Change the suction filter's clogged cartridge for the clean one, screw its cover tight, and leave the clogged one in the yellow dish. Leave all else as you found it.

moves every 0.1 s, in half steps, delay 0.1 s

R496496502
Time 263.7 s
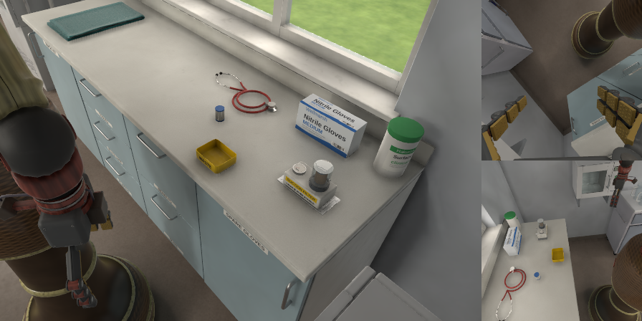C544 R442640326500600500483500599132e388498379

B503498500
B511493500
B521487500
R506500500 B529482500
B531480500
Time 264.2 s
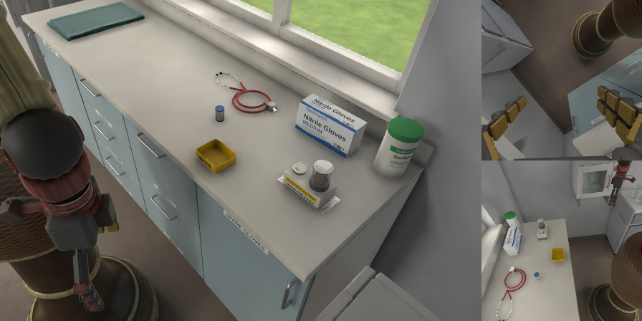C544 R449639323500600500483500599132e397498375

B528482500
B520488500
hold
hold
hold
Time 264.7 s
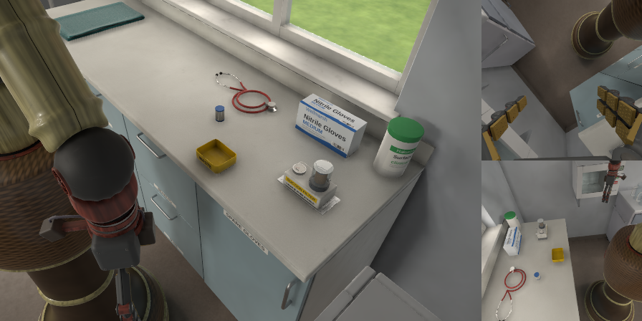C544 R459640319500600500483500599132e404497372

hold
hold
hold
hold
hold
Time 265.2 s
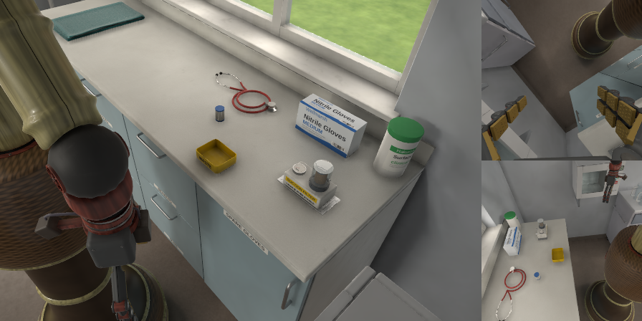C544 R460640318500600500483500599132e406498371

hold
hold
hold
R513500514500512500500
R530502531500524500493
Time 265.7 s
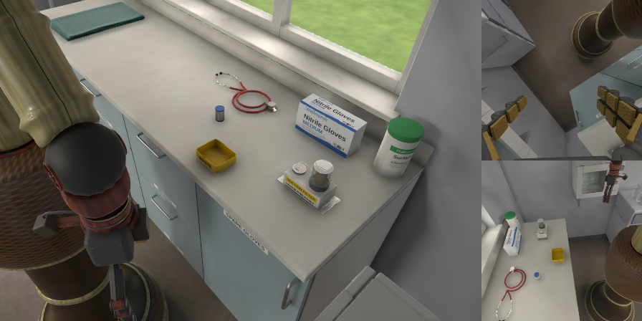C544 R460640319500600500486500599132e406498372

R550504551500540500500
R563506567500554500488
R576508581499566498500
R582508587499572498483
R583508589502572499500
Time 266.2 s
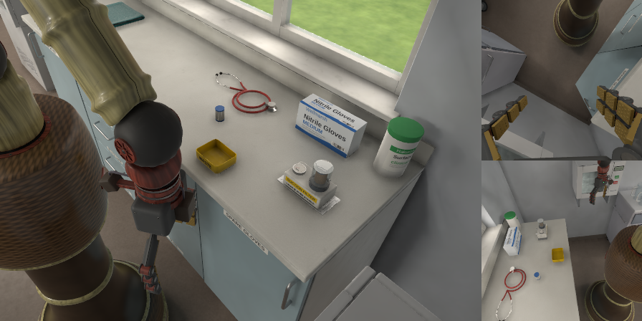C544 R477642337500600499536501593125e415500378

R585508588502572499485
R584510586501574497500
R585510588501574497494
R585510588501572497500
R585508588501572497492
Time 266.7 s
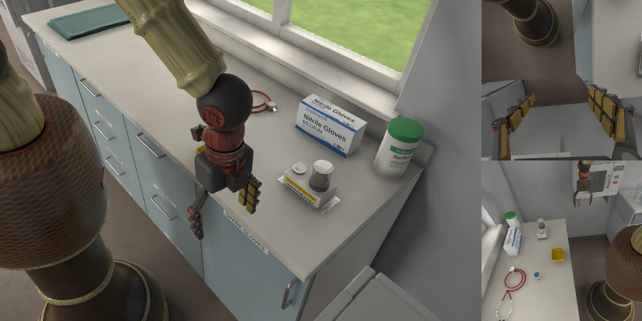C544 R503646361499600499589501546103e428505386

R585508588501574497500
R585508588501574497494
R585510588501574497500
R585510588501572497500
R585510588501572497500
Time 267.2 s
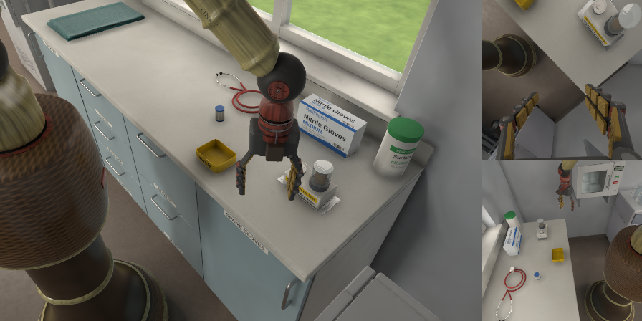C544 R525649384499600499598501481095e442514396

R587508587501574497500
R585510588501574497500
R585514588501574497500
R584520586501574497500
R581526583501572497500
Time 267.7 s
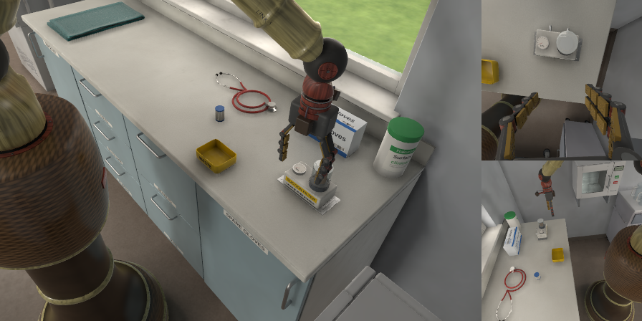C544 R546653404499600500570500428095e457528407

R573532575501566497500
R562532565501560497500
R545528546501546497500
R528518530501530497500
R511508511501514497500
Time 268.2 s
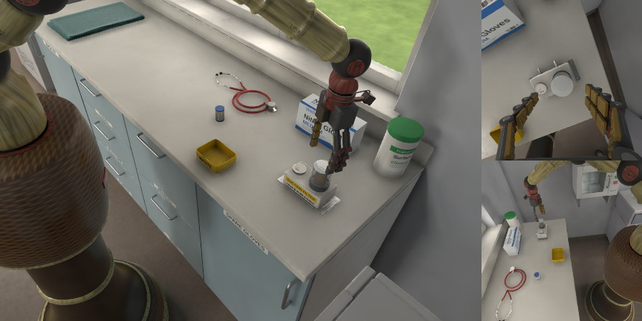C544 R561661420499600500530500405095e467543415

hold
hold
R497496499
hold
hold
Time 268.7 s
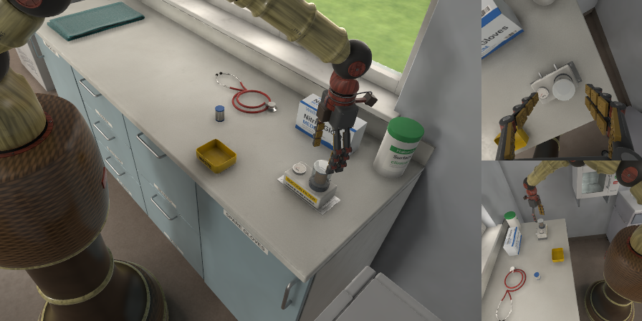C544 R562661420500600500528500404095e467544415

R497496499
hold
hold
hold
R497496499
hold
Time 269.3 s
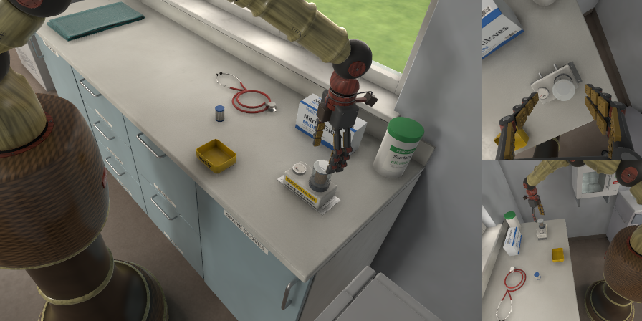C544 R562661420500600500528500404095e467544415

R497504497500500500493
R498518494
R500538494500500500479
R500556496
R498560496500500500473
R497552497
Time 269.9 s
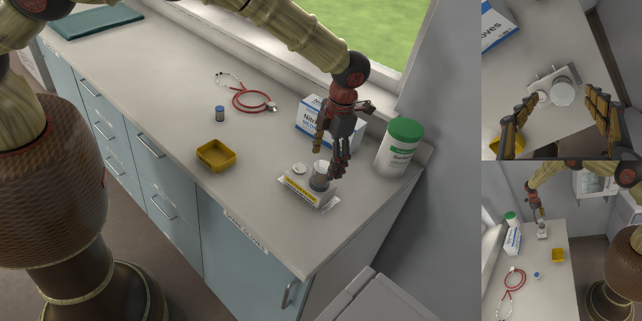C544 R562671419499600500528500404088e470551414

R497534499
R496518500499502498500
R496504500499502498475
hold
R497498499
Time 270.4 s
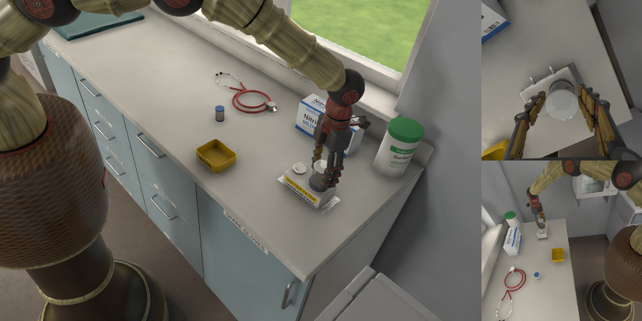C544 R562678419500600500527500404061e471554415

hold
hold
hold
R498500501500476500500
R498500501500450500500
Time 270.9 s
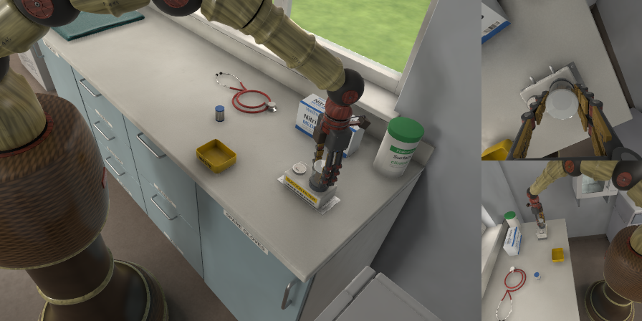C544 R562678419500600500528500404052e471554415

R498500501500418500500
R498500501500392500500
R498500501500378500500
R498500501500378500500
R498500501500378500500
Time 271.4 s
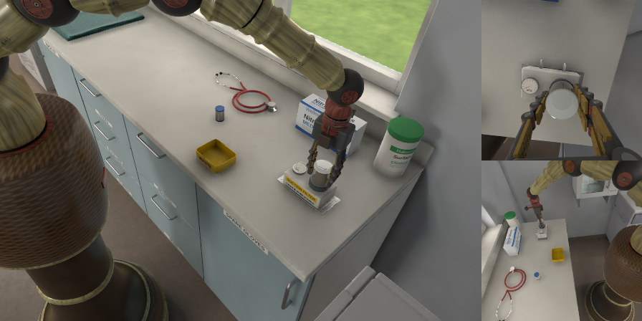C544 R562678419500600500591500458052e471554415

R498500501500378500500
R496500502500378500500
R496500502500378500500
R496500502501378502500
R496500502500378500500
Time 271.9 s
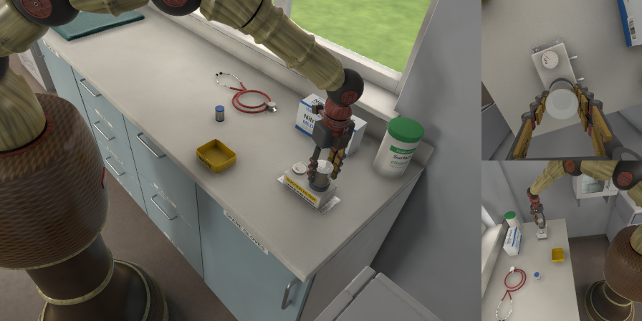C544 R562678419501600500580499560052e471554414

R496500502498378501500
R496500502498378501500
R496500502498378501500
R496500502498378501500
R496500502498378501500
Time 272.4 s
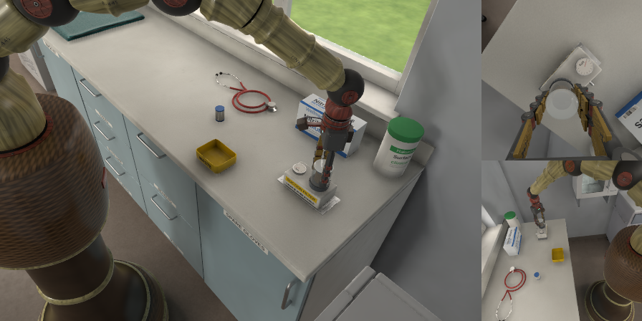C544 R562678419500600501484500599052e471554414

R496500502498378501500
R496500502498378501500
R496500502499378498500
R496500502499378498500
R496500502499378498500
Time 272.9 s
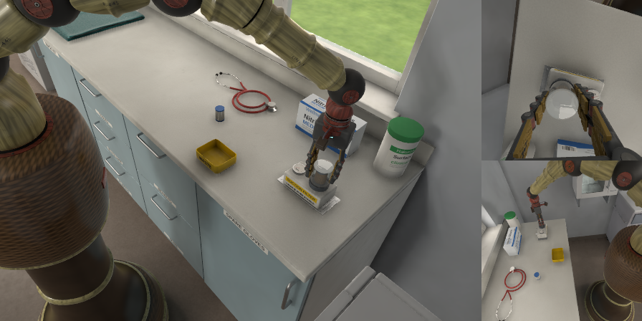C544 R562678419500600500402500522052e471554414

R496500502499378498500
R496500500499378498500
R496500500499378498500
R496500500500378500500
R496500500500378500500
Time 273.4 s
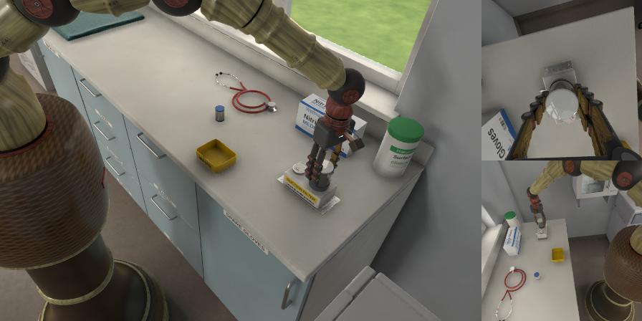C544 R562677419500600500427500432052e471554414

R496500500500386500512
R496500502500426500500
hold
hold
R497494499500508500500
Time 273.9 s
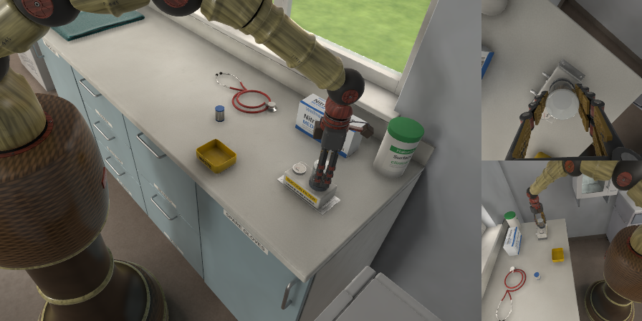C544 R562678419500600500483500401063e471554415

R497494497499550498500
R497494497499596498500
R497496499502618499500
R497496499502624499500
R497498499500624500500
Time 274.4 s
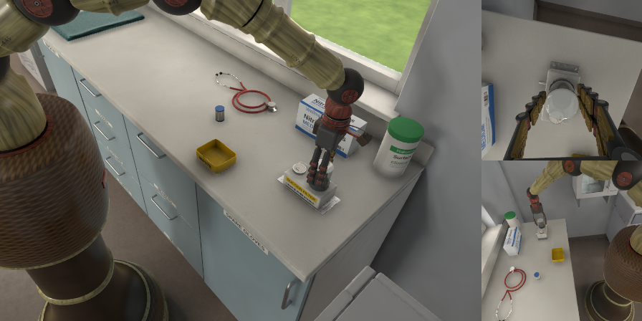C544 R562678419500600500426500433064e471554414

R497498499500624500500
R498496501500624500500
R497496499500624500500
R496496500500624500500
R496496500500624500500
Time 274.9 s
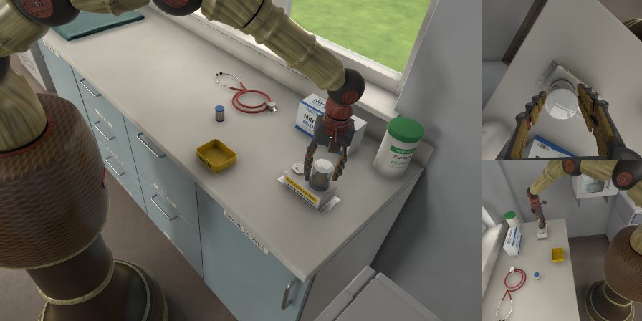C544 R562678419500600500412500548064e471554414

R497496499500624500500
R497496499500624500500
R497496499500624500500
R497496499500624500500
R497496499500624500500
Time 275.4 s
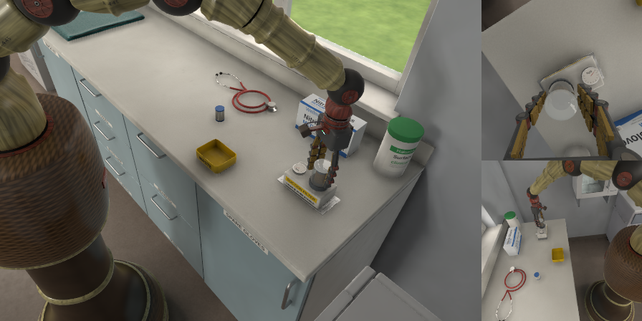C544 R562678419500600500505500600064e471554414

R497498499500626500478
R497496499499626498500
R496496500499616498500
R496496500500574500500
R496496500500520500500
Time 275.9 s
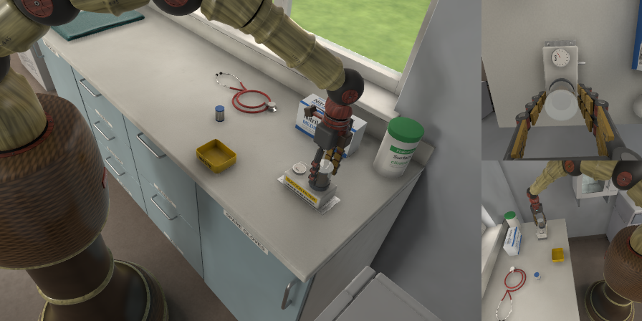C544 R562678419500600500584500554063e471554415

R497496499500454500500
R497496499500404500500
R497496499500380500500
R498496501500376500500
R498496501500376500500
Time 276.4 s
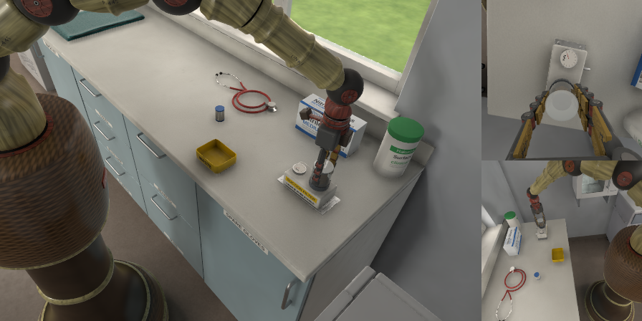C544 R562678419500600500537500593052e471554415

R498496501501376502500
R498496501501376502500
R498496501500374500500
R499496503500374500500
R499496503500376500500
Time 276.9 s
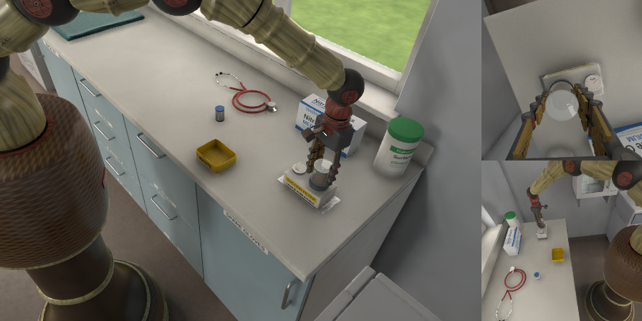C544 R562678419500600500425500566052e471554414

R497496503500376500500
R497496503500376500500
R497496503500376500500
R496496502501376502500
R496496502501374502500
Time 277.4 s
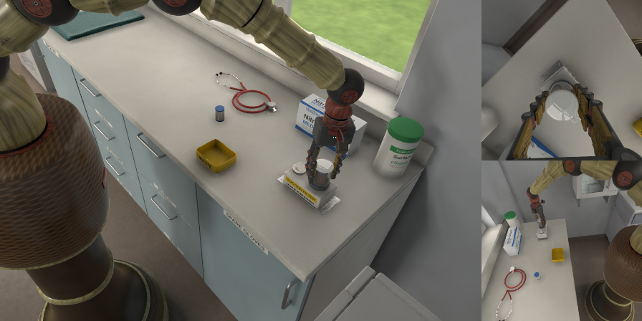C544 R562677419501600500404500472052e471554414

R494496502500374500500
R494496502500376500500
R494496502498384501500
R494496502498426501500
R494496502500470500500
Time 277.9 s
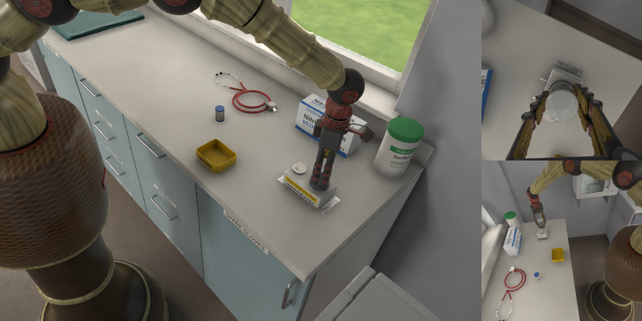C544 R562677419501600500479500402052e471553414

hold
hold
R496496500498502501512
hold
hold
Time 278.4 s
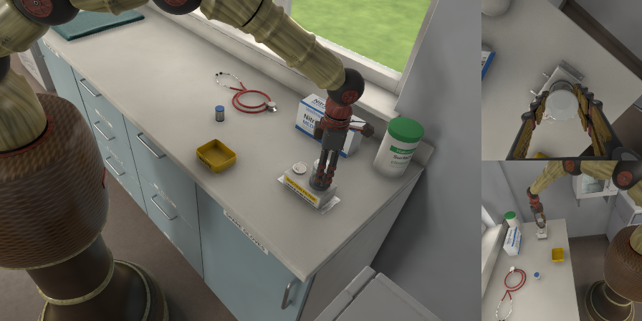C544 R562677419501600500484500401052e471553414

R496496500500510500500
R498496501500550500500
R499496498500596500500
R499496498500620500500
R497496499500624500500
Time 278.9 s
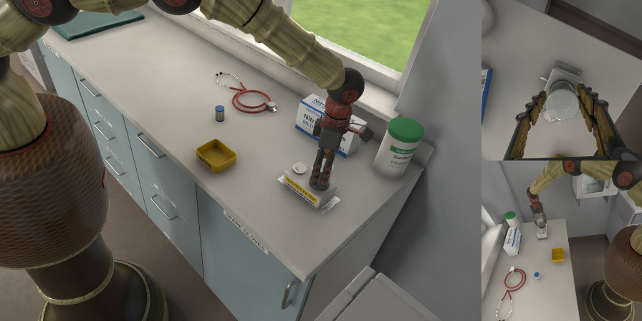C544 R562677419500600500442500418064e471554414

R497496499500624500500
R497496499500624500500
R497496499500624500500
R497498499500624500500
R497498499500624500500
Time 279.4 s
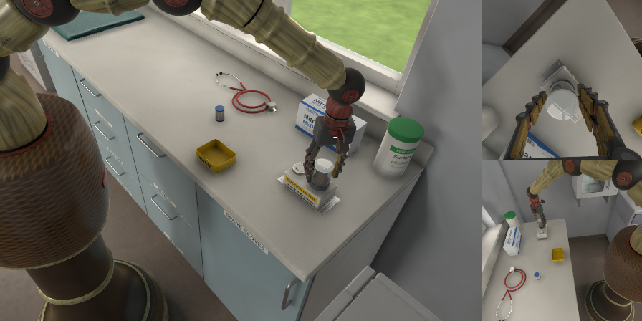C544 R562677419500600500401500516064e471554414

R497496499500624500500
R496496500499624498500
R496496500499624498500
R496496502500624500500
R498496501500624500500
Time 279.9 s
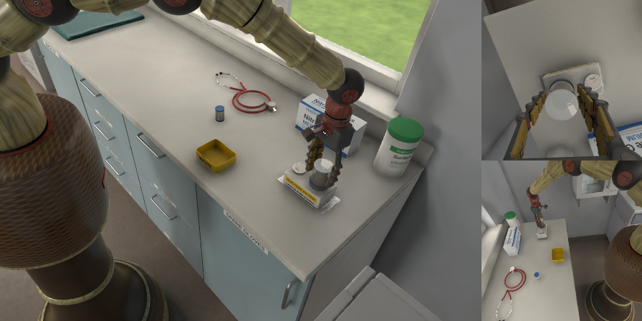C544 R562677419500600500471500596064e471554415

R497496499500624500500
R497496499502626499500
R497496499502626499500
R497496499500624500500
R497496499500624500500
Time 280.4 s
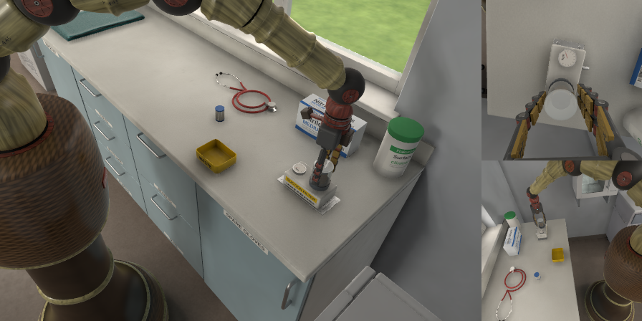C544 R562677419500600500574500567064e471554414

R497496499500624500479
R496498500500624500500
R497496499499616498500
R497496499499574498500
R497496499500520500500
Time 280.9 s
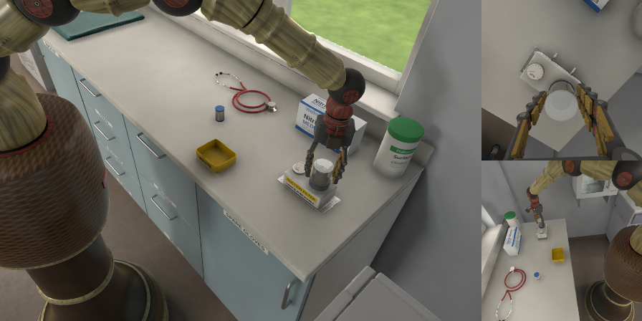C544 R562677419500600500595500468056e471554415

R498496501500454500500
R497496499500404500500
R497496499500380500500
R499496498500376500500
R500496500500376500500
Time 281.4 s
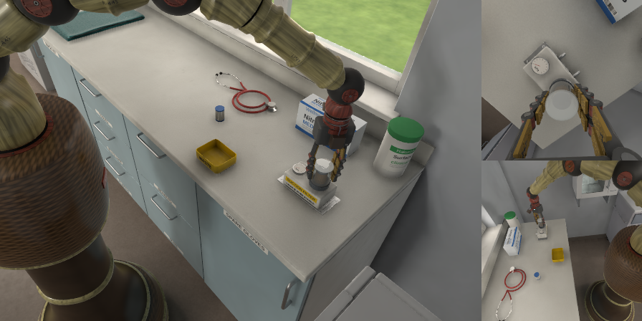C544 R562677419500600500596500529052e471554415

R500496500500376500500
R500496500500374500500
R500496500500374500500
R500496500500376500500
R500496500500376500500
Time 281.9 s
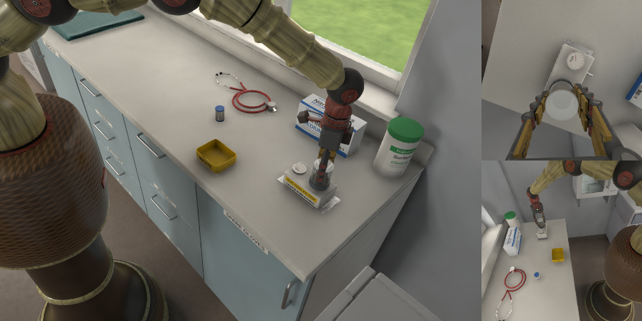C544 R562677419500600500504500600052e471554414

R500496500500376500500
R498496501500376500500
R498496501500376500500
R498496501500374500500
R498496501500374500500
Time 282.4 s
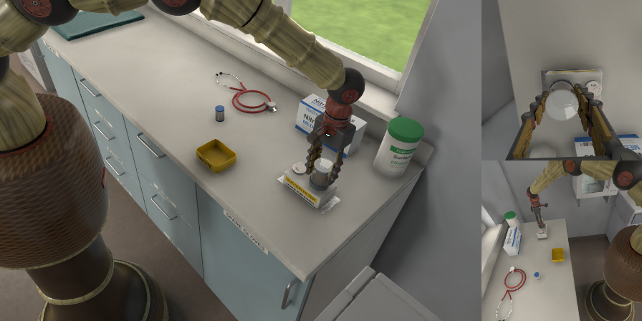C544 R562677419500600500418500557052e471554414

R498496501500376500500
R498496501500376500500
R498496501500376500500
R498496501500376500500
R498496501500376500500
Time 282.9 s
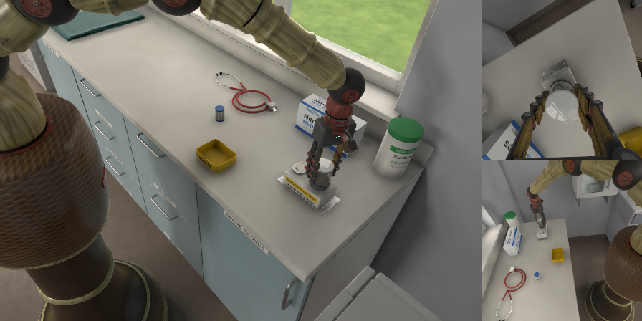C544 R562677419500600500419500442052e471554414

R498496501500374500500
R498496501500382500500
R498496501500426500500
R498496501500472500500
hold
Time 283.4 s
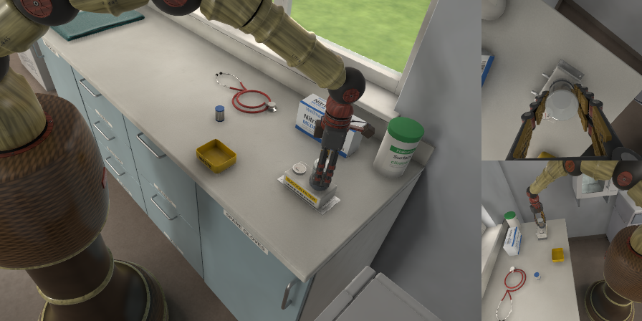C544 R562677419500600500484500401052e471554414

hold
R497496499500500500512
hold
R497496499500502500500
R497496499499510498500
R497496499499550498500
R496496500500596500500
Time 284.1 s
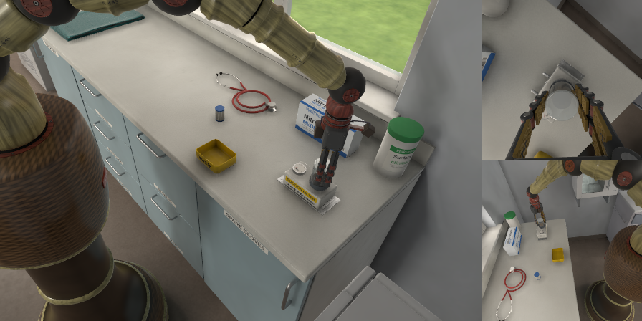C544 R562677419500600500478500402060e471553414

R496496500500620500500
R497496499500624500500
R497496499500624500500
R497496499500624500500
R497496499500624500500
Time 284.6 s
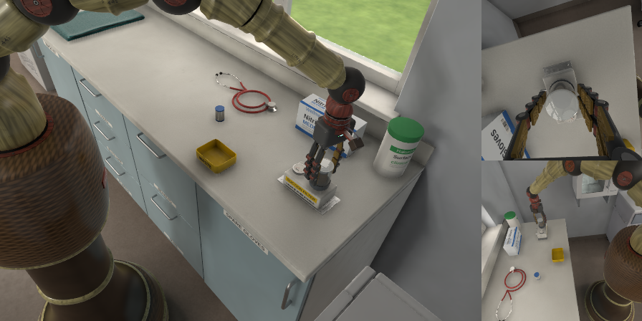C544 R562677419500600500404500472064e471554414

R496496500500624500500
R496496500500624500500
R497498499499624498500
R497496499499624498500
R497496499500624500500
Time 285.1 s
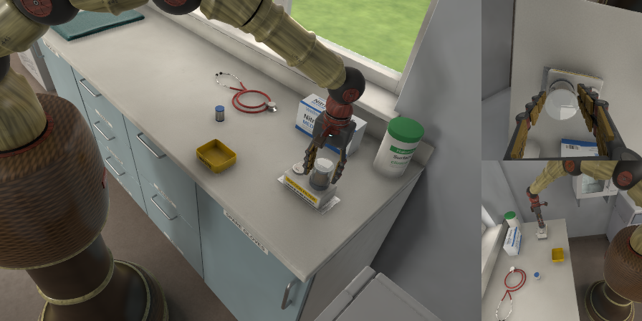C544 R562677419500600500433500574064e471553414

R497496499502624499500
R497498499500624500500
R497496499500624500500
R498496501500626500500
R497496499500626500500
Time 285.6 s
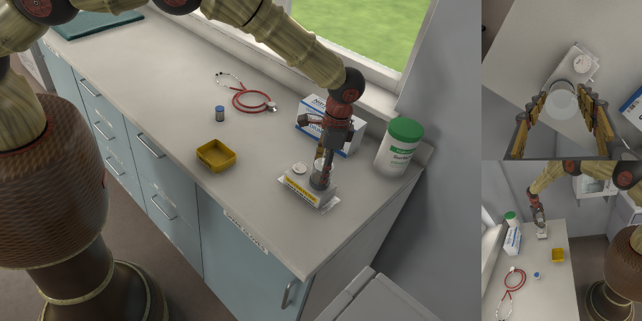C544 R562677419500600500537500593064e471554414

R496496500500624500500
R496496500499624498500
R496496500499624498478
R497496499502624499500
R497496499502616499500
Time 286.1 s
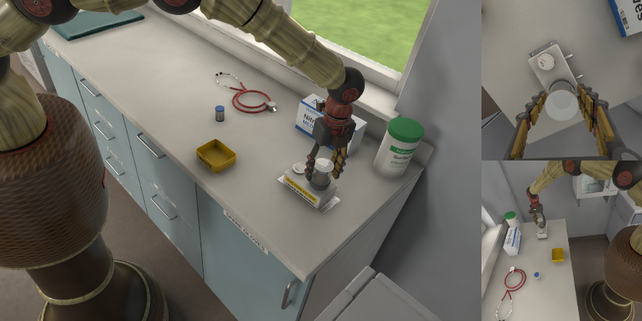C544 R562677419500600500600500495064e471554414

R497496499500574500500
R497496499500520500500
R498496501500456500500
R497496499500406500500
R497496499500380500500
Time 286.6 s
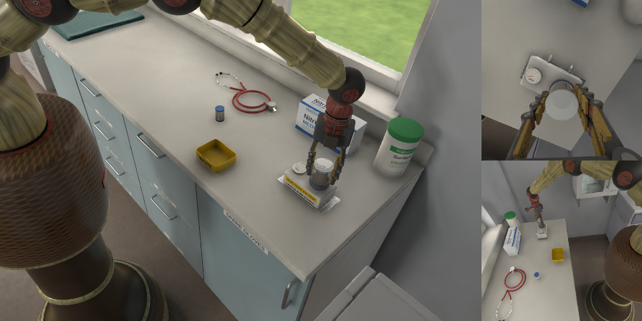C544 R562677419500600500599500485053e471554414

R497496499500374500500
R497496499500374500500
R497496499500376500500
R497496499500376500500
R498496501500376500500
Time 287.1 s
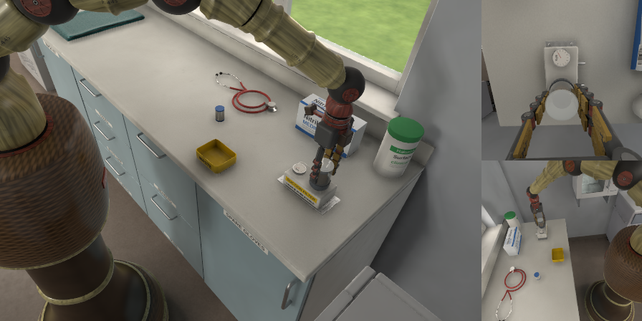C544 R562677419500600500557500582052e471553414

R498496501500374500500
R498496501500374500500
R498496501500376500500
R498496501500376500500
R498496501500376500500
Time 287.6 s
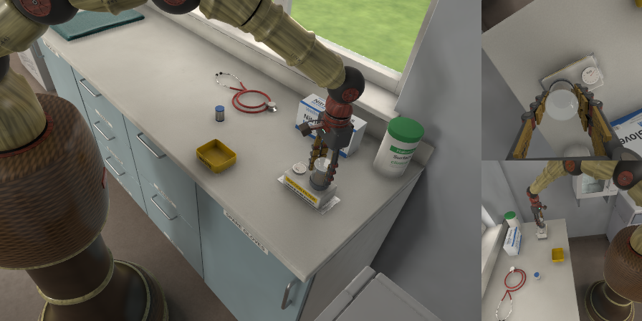C544 R562676419500600500441500581052e470553414

R498496501500376500500
R498496501500376500500
R498496501500374500500
R498496501500374500500
R498496501500376500500
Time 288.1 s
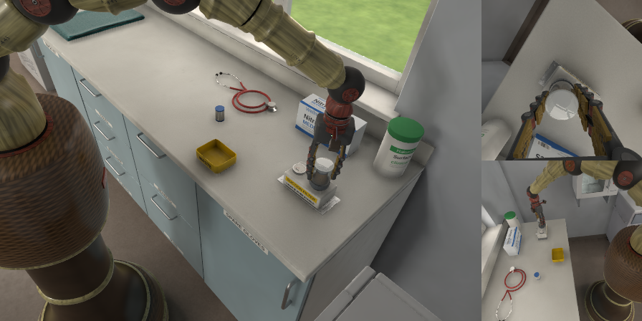C544 R562676419500600500400500493052e471553414

R497496499498376501500
R497494499498376501500
R497492499500376500500
R496492500500384500500
R496492500500424500500
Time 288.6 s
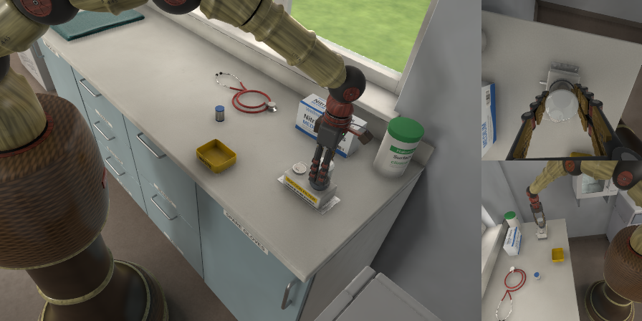C544 R562676419500600500462500408052e470553414

hold
hold
hold
hold
hold
R495494498
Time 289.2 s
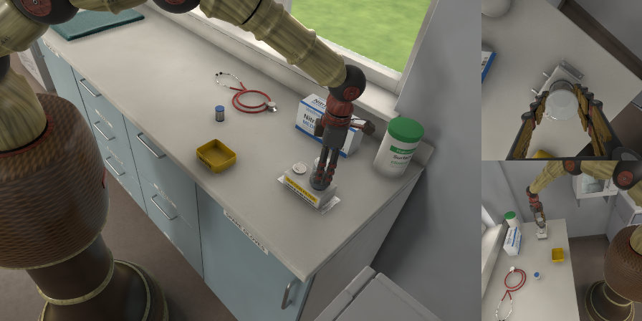C544 R562676419500600500483500401052e470553414

hold
hold
hold
hold
R497486499
R497472499
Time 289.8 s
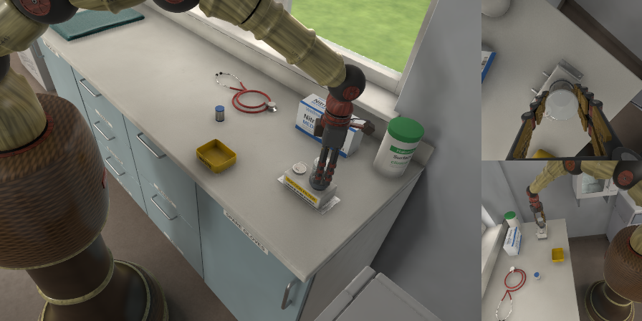C544 R562675419500600500483500401052e470552414

R497452499
R496438500
R497420497
R493416494
R478430479500502500500
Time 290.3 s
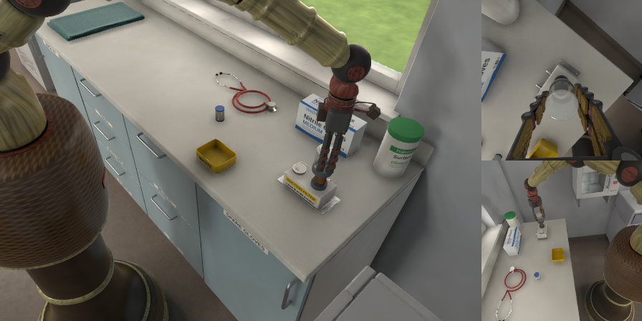C544 R561659418500600500483500401052e466542414

R458454463500508500500
R436482442500518500500
R425506430501528502500
R421532427501532502500
R430554436501532502500
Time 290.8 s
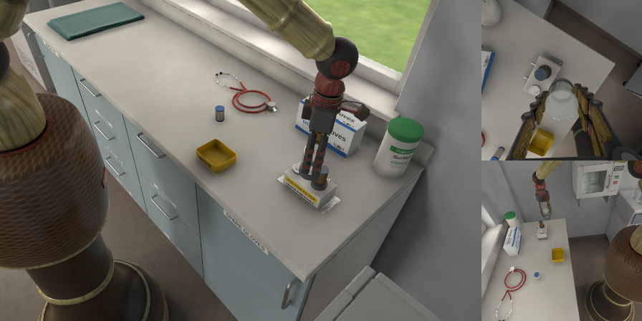C544 R546657404500600500466501406052e457529406

R449582456498532501500
R470602476498532501500
R488608492498524501500
R496602500499512498500
R494582502499504498500
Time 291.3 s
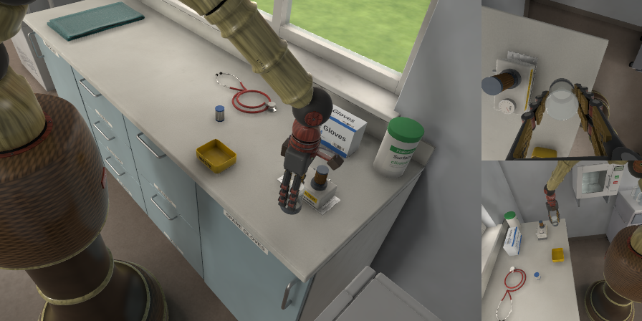C544 R539682397499600500446500416052e462541403

R494558500
R497528499
R496514500
hold
hold
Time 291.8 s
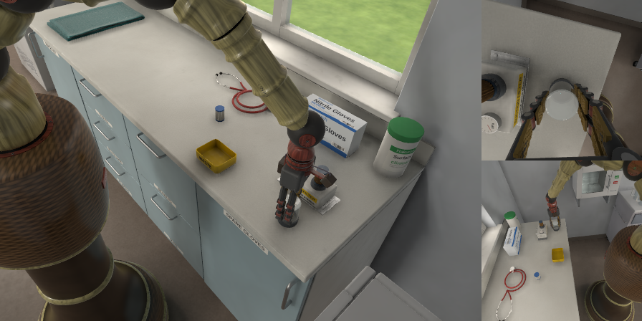C544 R539691397500600500445500416052e465547402

hold
hold
R499500503500500500520
hold
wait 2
R498496501
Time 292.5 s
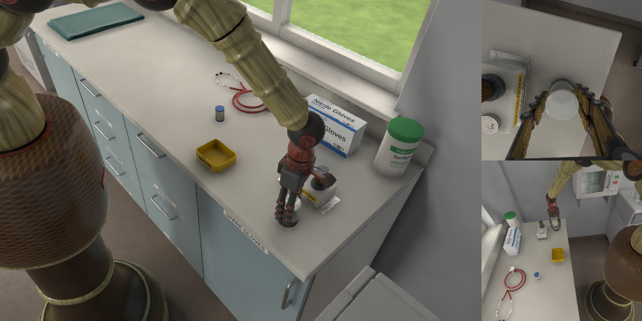C544 R539692397500600500445500416062e465547403

hold
R496490500
R496484500
R498464501
R498440501
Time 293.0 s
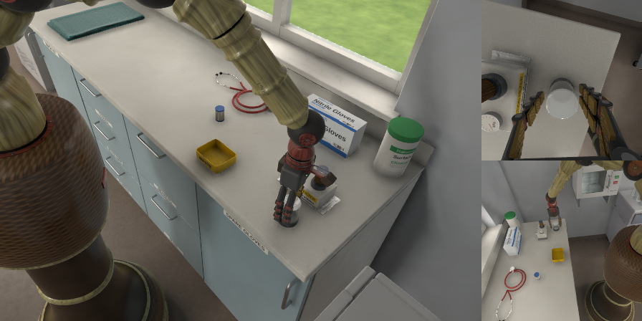C544 R539689397500600500445500416072e464545403

R499412503
R502396504500502500500
R516400517500516500500
R535420535501534502495
R559454558501550502500
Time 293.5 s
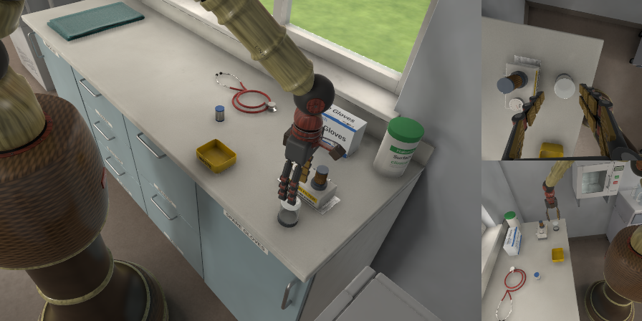C544 R542666401501600500436501423072e459533405

R577482574500556500485
R578502578500556500500
R570510568500550500483
R545534546500534500500
R522556526501516497500
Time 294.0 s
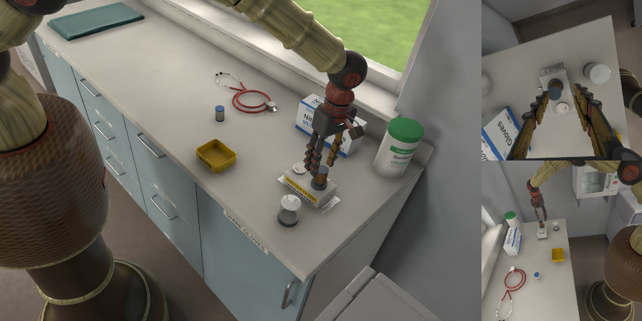C544 R561667418499600499409499458050e468547414

R505564507501506497500
R499554498
R497536497
R497516499501500497477
R497502499
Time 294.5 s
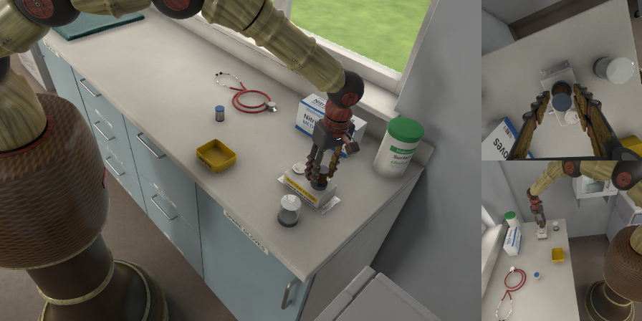C544 R562680419500600500408500461050e471556415

hold
R497498499500498500500
hold
hold
hold
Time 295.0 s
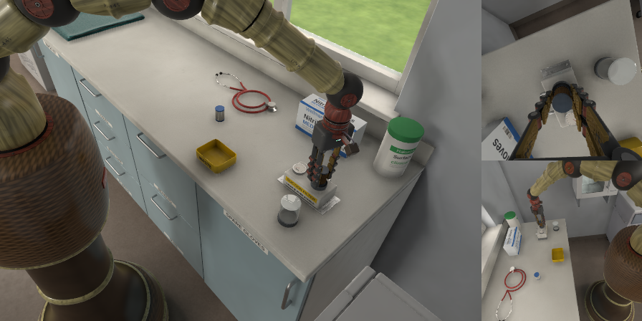C544 R562680419500600500408500460031e471556414

hold
hold
R497496499500500500494
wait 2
R497486499
R497476499
R497458499
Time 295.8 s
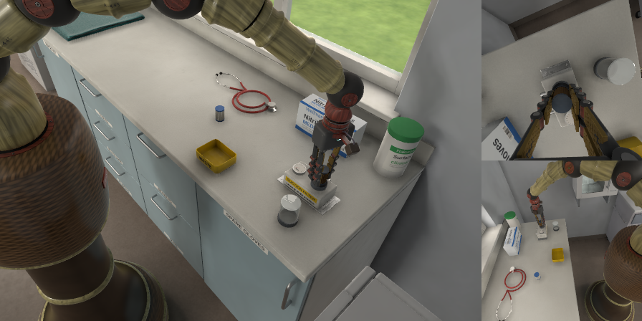C544 R562678419500600500408500460031e471555414

R494444500500502500500
R483436507500508500500
R465442515500518500500
R436462527500530500500
R412484539500540500500
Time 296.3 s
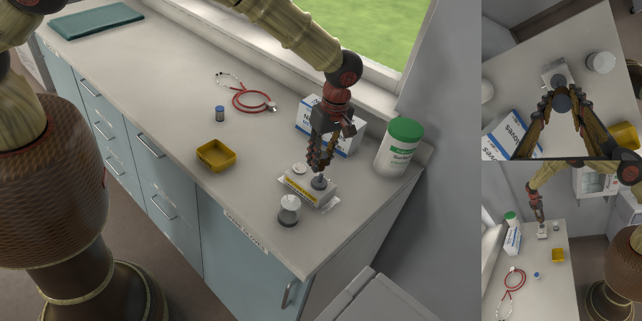C544 R556666422501600500404501472031e464541416

R394500547501546502500
R392502548501550502500
R390506549501552502500
R390506549501552502500
R390506549501550502500
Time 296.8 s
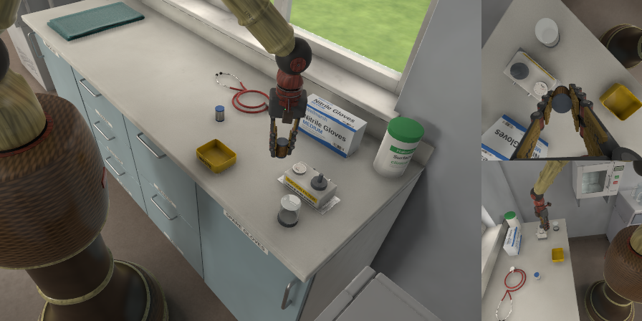C544 R528667435501600500401501516031e451526422

R389504547501550502500
R389506547501552502500
R391506546501552502500
R391512546501550502500
R395520544503548501500
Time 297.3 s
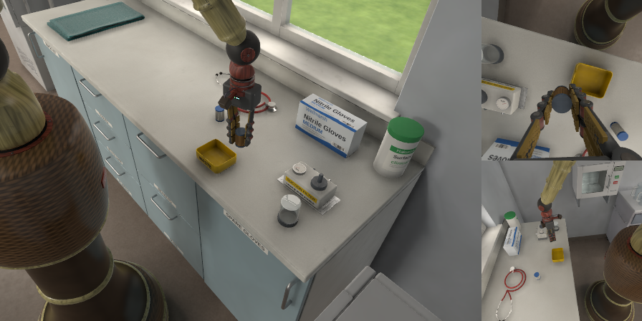C544 R497671449501600499421502562031e438517430

R412536537503538501500
R433548526502524504500
R462548514502510504500
R484538504
R496518500502500499500
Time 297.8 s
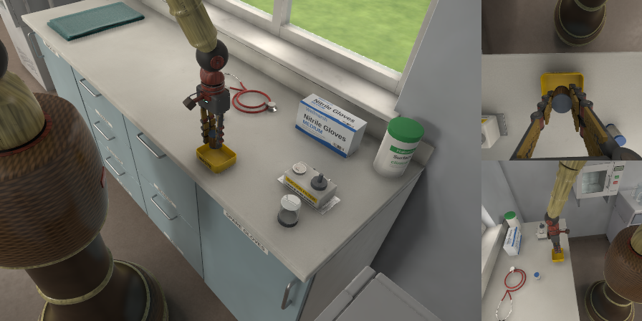C544 R485681454500600500431500573031e437521436

hold
hold
hold
R506518504
R512540508
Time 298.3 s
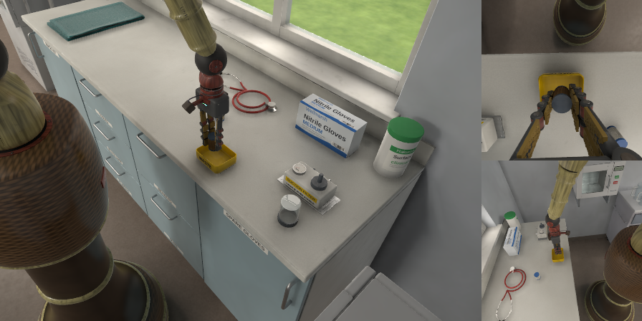C544 R485683454500600500432500573031e438522436

R509556507
R505556502
R497540497
R496518495
R497500497
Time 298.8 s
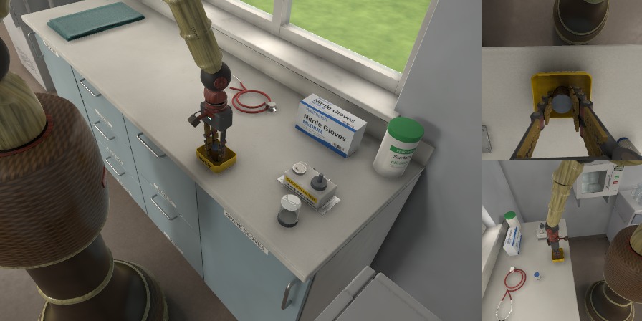C544 R487695456500600500432500573031e444532439

hold
hold
hold
R499498498
hold
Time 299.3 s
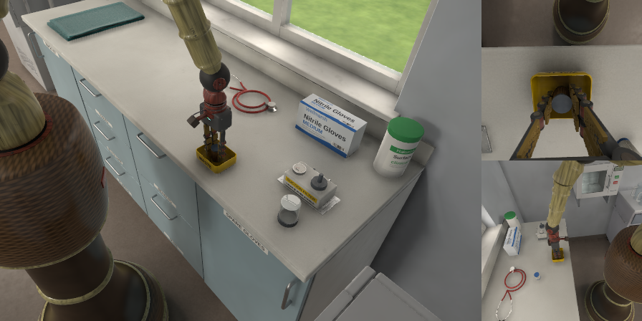C544 R487695456500600500432500573031e444532439

R498498496
hold
hold
R499498498500500500516
hold
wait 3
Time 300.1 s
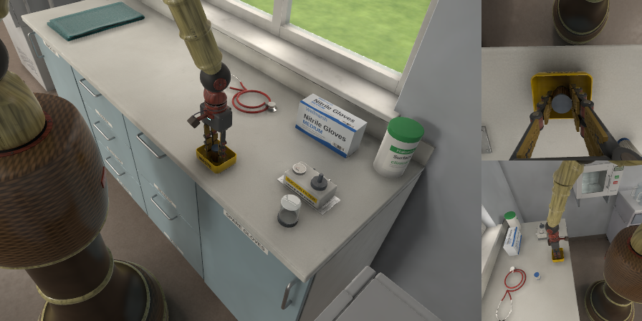C544 R487696456500600500432500573039e444532439

hold
R498492496
R498488496
R499476498
R497462499
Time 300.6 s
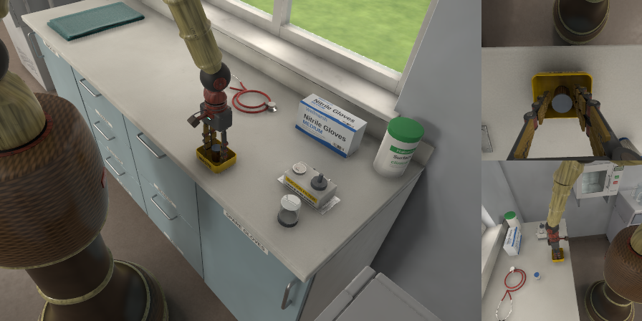C544 R487694455500600500432500573047e443530439

R498440501
R497428503
R499434522
R498452546500496500505
R500474578500476500500
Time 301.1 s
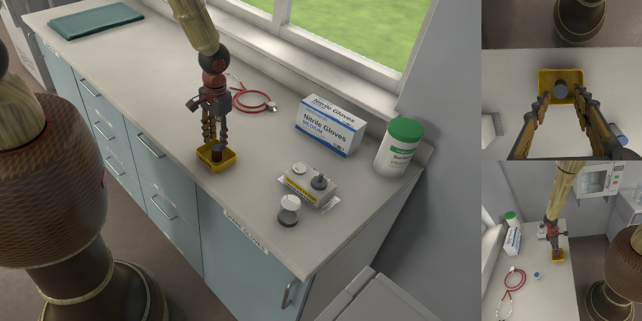C544 R486680459500600500431500573047e436521439

R503490599500454500512
R499502611500440500500
R498500614500436500513
R498498614500436500500
R497498612503438501500
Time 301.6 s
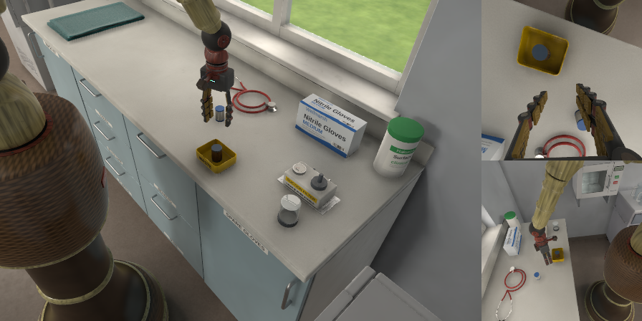C544 R487679486500600499407501535065e434525454

R497502601503442501500
R497504586502450499500
R500508561502464499500
R499510538502476499500
R498508516502488499500
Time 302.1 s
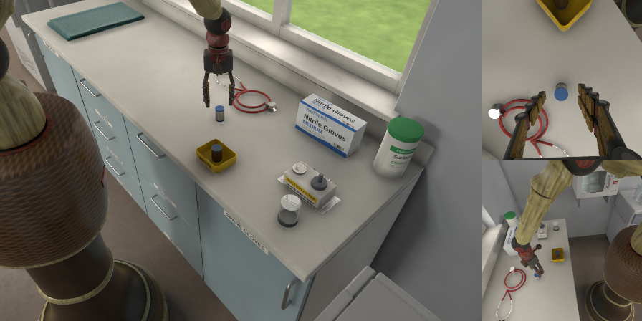C544 R487681509500600499400500492066e434532465

hold
hold
hold
hold
R500508496503500501495
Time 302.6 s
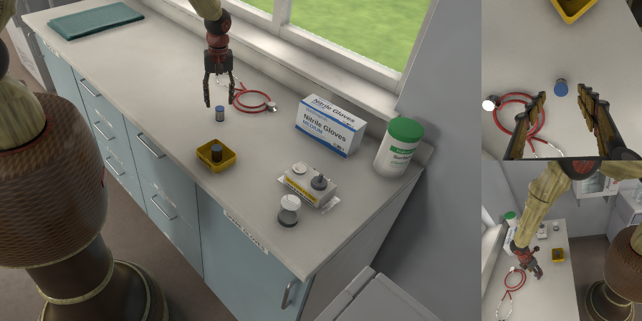C544 R487682510500600500401500489066e434533466

R501522493503500501485
R501540491500500500500
R500550494500500500481
R498548496
R498538496
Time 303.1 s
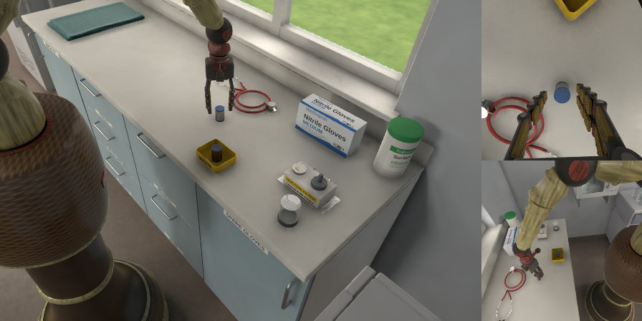C544 R487691509500600500401500489054e438540468

R497522497
R496512495499500498479
hold
hold
hold
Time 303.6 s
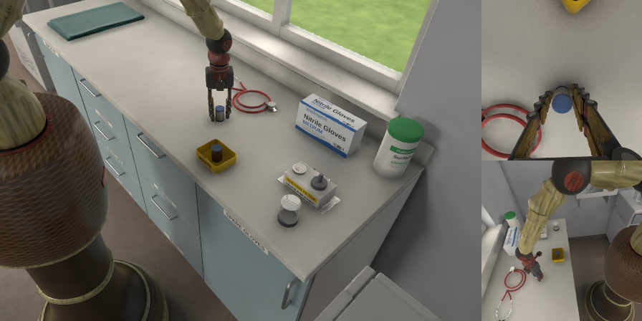C544 R487696509500600500401500489033e438543469

hold
hold
R497478499502500499494
R497456499
R499424498
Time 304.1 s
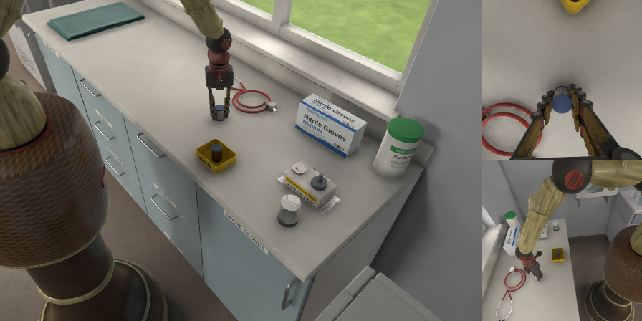C544 R487693510501600500401501489031e437540468

R500406494499496503500
R511394485499490503500
R524398468498484501500
R544422445500480500500
R560452422500480500500
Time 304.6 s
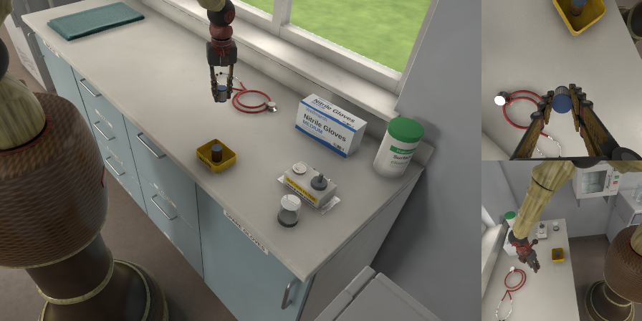C544 R492669504501600500402501479031e433525458

R572480409501478502500
R577490404500478500500
R577496404497478499500
R575494405497478499500
R574494403499478498500
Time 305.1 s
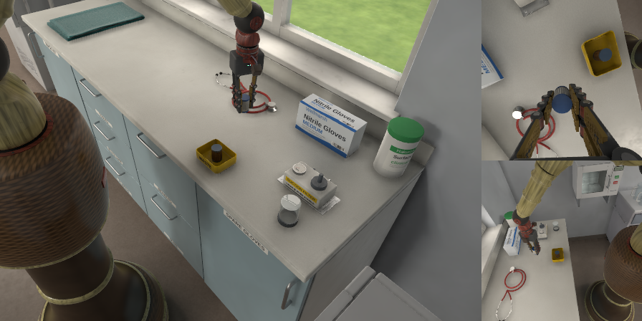C544 R512667480499600500408499460031e443526446

R576494403499478498500
R575496401499478498500
R576496403499478498500
R574496403499480498500
R577496404499480498500
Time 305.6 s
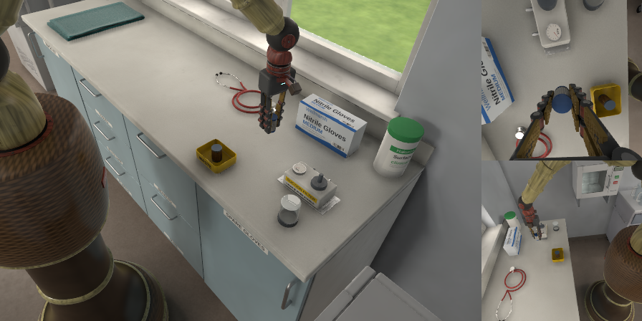C544 R534666452499600501419500441031e453531433

R577494404499478498500
R575496405499478498500
R575496405499478498500
R573498406499480498500
R567502413499488498500
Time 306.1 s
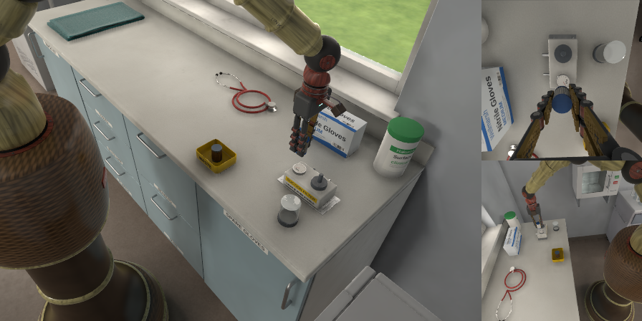C544 R553666430499600500431500428031e464541420

R557510424
R537518449
R519522473
R505512491
R499502498
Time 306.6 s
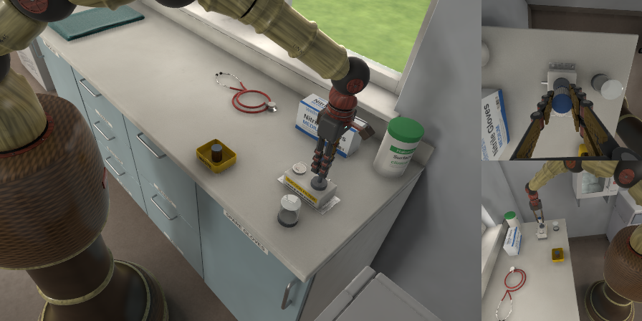C544 R562671418499600500432500427031e470551414

hold
hold
hold
hold
R496496502
hold
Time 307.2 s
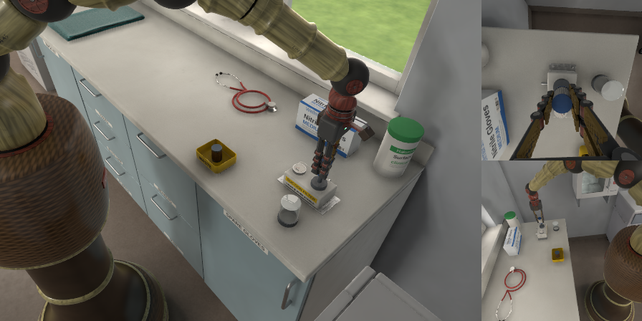C544 R562671419500600500432500427031e470551414

hold
hold
hold
R497498499
R497502499
R497506499
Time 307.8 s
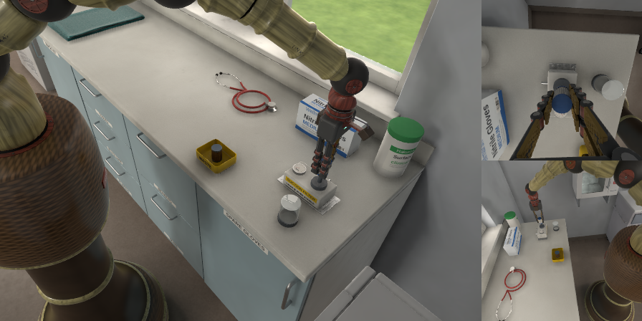C544 R562672419500600500432500427031e470551414

R497508499
R496508500
R496508500
R496508500
R497508499
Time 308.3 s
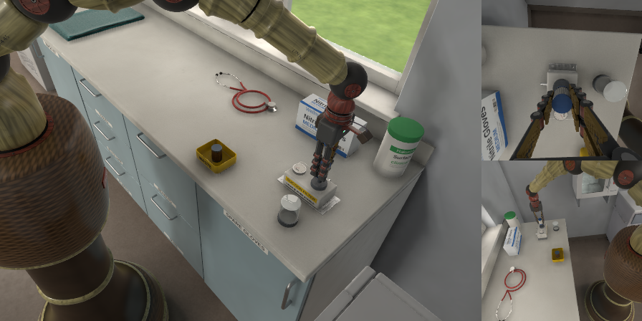C544 R562675419500600500432500427031e470553414

R497508499
R497508499
R497508499
R496508500
R496508500
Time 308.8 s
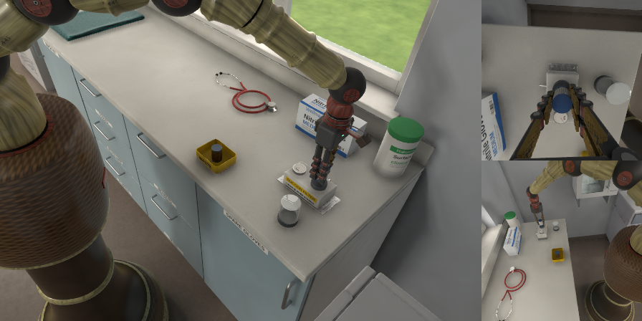C544 R562677419500600500432500427031e471555414

R497508499
R497508499
R497508499
R497508499
R497508499
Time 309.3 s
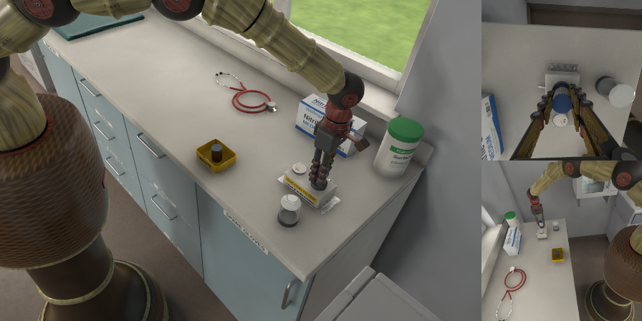C544 R562680419500600500432500427031e471556414

R497496499
hold
hold
hold
hold
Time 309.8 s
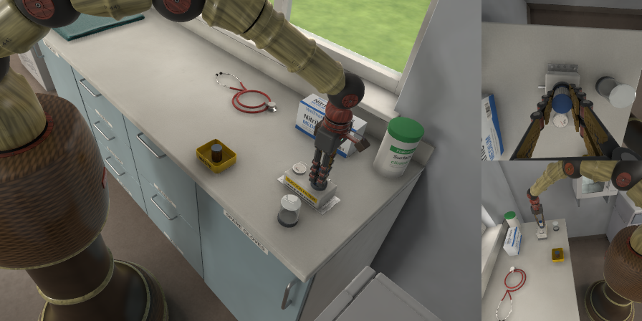C544 R562680419500600500432500427031e471557414

hold
R496496500500498500521
hold
hold
hold
hold
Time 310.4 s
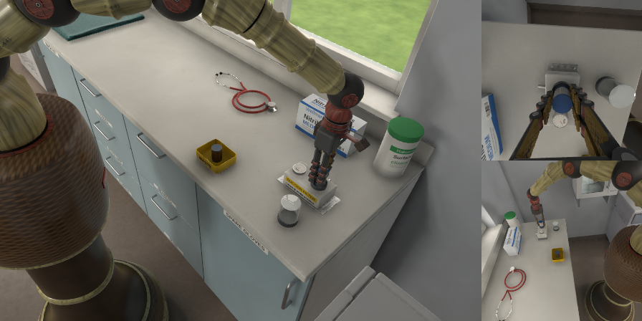C544 R562680419500600500432500426040e471556414

hold
R497492499
R497486499
R497474499
R497462499500500500510
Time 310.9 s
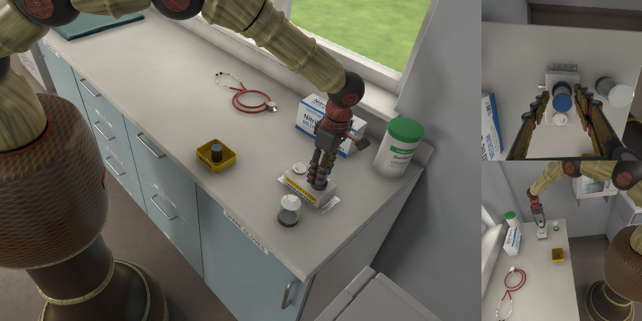C544 R562678419500600500432500426052e471555414

R497444499
R494434496500500500518
R482440484
R466454471500496500531
R447476453500490500500
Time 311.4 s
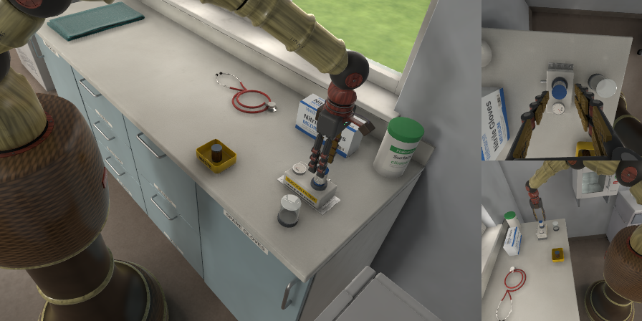C544 R559665416500600500433500426059e466544413

R435492439500484500529
R425506430501482502500
R425512432501480502500
R440528445500482500500
R456540462500486500500
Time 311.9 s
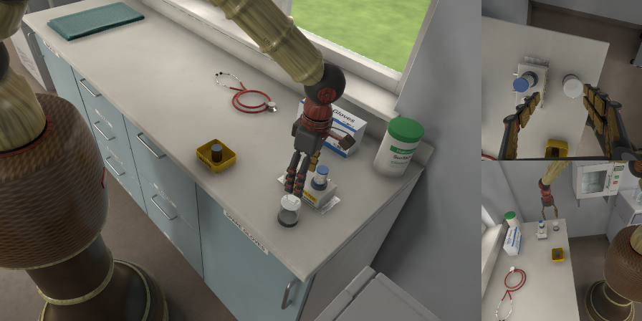C544 R541669399501600501447501415088e458533404

R474542480498490501500
R489532494498492501500
R496516500
hold
hold
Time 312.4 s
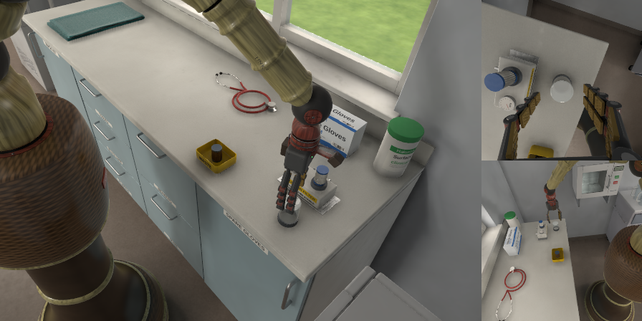C544 R539675397500600500451500413088e459536403

hold
hold
hold
R498512501500500500494
R498528501500500500484
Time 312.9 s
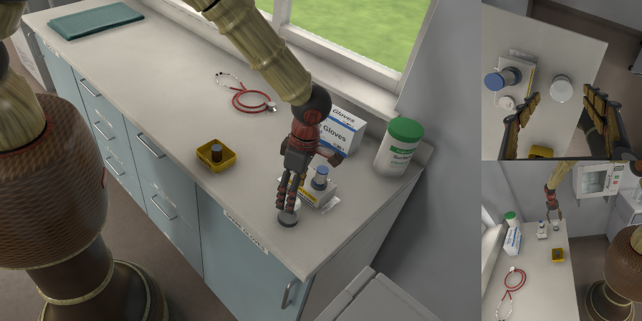C544 R539676397500600500451500413088e460537403

R498548501
R498556501500500500480
R496554502
R496544502
R498526501
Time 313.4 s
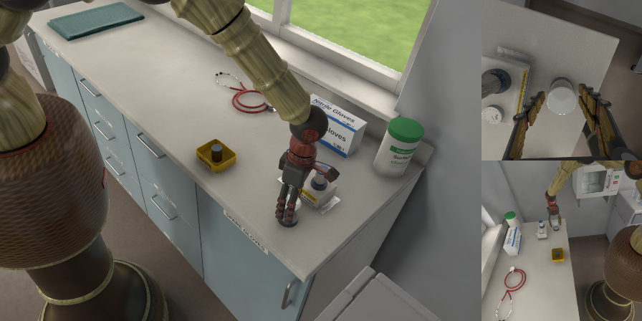C544 R539689397499600500451500413068e464546402

R496510500499500498475
R497500499
R496498502
hold
hold
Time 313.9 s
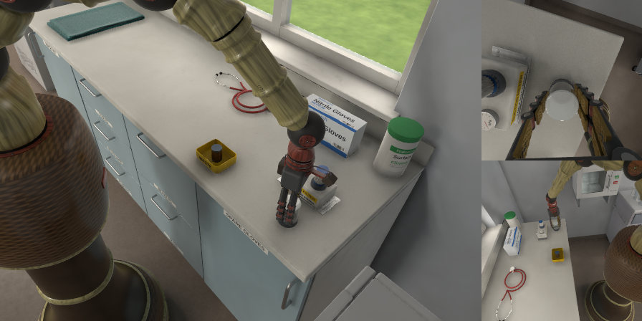C544 R539691397500600500451500413053e465547402

hold
R498480501
R498458501
R500430500500494500500
R498410501500486500500
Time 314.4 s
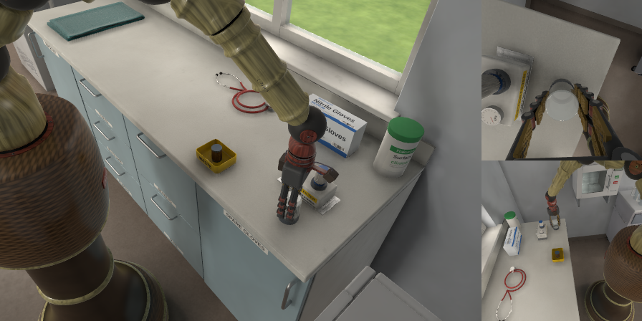C544 R539682397500600500453500412052e462542403

R499394503501480502500
R506388508501478502500
R523400523501478502500
R543420540500478500500
R562452560500478500500
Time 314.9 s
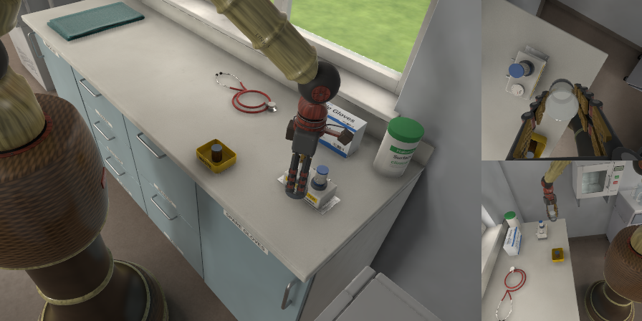C544 R544659401500600500469500405052e457530405

R574478573500478500500
R572498574500480500500
R563504562500486500500
R539510542501492497500
R518514523
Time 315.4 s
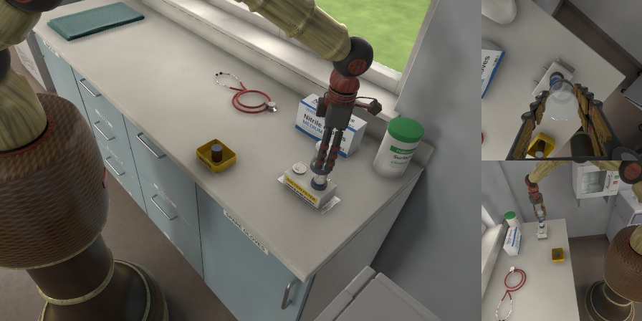C544 R561659418499600500484499401052e466542414

R505508507501500497500
R500500500
hold
hold
hold
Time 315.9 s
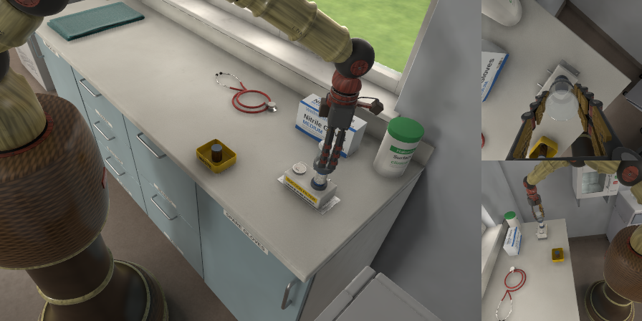C544 R562660419500600500484500401052e467544414

hold
R496508500
R496524500
R496544500
R497552499
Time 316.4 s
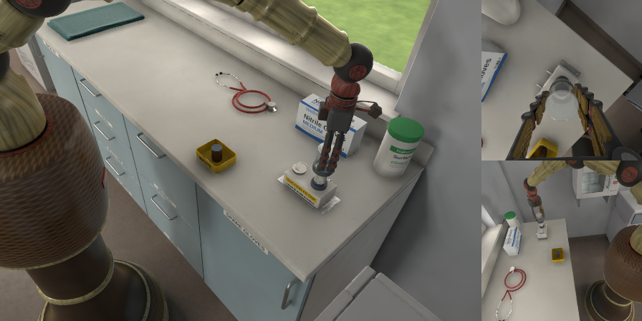C544 R562665419500600500484500401052e468547414

R497548499
R497538499
R496524500
R496516500
R497510499
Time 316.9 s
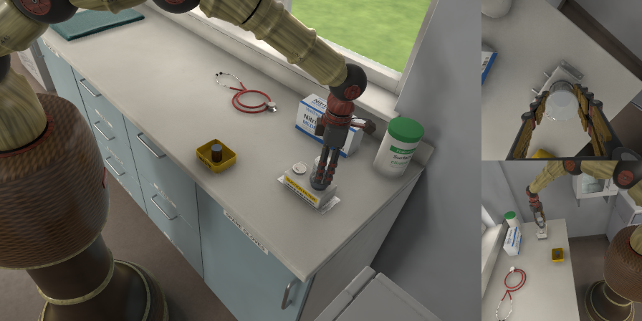C544 R562675419500600500484500401052e470553414

R497508499
R497502499
hold
hold
R497502499500550500500
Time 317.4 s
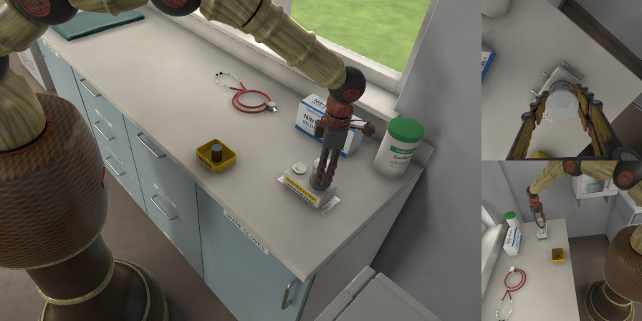C544 R562676419500600500484500401052e471554414

R496502500500600500500
R496502500500624500500
R496502500500624500500
R496502500500626500500
R496502500500626500500
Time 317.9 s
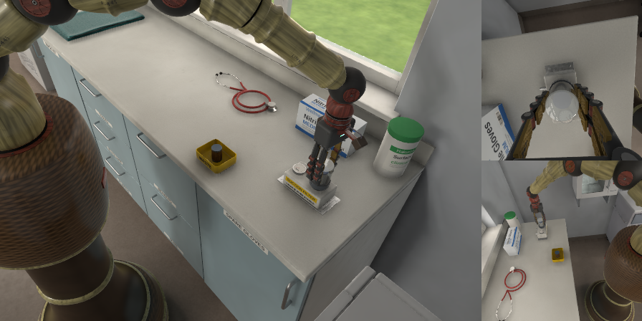C544 R562676419500600500408500461052e471554414

R496502502500626500500
R496502502500626500500
R498502501500626500500
R498502501500626500500
R498502501500626500500
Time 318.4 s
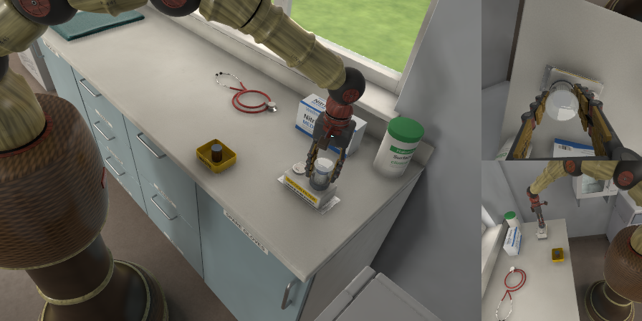C544 R562677419500600500425500566052e471554414

R498502501500626500500
R498502501500626500500
R498502501500626500500
R500502500500626500500
R500502500500626500500
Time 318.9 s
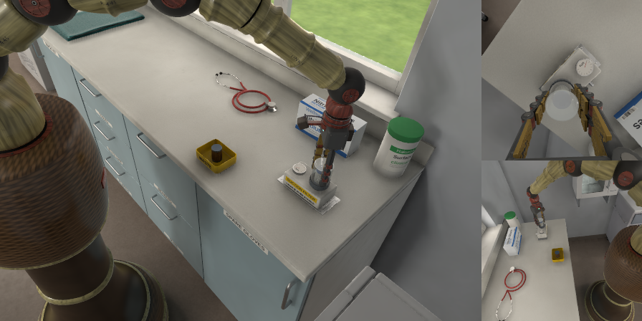C544 R562677419500600500526500596052e471555414

R500502500499626498500
R500502500499626498500
R500502500500626500500
R499502498500626500500
R499502498500626500500
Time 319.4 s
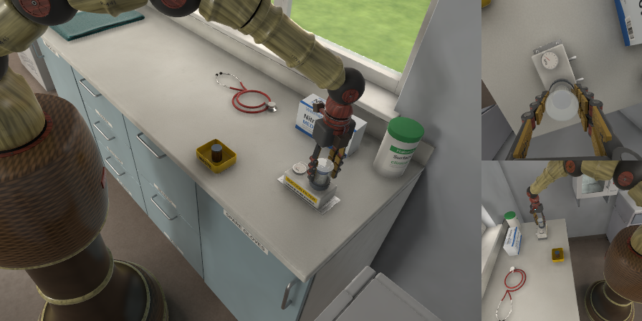C544 R562677419500600501598500518052e471555414

R499502498500626500500
R499502498500626500500
R499502498500626500500
R497502499500626500500
R497502499500618500512
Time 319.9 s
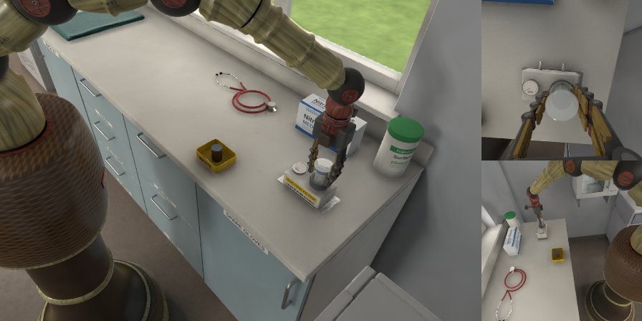C544 R562677419500600500559500419052e471554414

R497502499500576500500
hold
hold
R497498499500492500500
R497492497500450500500
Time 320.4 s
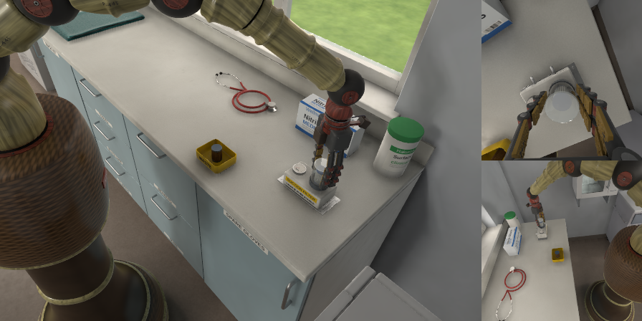C544 R562678419500600500531500405064e471555414

R495492498500406500500
R496494500500382500500
R497496499500376500500
R497496499500376500500
R497496499500376500500
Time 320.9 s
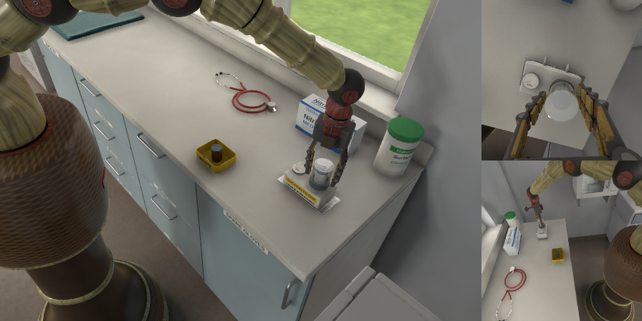C544 R562678419500600500599500484064e471554414

R497496499500376500500
R497496499500376500500
R497496499500376500500
R497496499500376500500
R497496499500376500500
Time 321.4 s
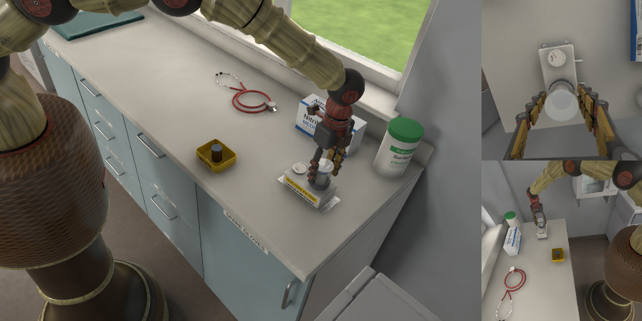C544 R562678419500600500557500582064e471554414

R497494499500376500500
R497494499500376500500
R497496499500376500500
R497496499500376500500
R497496499500378500500
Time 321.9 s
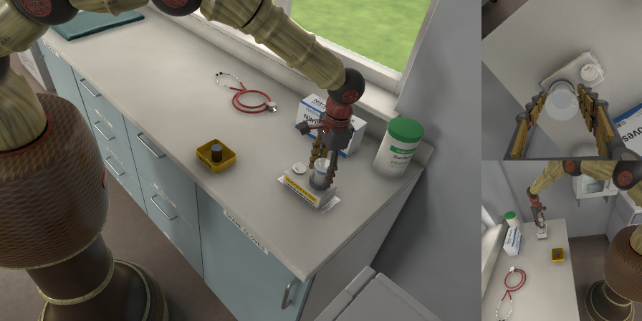C544 R562677419500600500451500587064e471554414

R498496501500378500500
R496496500500376500478
R496496500500376500500
R497496499500384500500
R498496501500426500500
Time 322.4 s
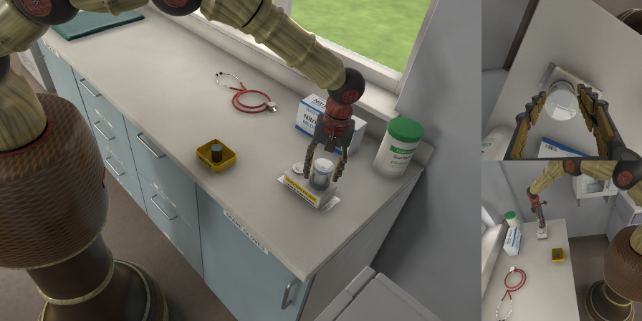C544 R562677419500600500400500508062e471554414

R498496501500478500500
R497496499500544500500
R497496499500596500500
R497496499500622500500
R497496499500626500500
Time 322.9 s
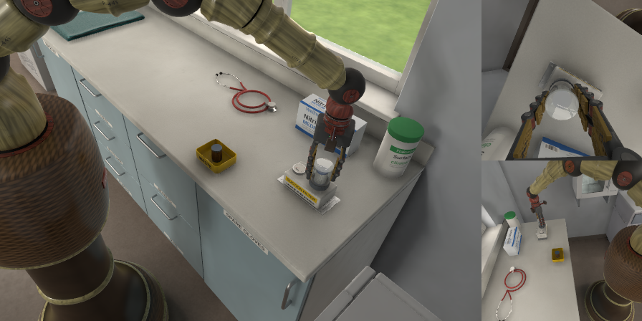C544 R562677419500600500419500559052e471554414

R497496499500624500500
R497496499500624500500
R497496499500624500500
R497496499500626500500
R497498499500626500500
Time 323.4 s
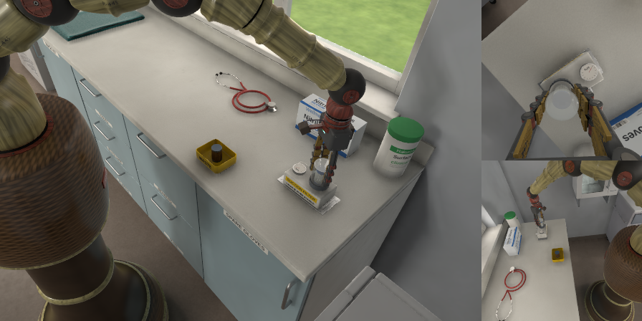C544 R562677419500600501518499598052e471554414

R498498501500624500500
R498498501500624500500
R498498501500624500500
R498498501498624501500
R498498501498624501500
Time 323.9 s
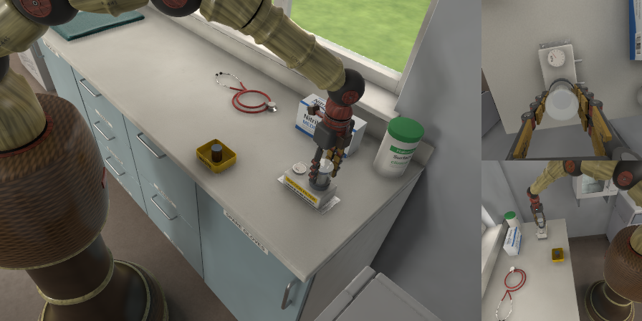C544 R562677419500600501593500538052e471554414

R498498501500624500500
R498498501500624500500
R498498501500626500500
R498498501500626500500
R500498500501624502500
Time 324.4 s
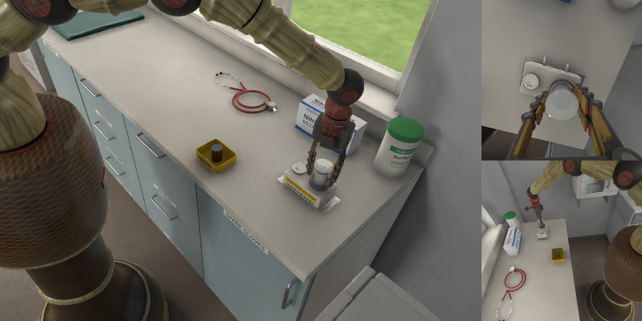C544 R562678419500600500574500433052e471554414

R500496500501616502500
R500496500500574500500
R500496500502530499500
hold
hold
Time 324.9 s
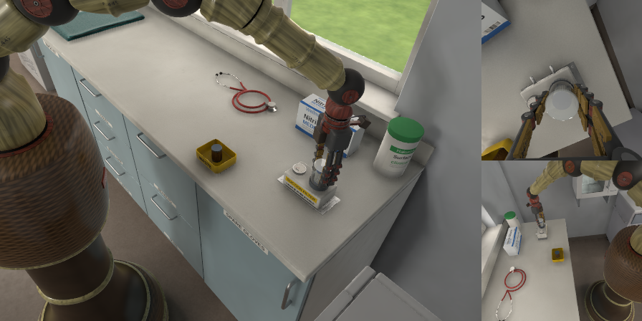C544 R562678419500600500527500404052e471555414

R497496499502498499512
hold
hold
R497496499500490500500
R497496499500450500500
R497496499502404499500
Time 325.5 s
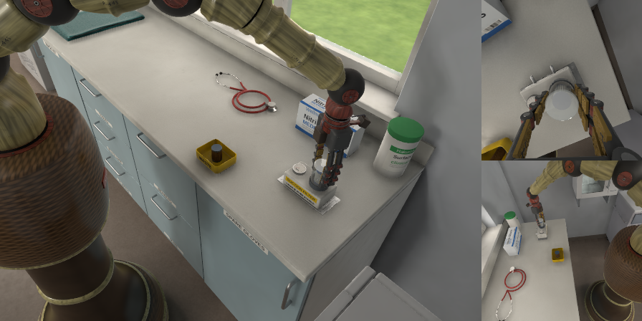C544 R562678419500600500549500413064e471554415

R496496500502380499500
R496496500502376499500
R497496499500376500500
R497496499500376500500
R497496499500376500500
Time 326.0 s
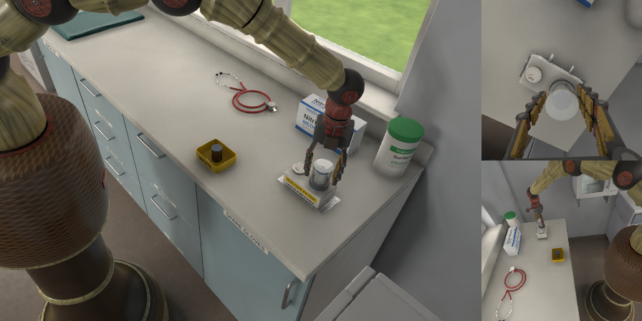C544 R562678419500600500600500506064e471554414

R497496499500376500500
R497496499500376500500
R497496499500376500500
R497496499500376500500
R497496499500376500500
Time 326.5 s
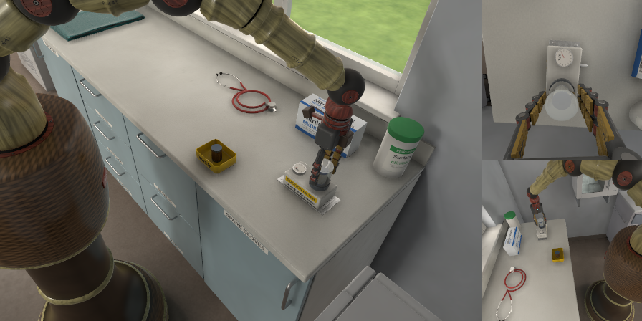C544 R562678419500600500549500587064e471554414

R497496499500376500500
R497496499500376500500
R497498499500376500500
R497498499500376500500
R496496500500376500500
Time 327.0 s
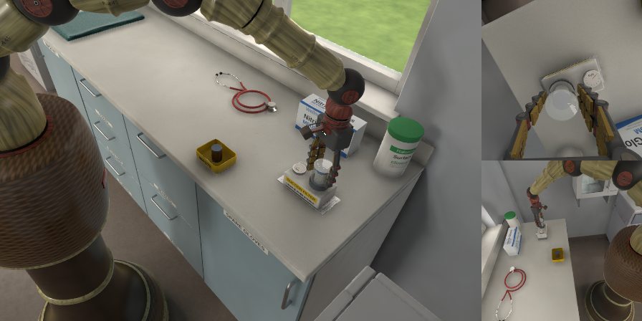C544 R562678419500600500434500575064e471554414

R496496500500376500479
R498496501500376500500
R498496501502384499500
R497496499502424499500
R497496497500478500500
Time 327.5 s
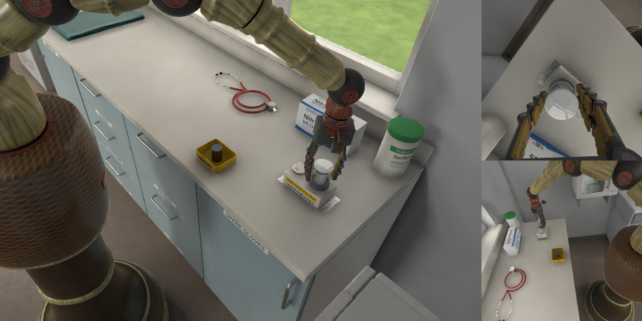C544 R562678419500600501400500497054e471554414

R497496499500544500500
R497496499500596500500
R497496499500622500500
R496496500500626500500
R496496500500624500500
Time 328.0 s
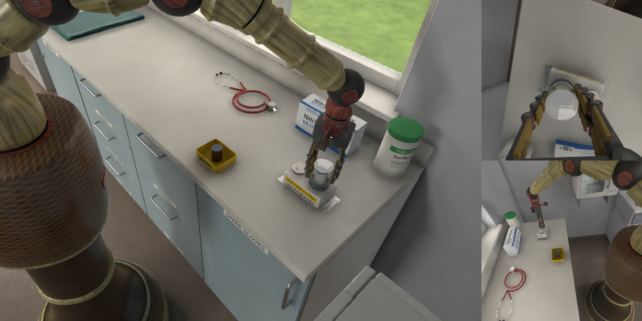C544 R562678419500600500426500568052e471554414

R496496500500624500500
R496496500500624500500
R496496500500624500500
R496496500500624500500
R496496500500626500500
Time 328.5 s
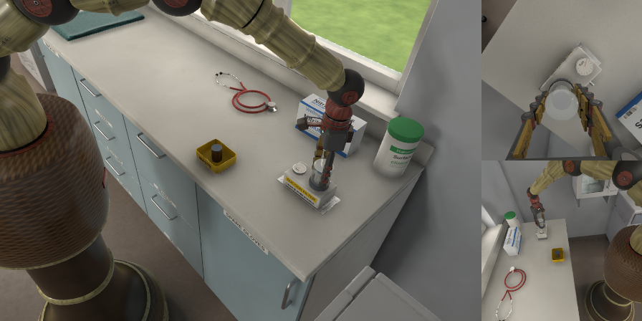C544 R562678419500600500528500596052e471554414

R496496500500626500500
R496496500500624500500
R496496500500624500500
R496496500500624500500
R496496500500624500500
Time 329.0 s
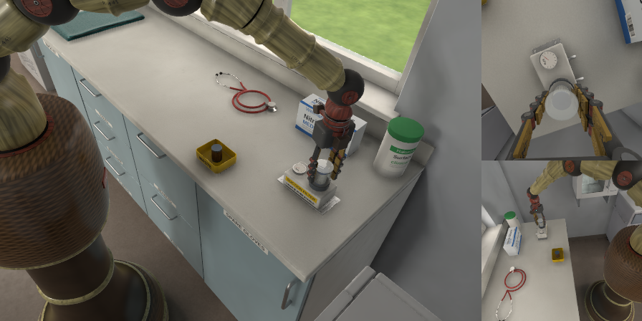C544 R562678419500600500599500516052e471554414

R496496502500624500500
R496496502500626500500
R496496502500626500500
R496496502500624500500
R498496501500616500500
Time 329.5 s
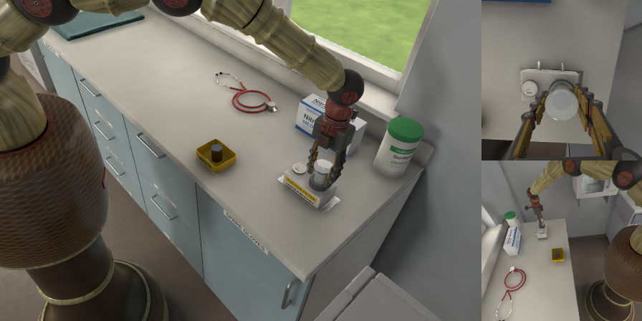C544 R562678419500600500558500418052e471554414

R497496499500574500500
R497496499500530500500
hold
hold
R498496501500498500511
hold
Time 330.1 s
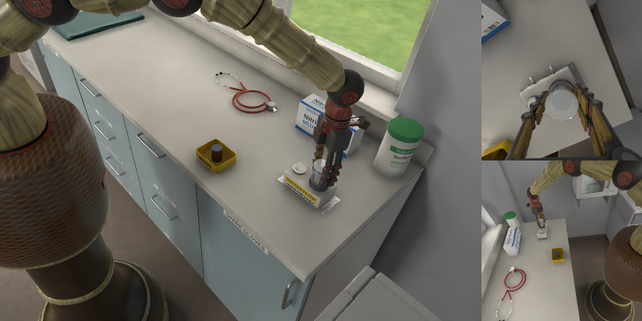C544 R562678419500600500527500404052e471555414

hold
R497496499500492500500
R497496499500450500500
R496496500500404500500
R496496500500380500500
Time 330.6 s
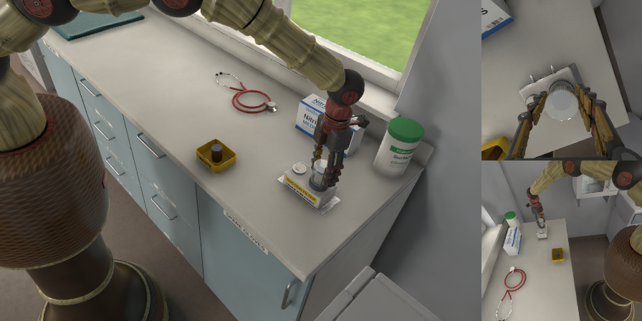C544 R562678419500600500549500413064e471554414

R497496499500376500500
R497496499500376500500
R497496499500376500500
R497496499500376500500
R497496499500376500500
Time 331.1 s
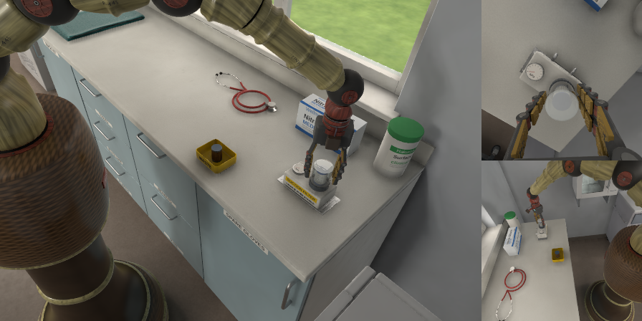C544 R562678419500600500599500517064e471554414

R497496499501376502500
R497496499501376502500
R497496499500376500500
R496498500502376499500
R496498500500376500500
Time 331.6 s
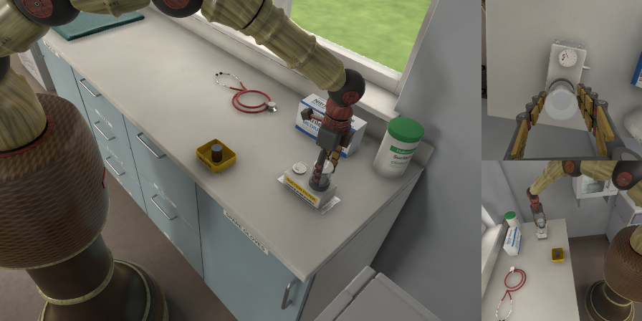C544 R562678419500600500538500592064e471554414

R497496499500376500500
R497496499500376500500
R497496499500376500500
R497496499500376500500
R497496499502376499500
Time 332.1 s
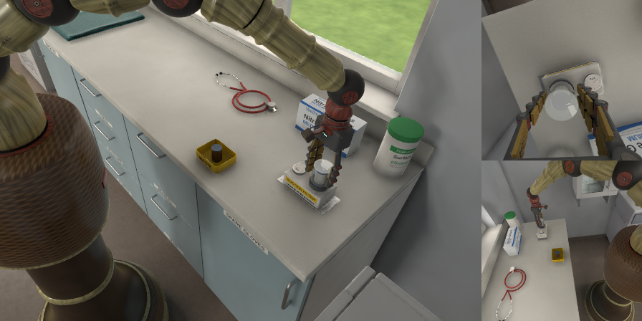C544 R562678419500600500434500575064e471555414

R497496499502376499500
R497496499500376500500
R497496499499376498500
R497496499500376500479
R496496500500376500500
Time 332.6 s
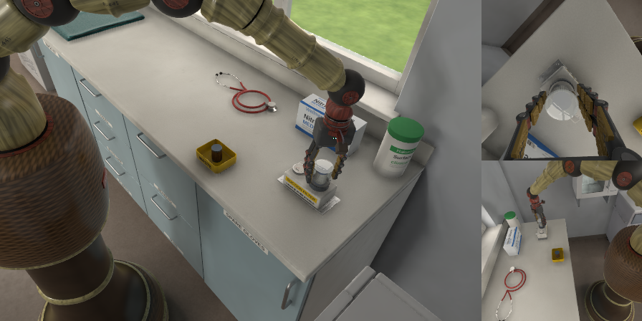C544 R562678419500600500407500463064e471555414

R498496501500384500500
R496498500500424500500
R497496499502478499500
R497496499502542499500
R497496499500588500500
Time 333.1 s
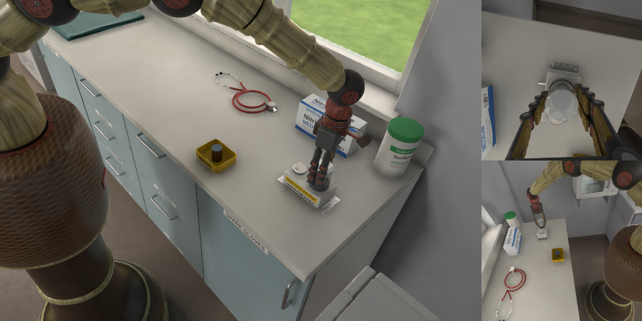C544 R562678419500600501432500427053e471555414

R497496499500610500500
R497496499500616500500
R497496499500616500500
R497496497500614500500
R495496498500614500500
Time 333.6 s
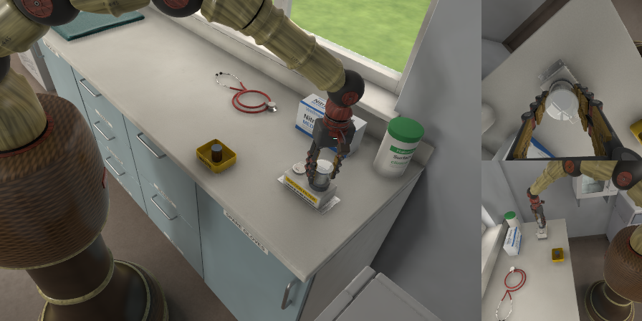C544 R562678419500600501402500519052e471554414

R495496498500616500500
R496496500500616500500
R496496500500614500500
R496496500500614500500
R496496500501616502500
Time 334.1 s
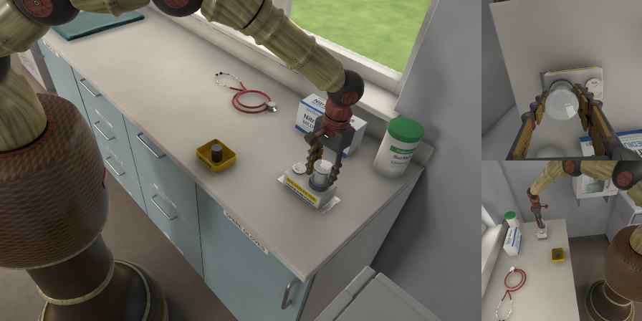C544 R562678419500600500457500590052e471554414

R496496500501616502500
R496496500500614500500
R496496500500614500500
R496496500500616500500
R496496500500616500500
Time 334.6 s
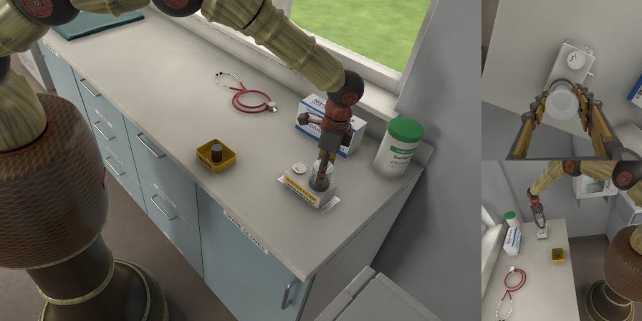C544 R562679419500600500564500577052e471554414

R496496502500614500500
R496496502500608500500
R496496502500598500500
R496496502500576500500
R496496502500552500500
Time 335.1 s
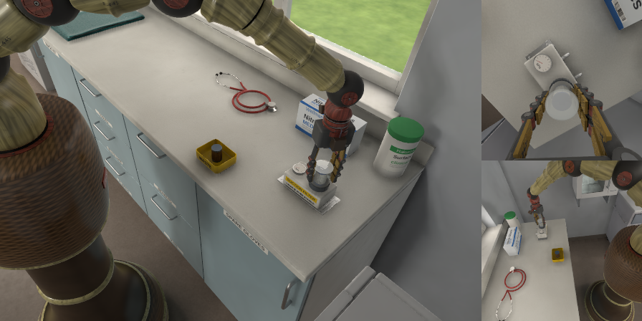C544 R562679419500600500600500504052e471555414

R498496501500528500500
hold
hold
R498496501500502500540
R498496501500500500540
R498496501502500499540
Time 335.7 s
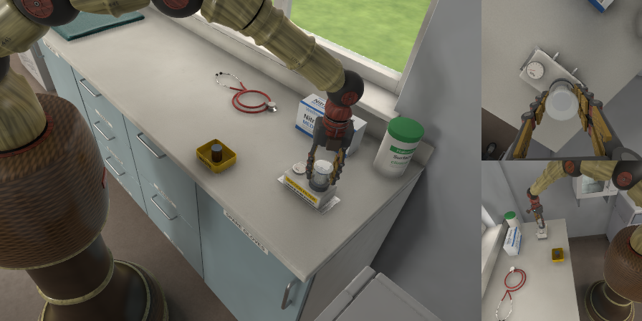C544 R562679419500600500599500488052e471555414

R497496499502500499540
R497496499500500500540
R496492500500500500540
R496478500500500500540
R497458499500500500535
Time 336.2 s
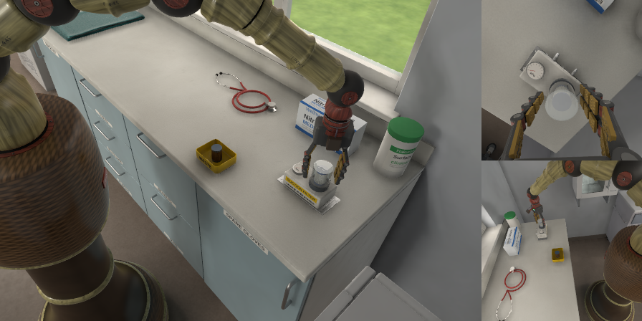C544 R562676419500600500599500488088e471554414

R497428499
R495408498
R484396498
R466400497
R446418497
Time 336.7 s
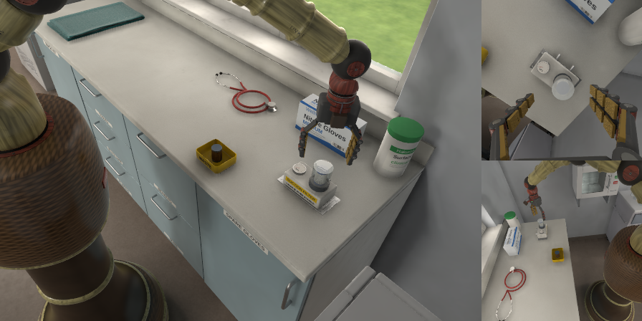C544 R559656419501600500599499488110e464538414

R433438496
R439460495
R457474496
R480488498
R493496499
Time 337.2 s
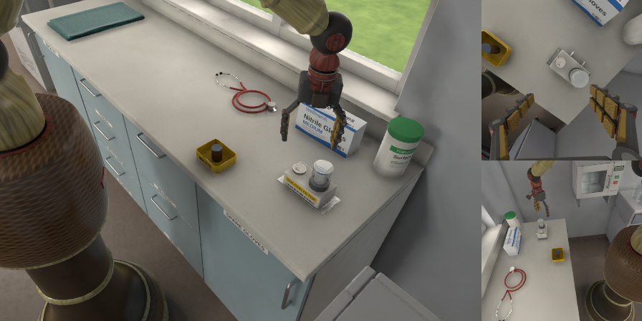C544 R547646418501600500599499488110e454525413

hold
hold
hold
hold
R493494499
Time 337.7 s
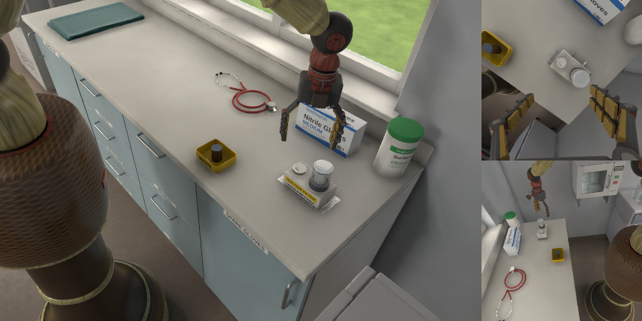C544 R547646418500600500599500488110e454525413

hold
hold
hold
hold
hold
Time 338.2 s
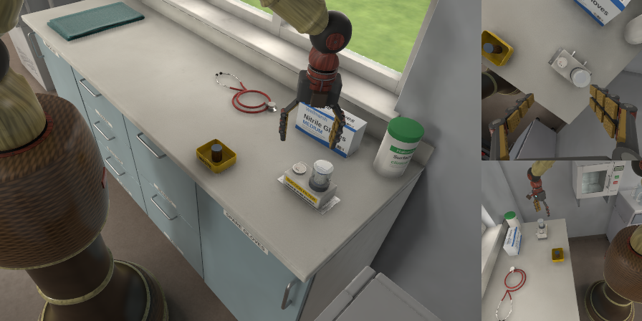C544 R547646418500600500599500488110e454525413

hold
hold
hold
hold
hold
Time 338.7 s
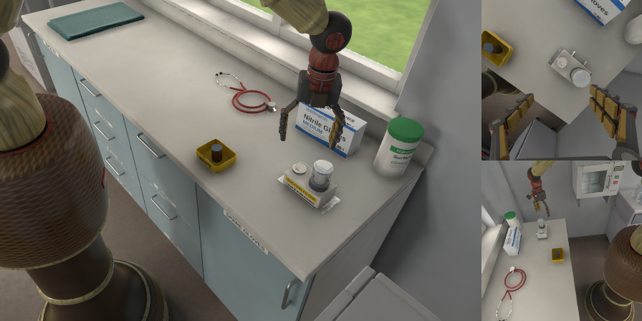C544 R547646418500600500599500488110e454525413

done
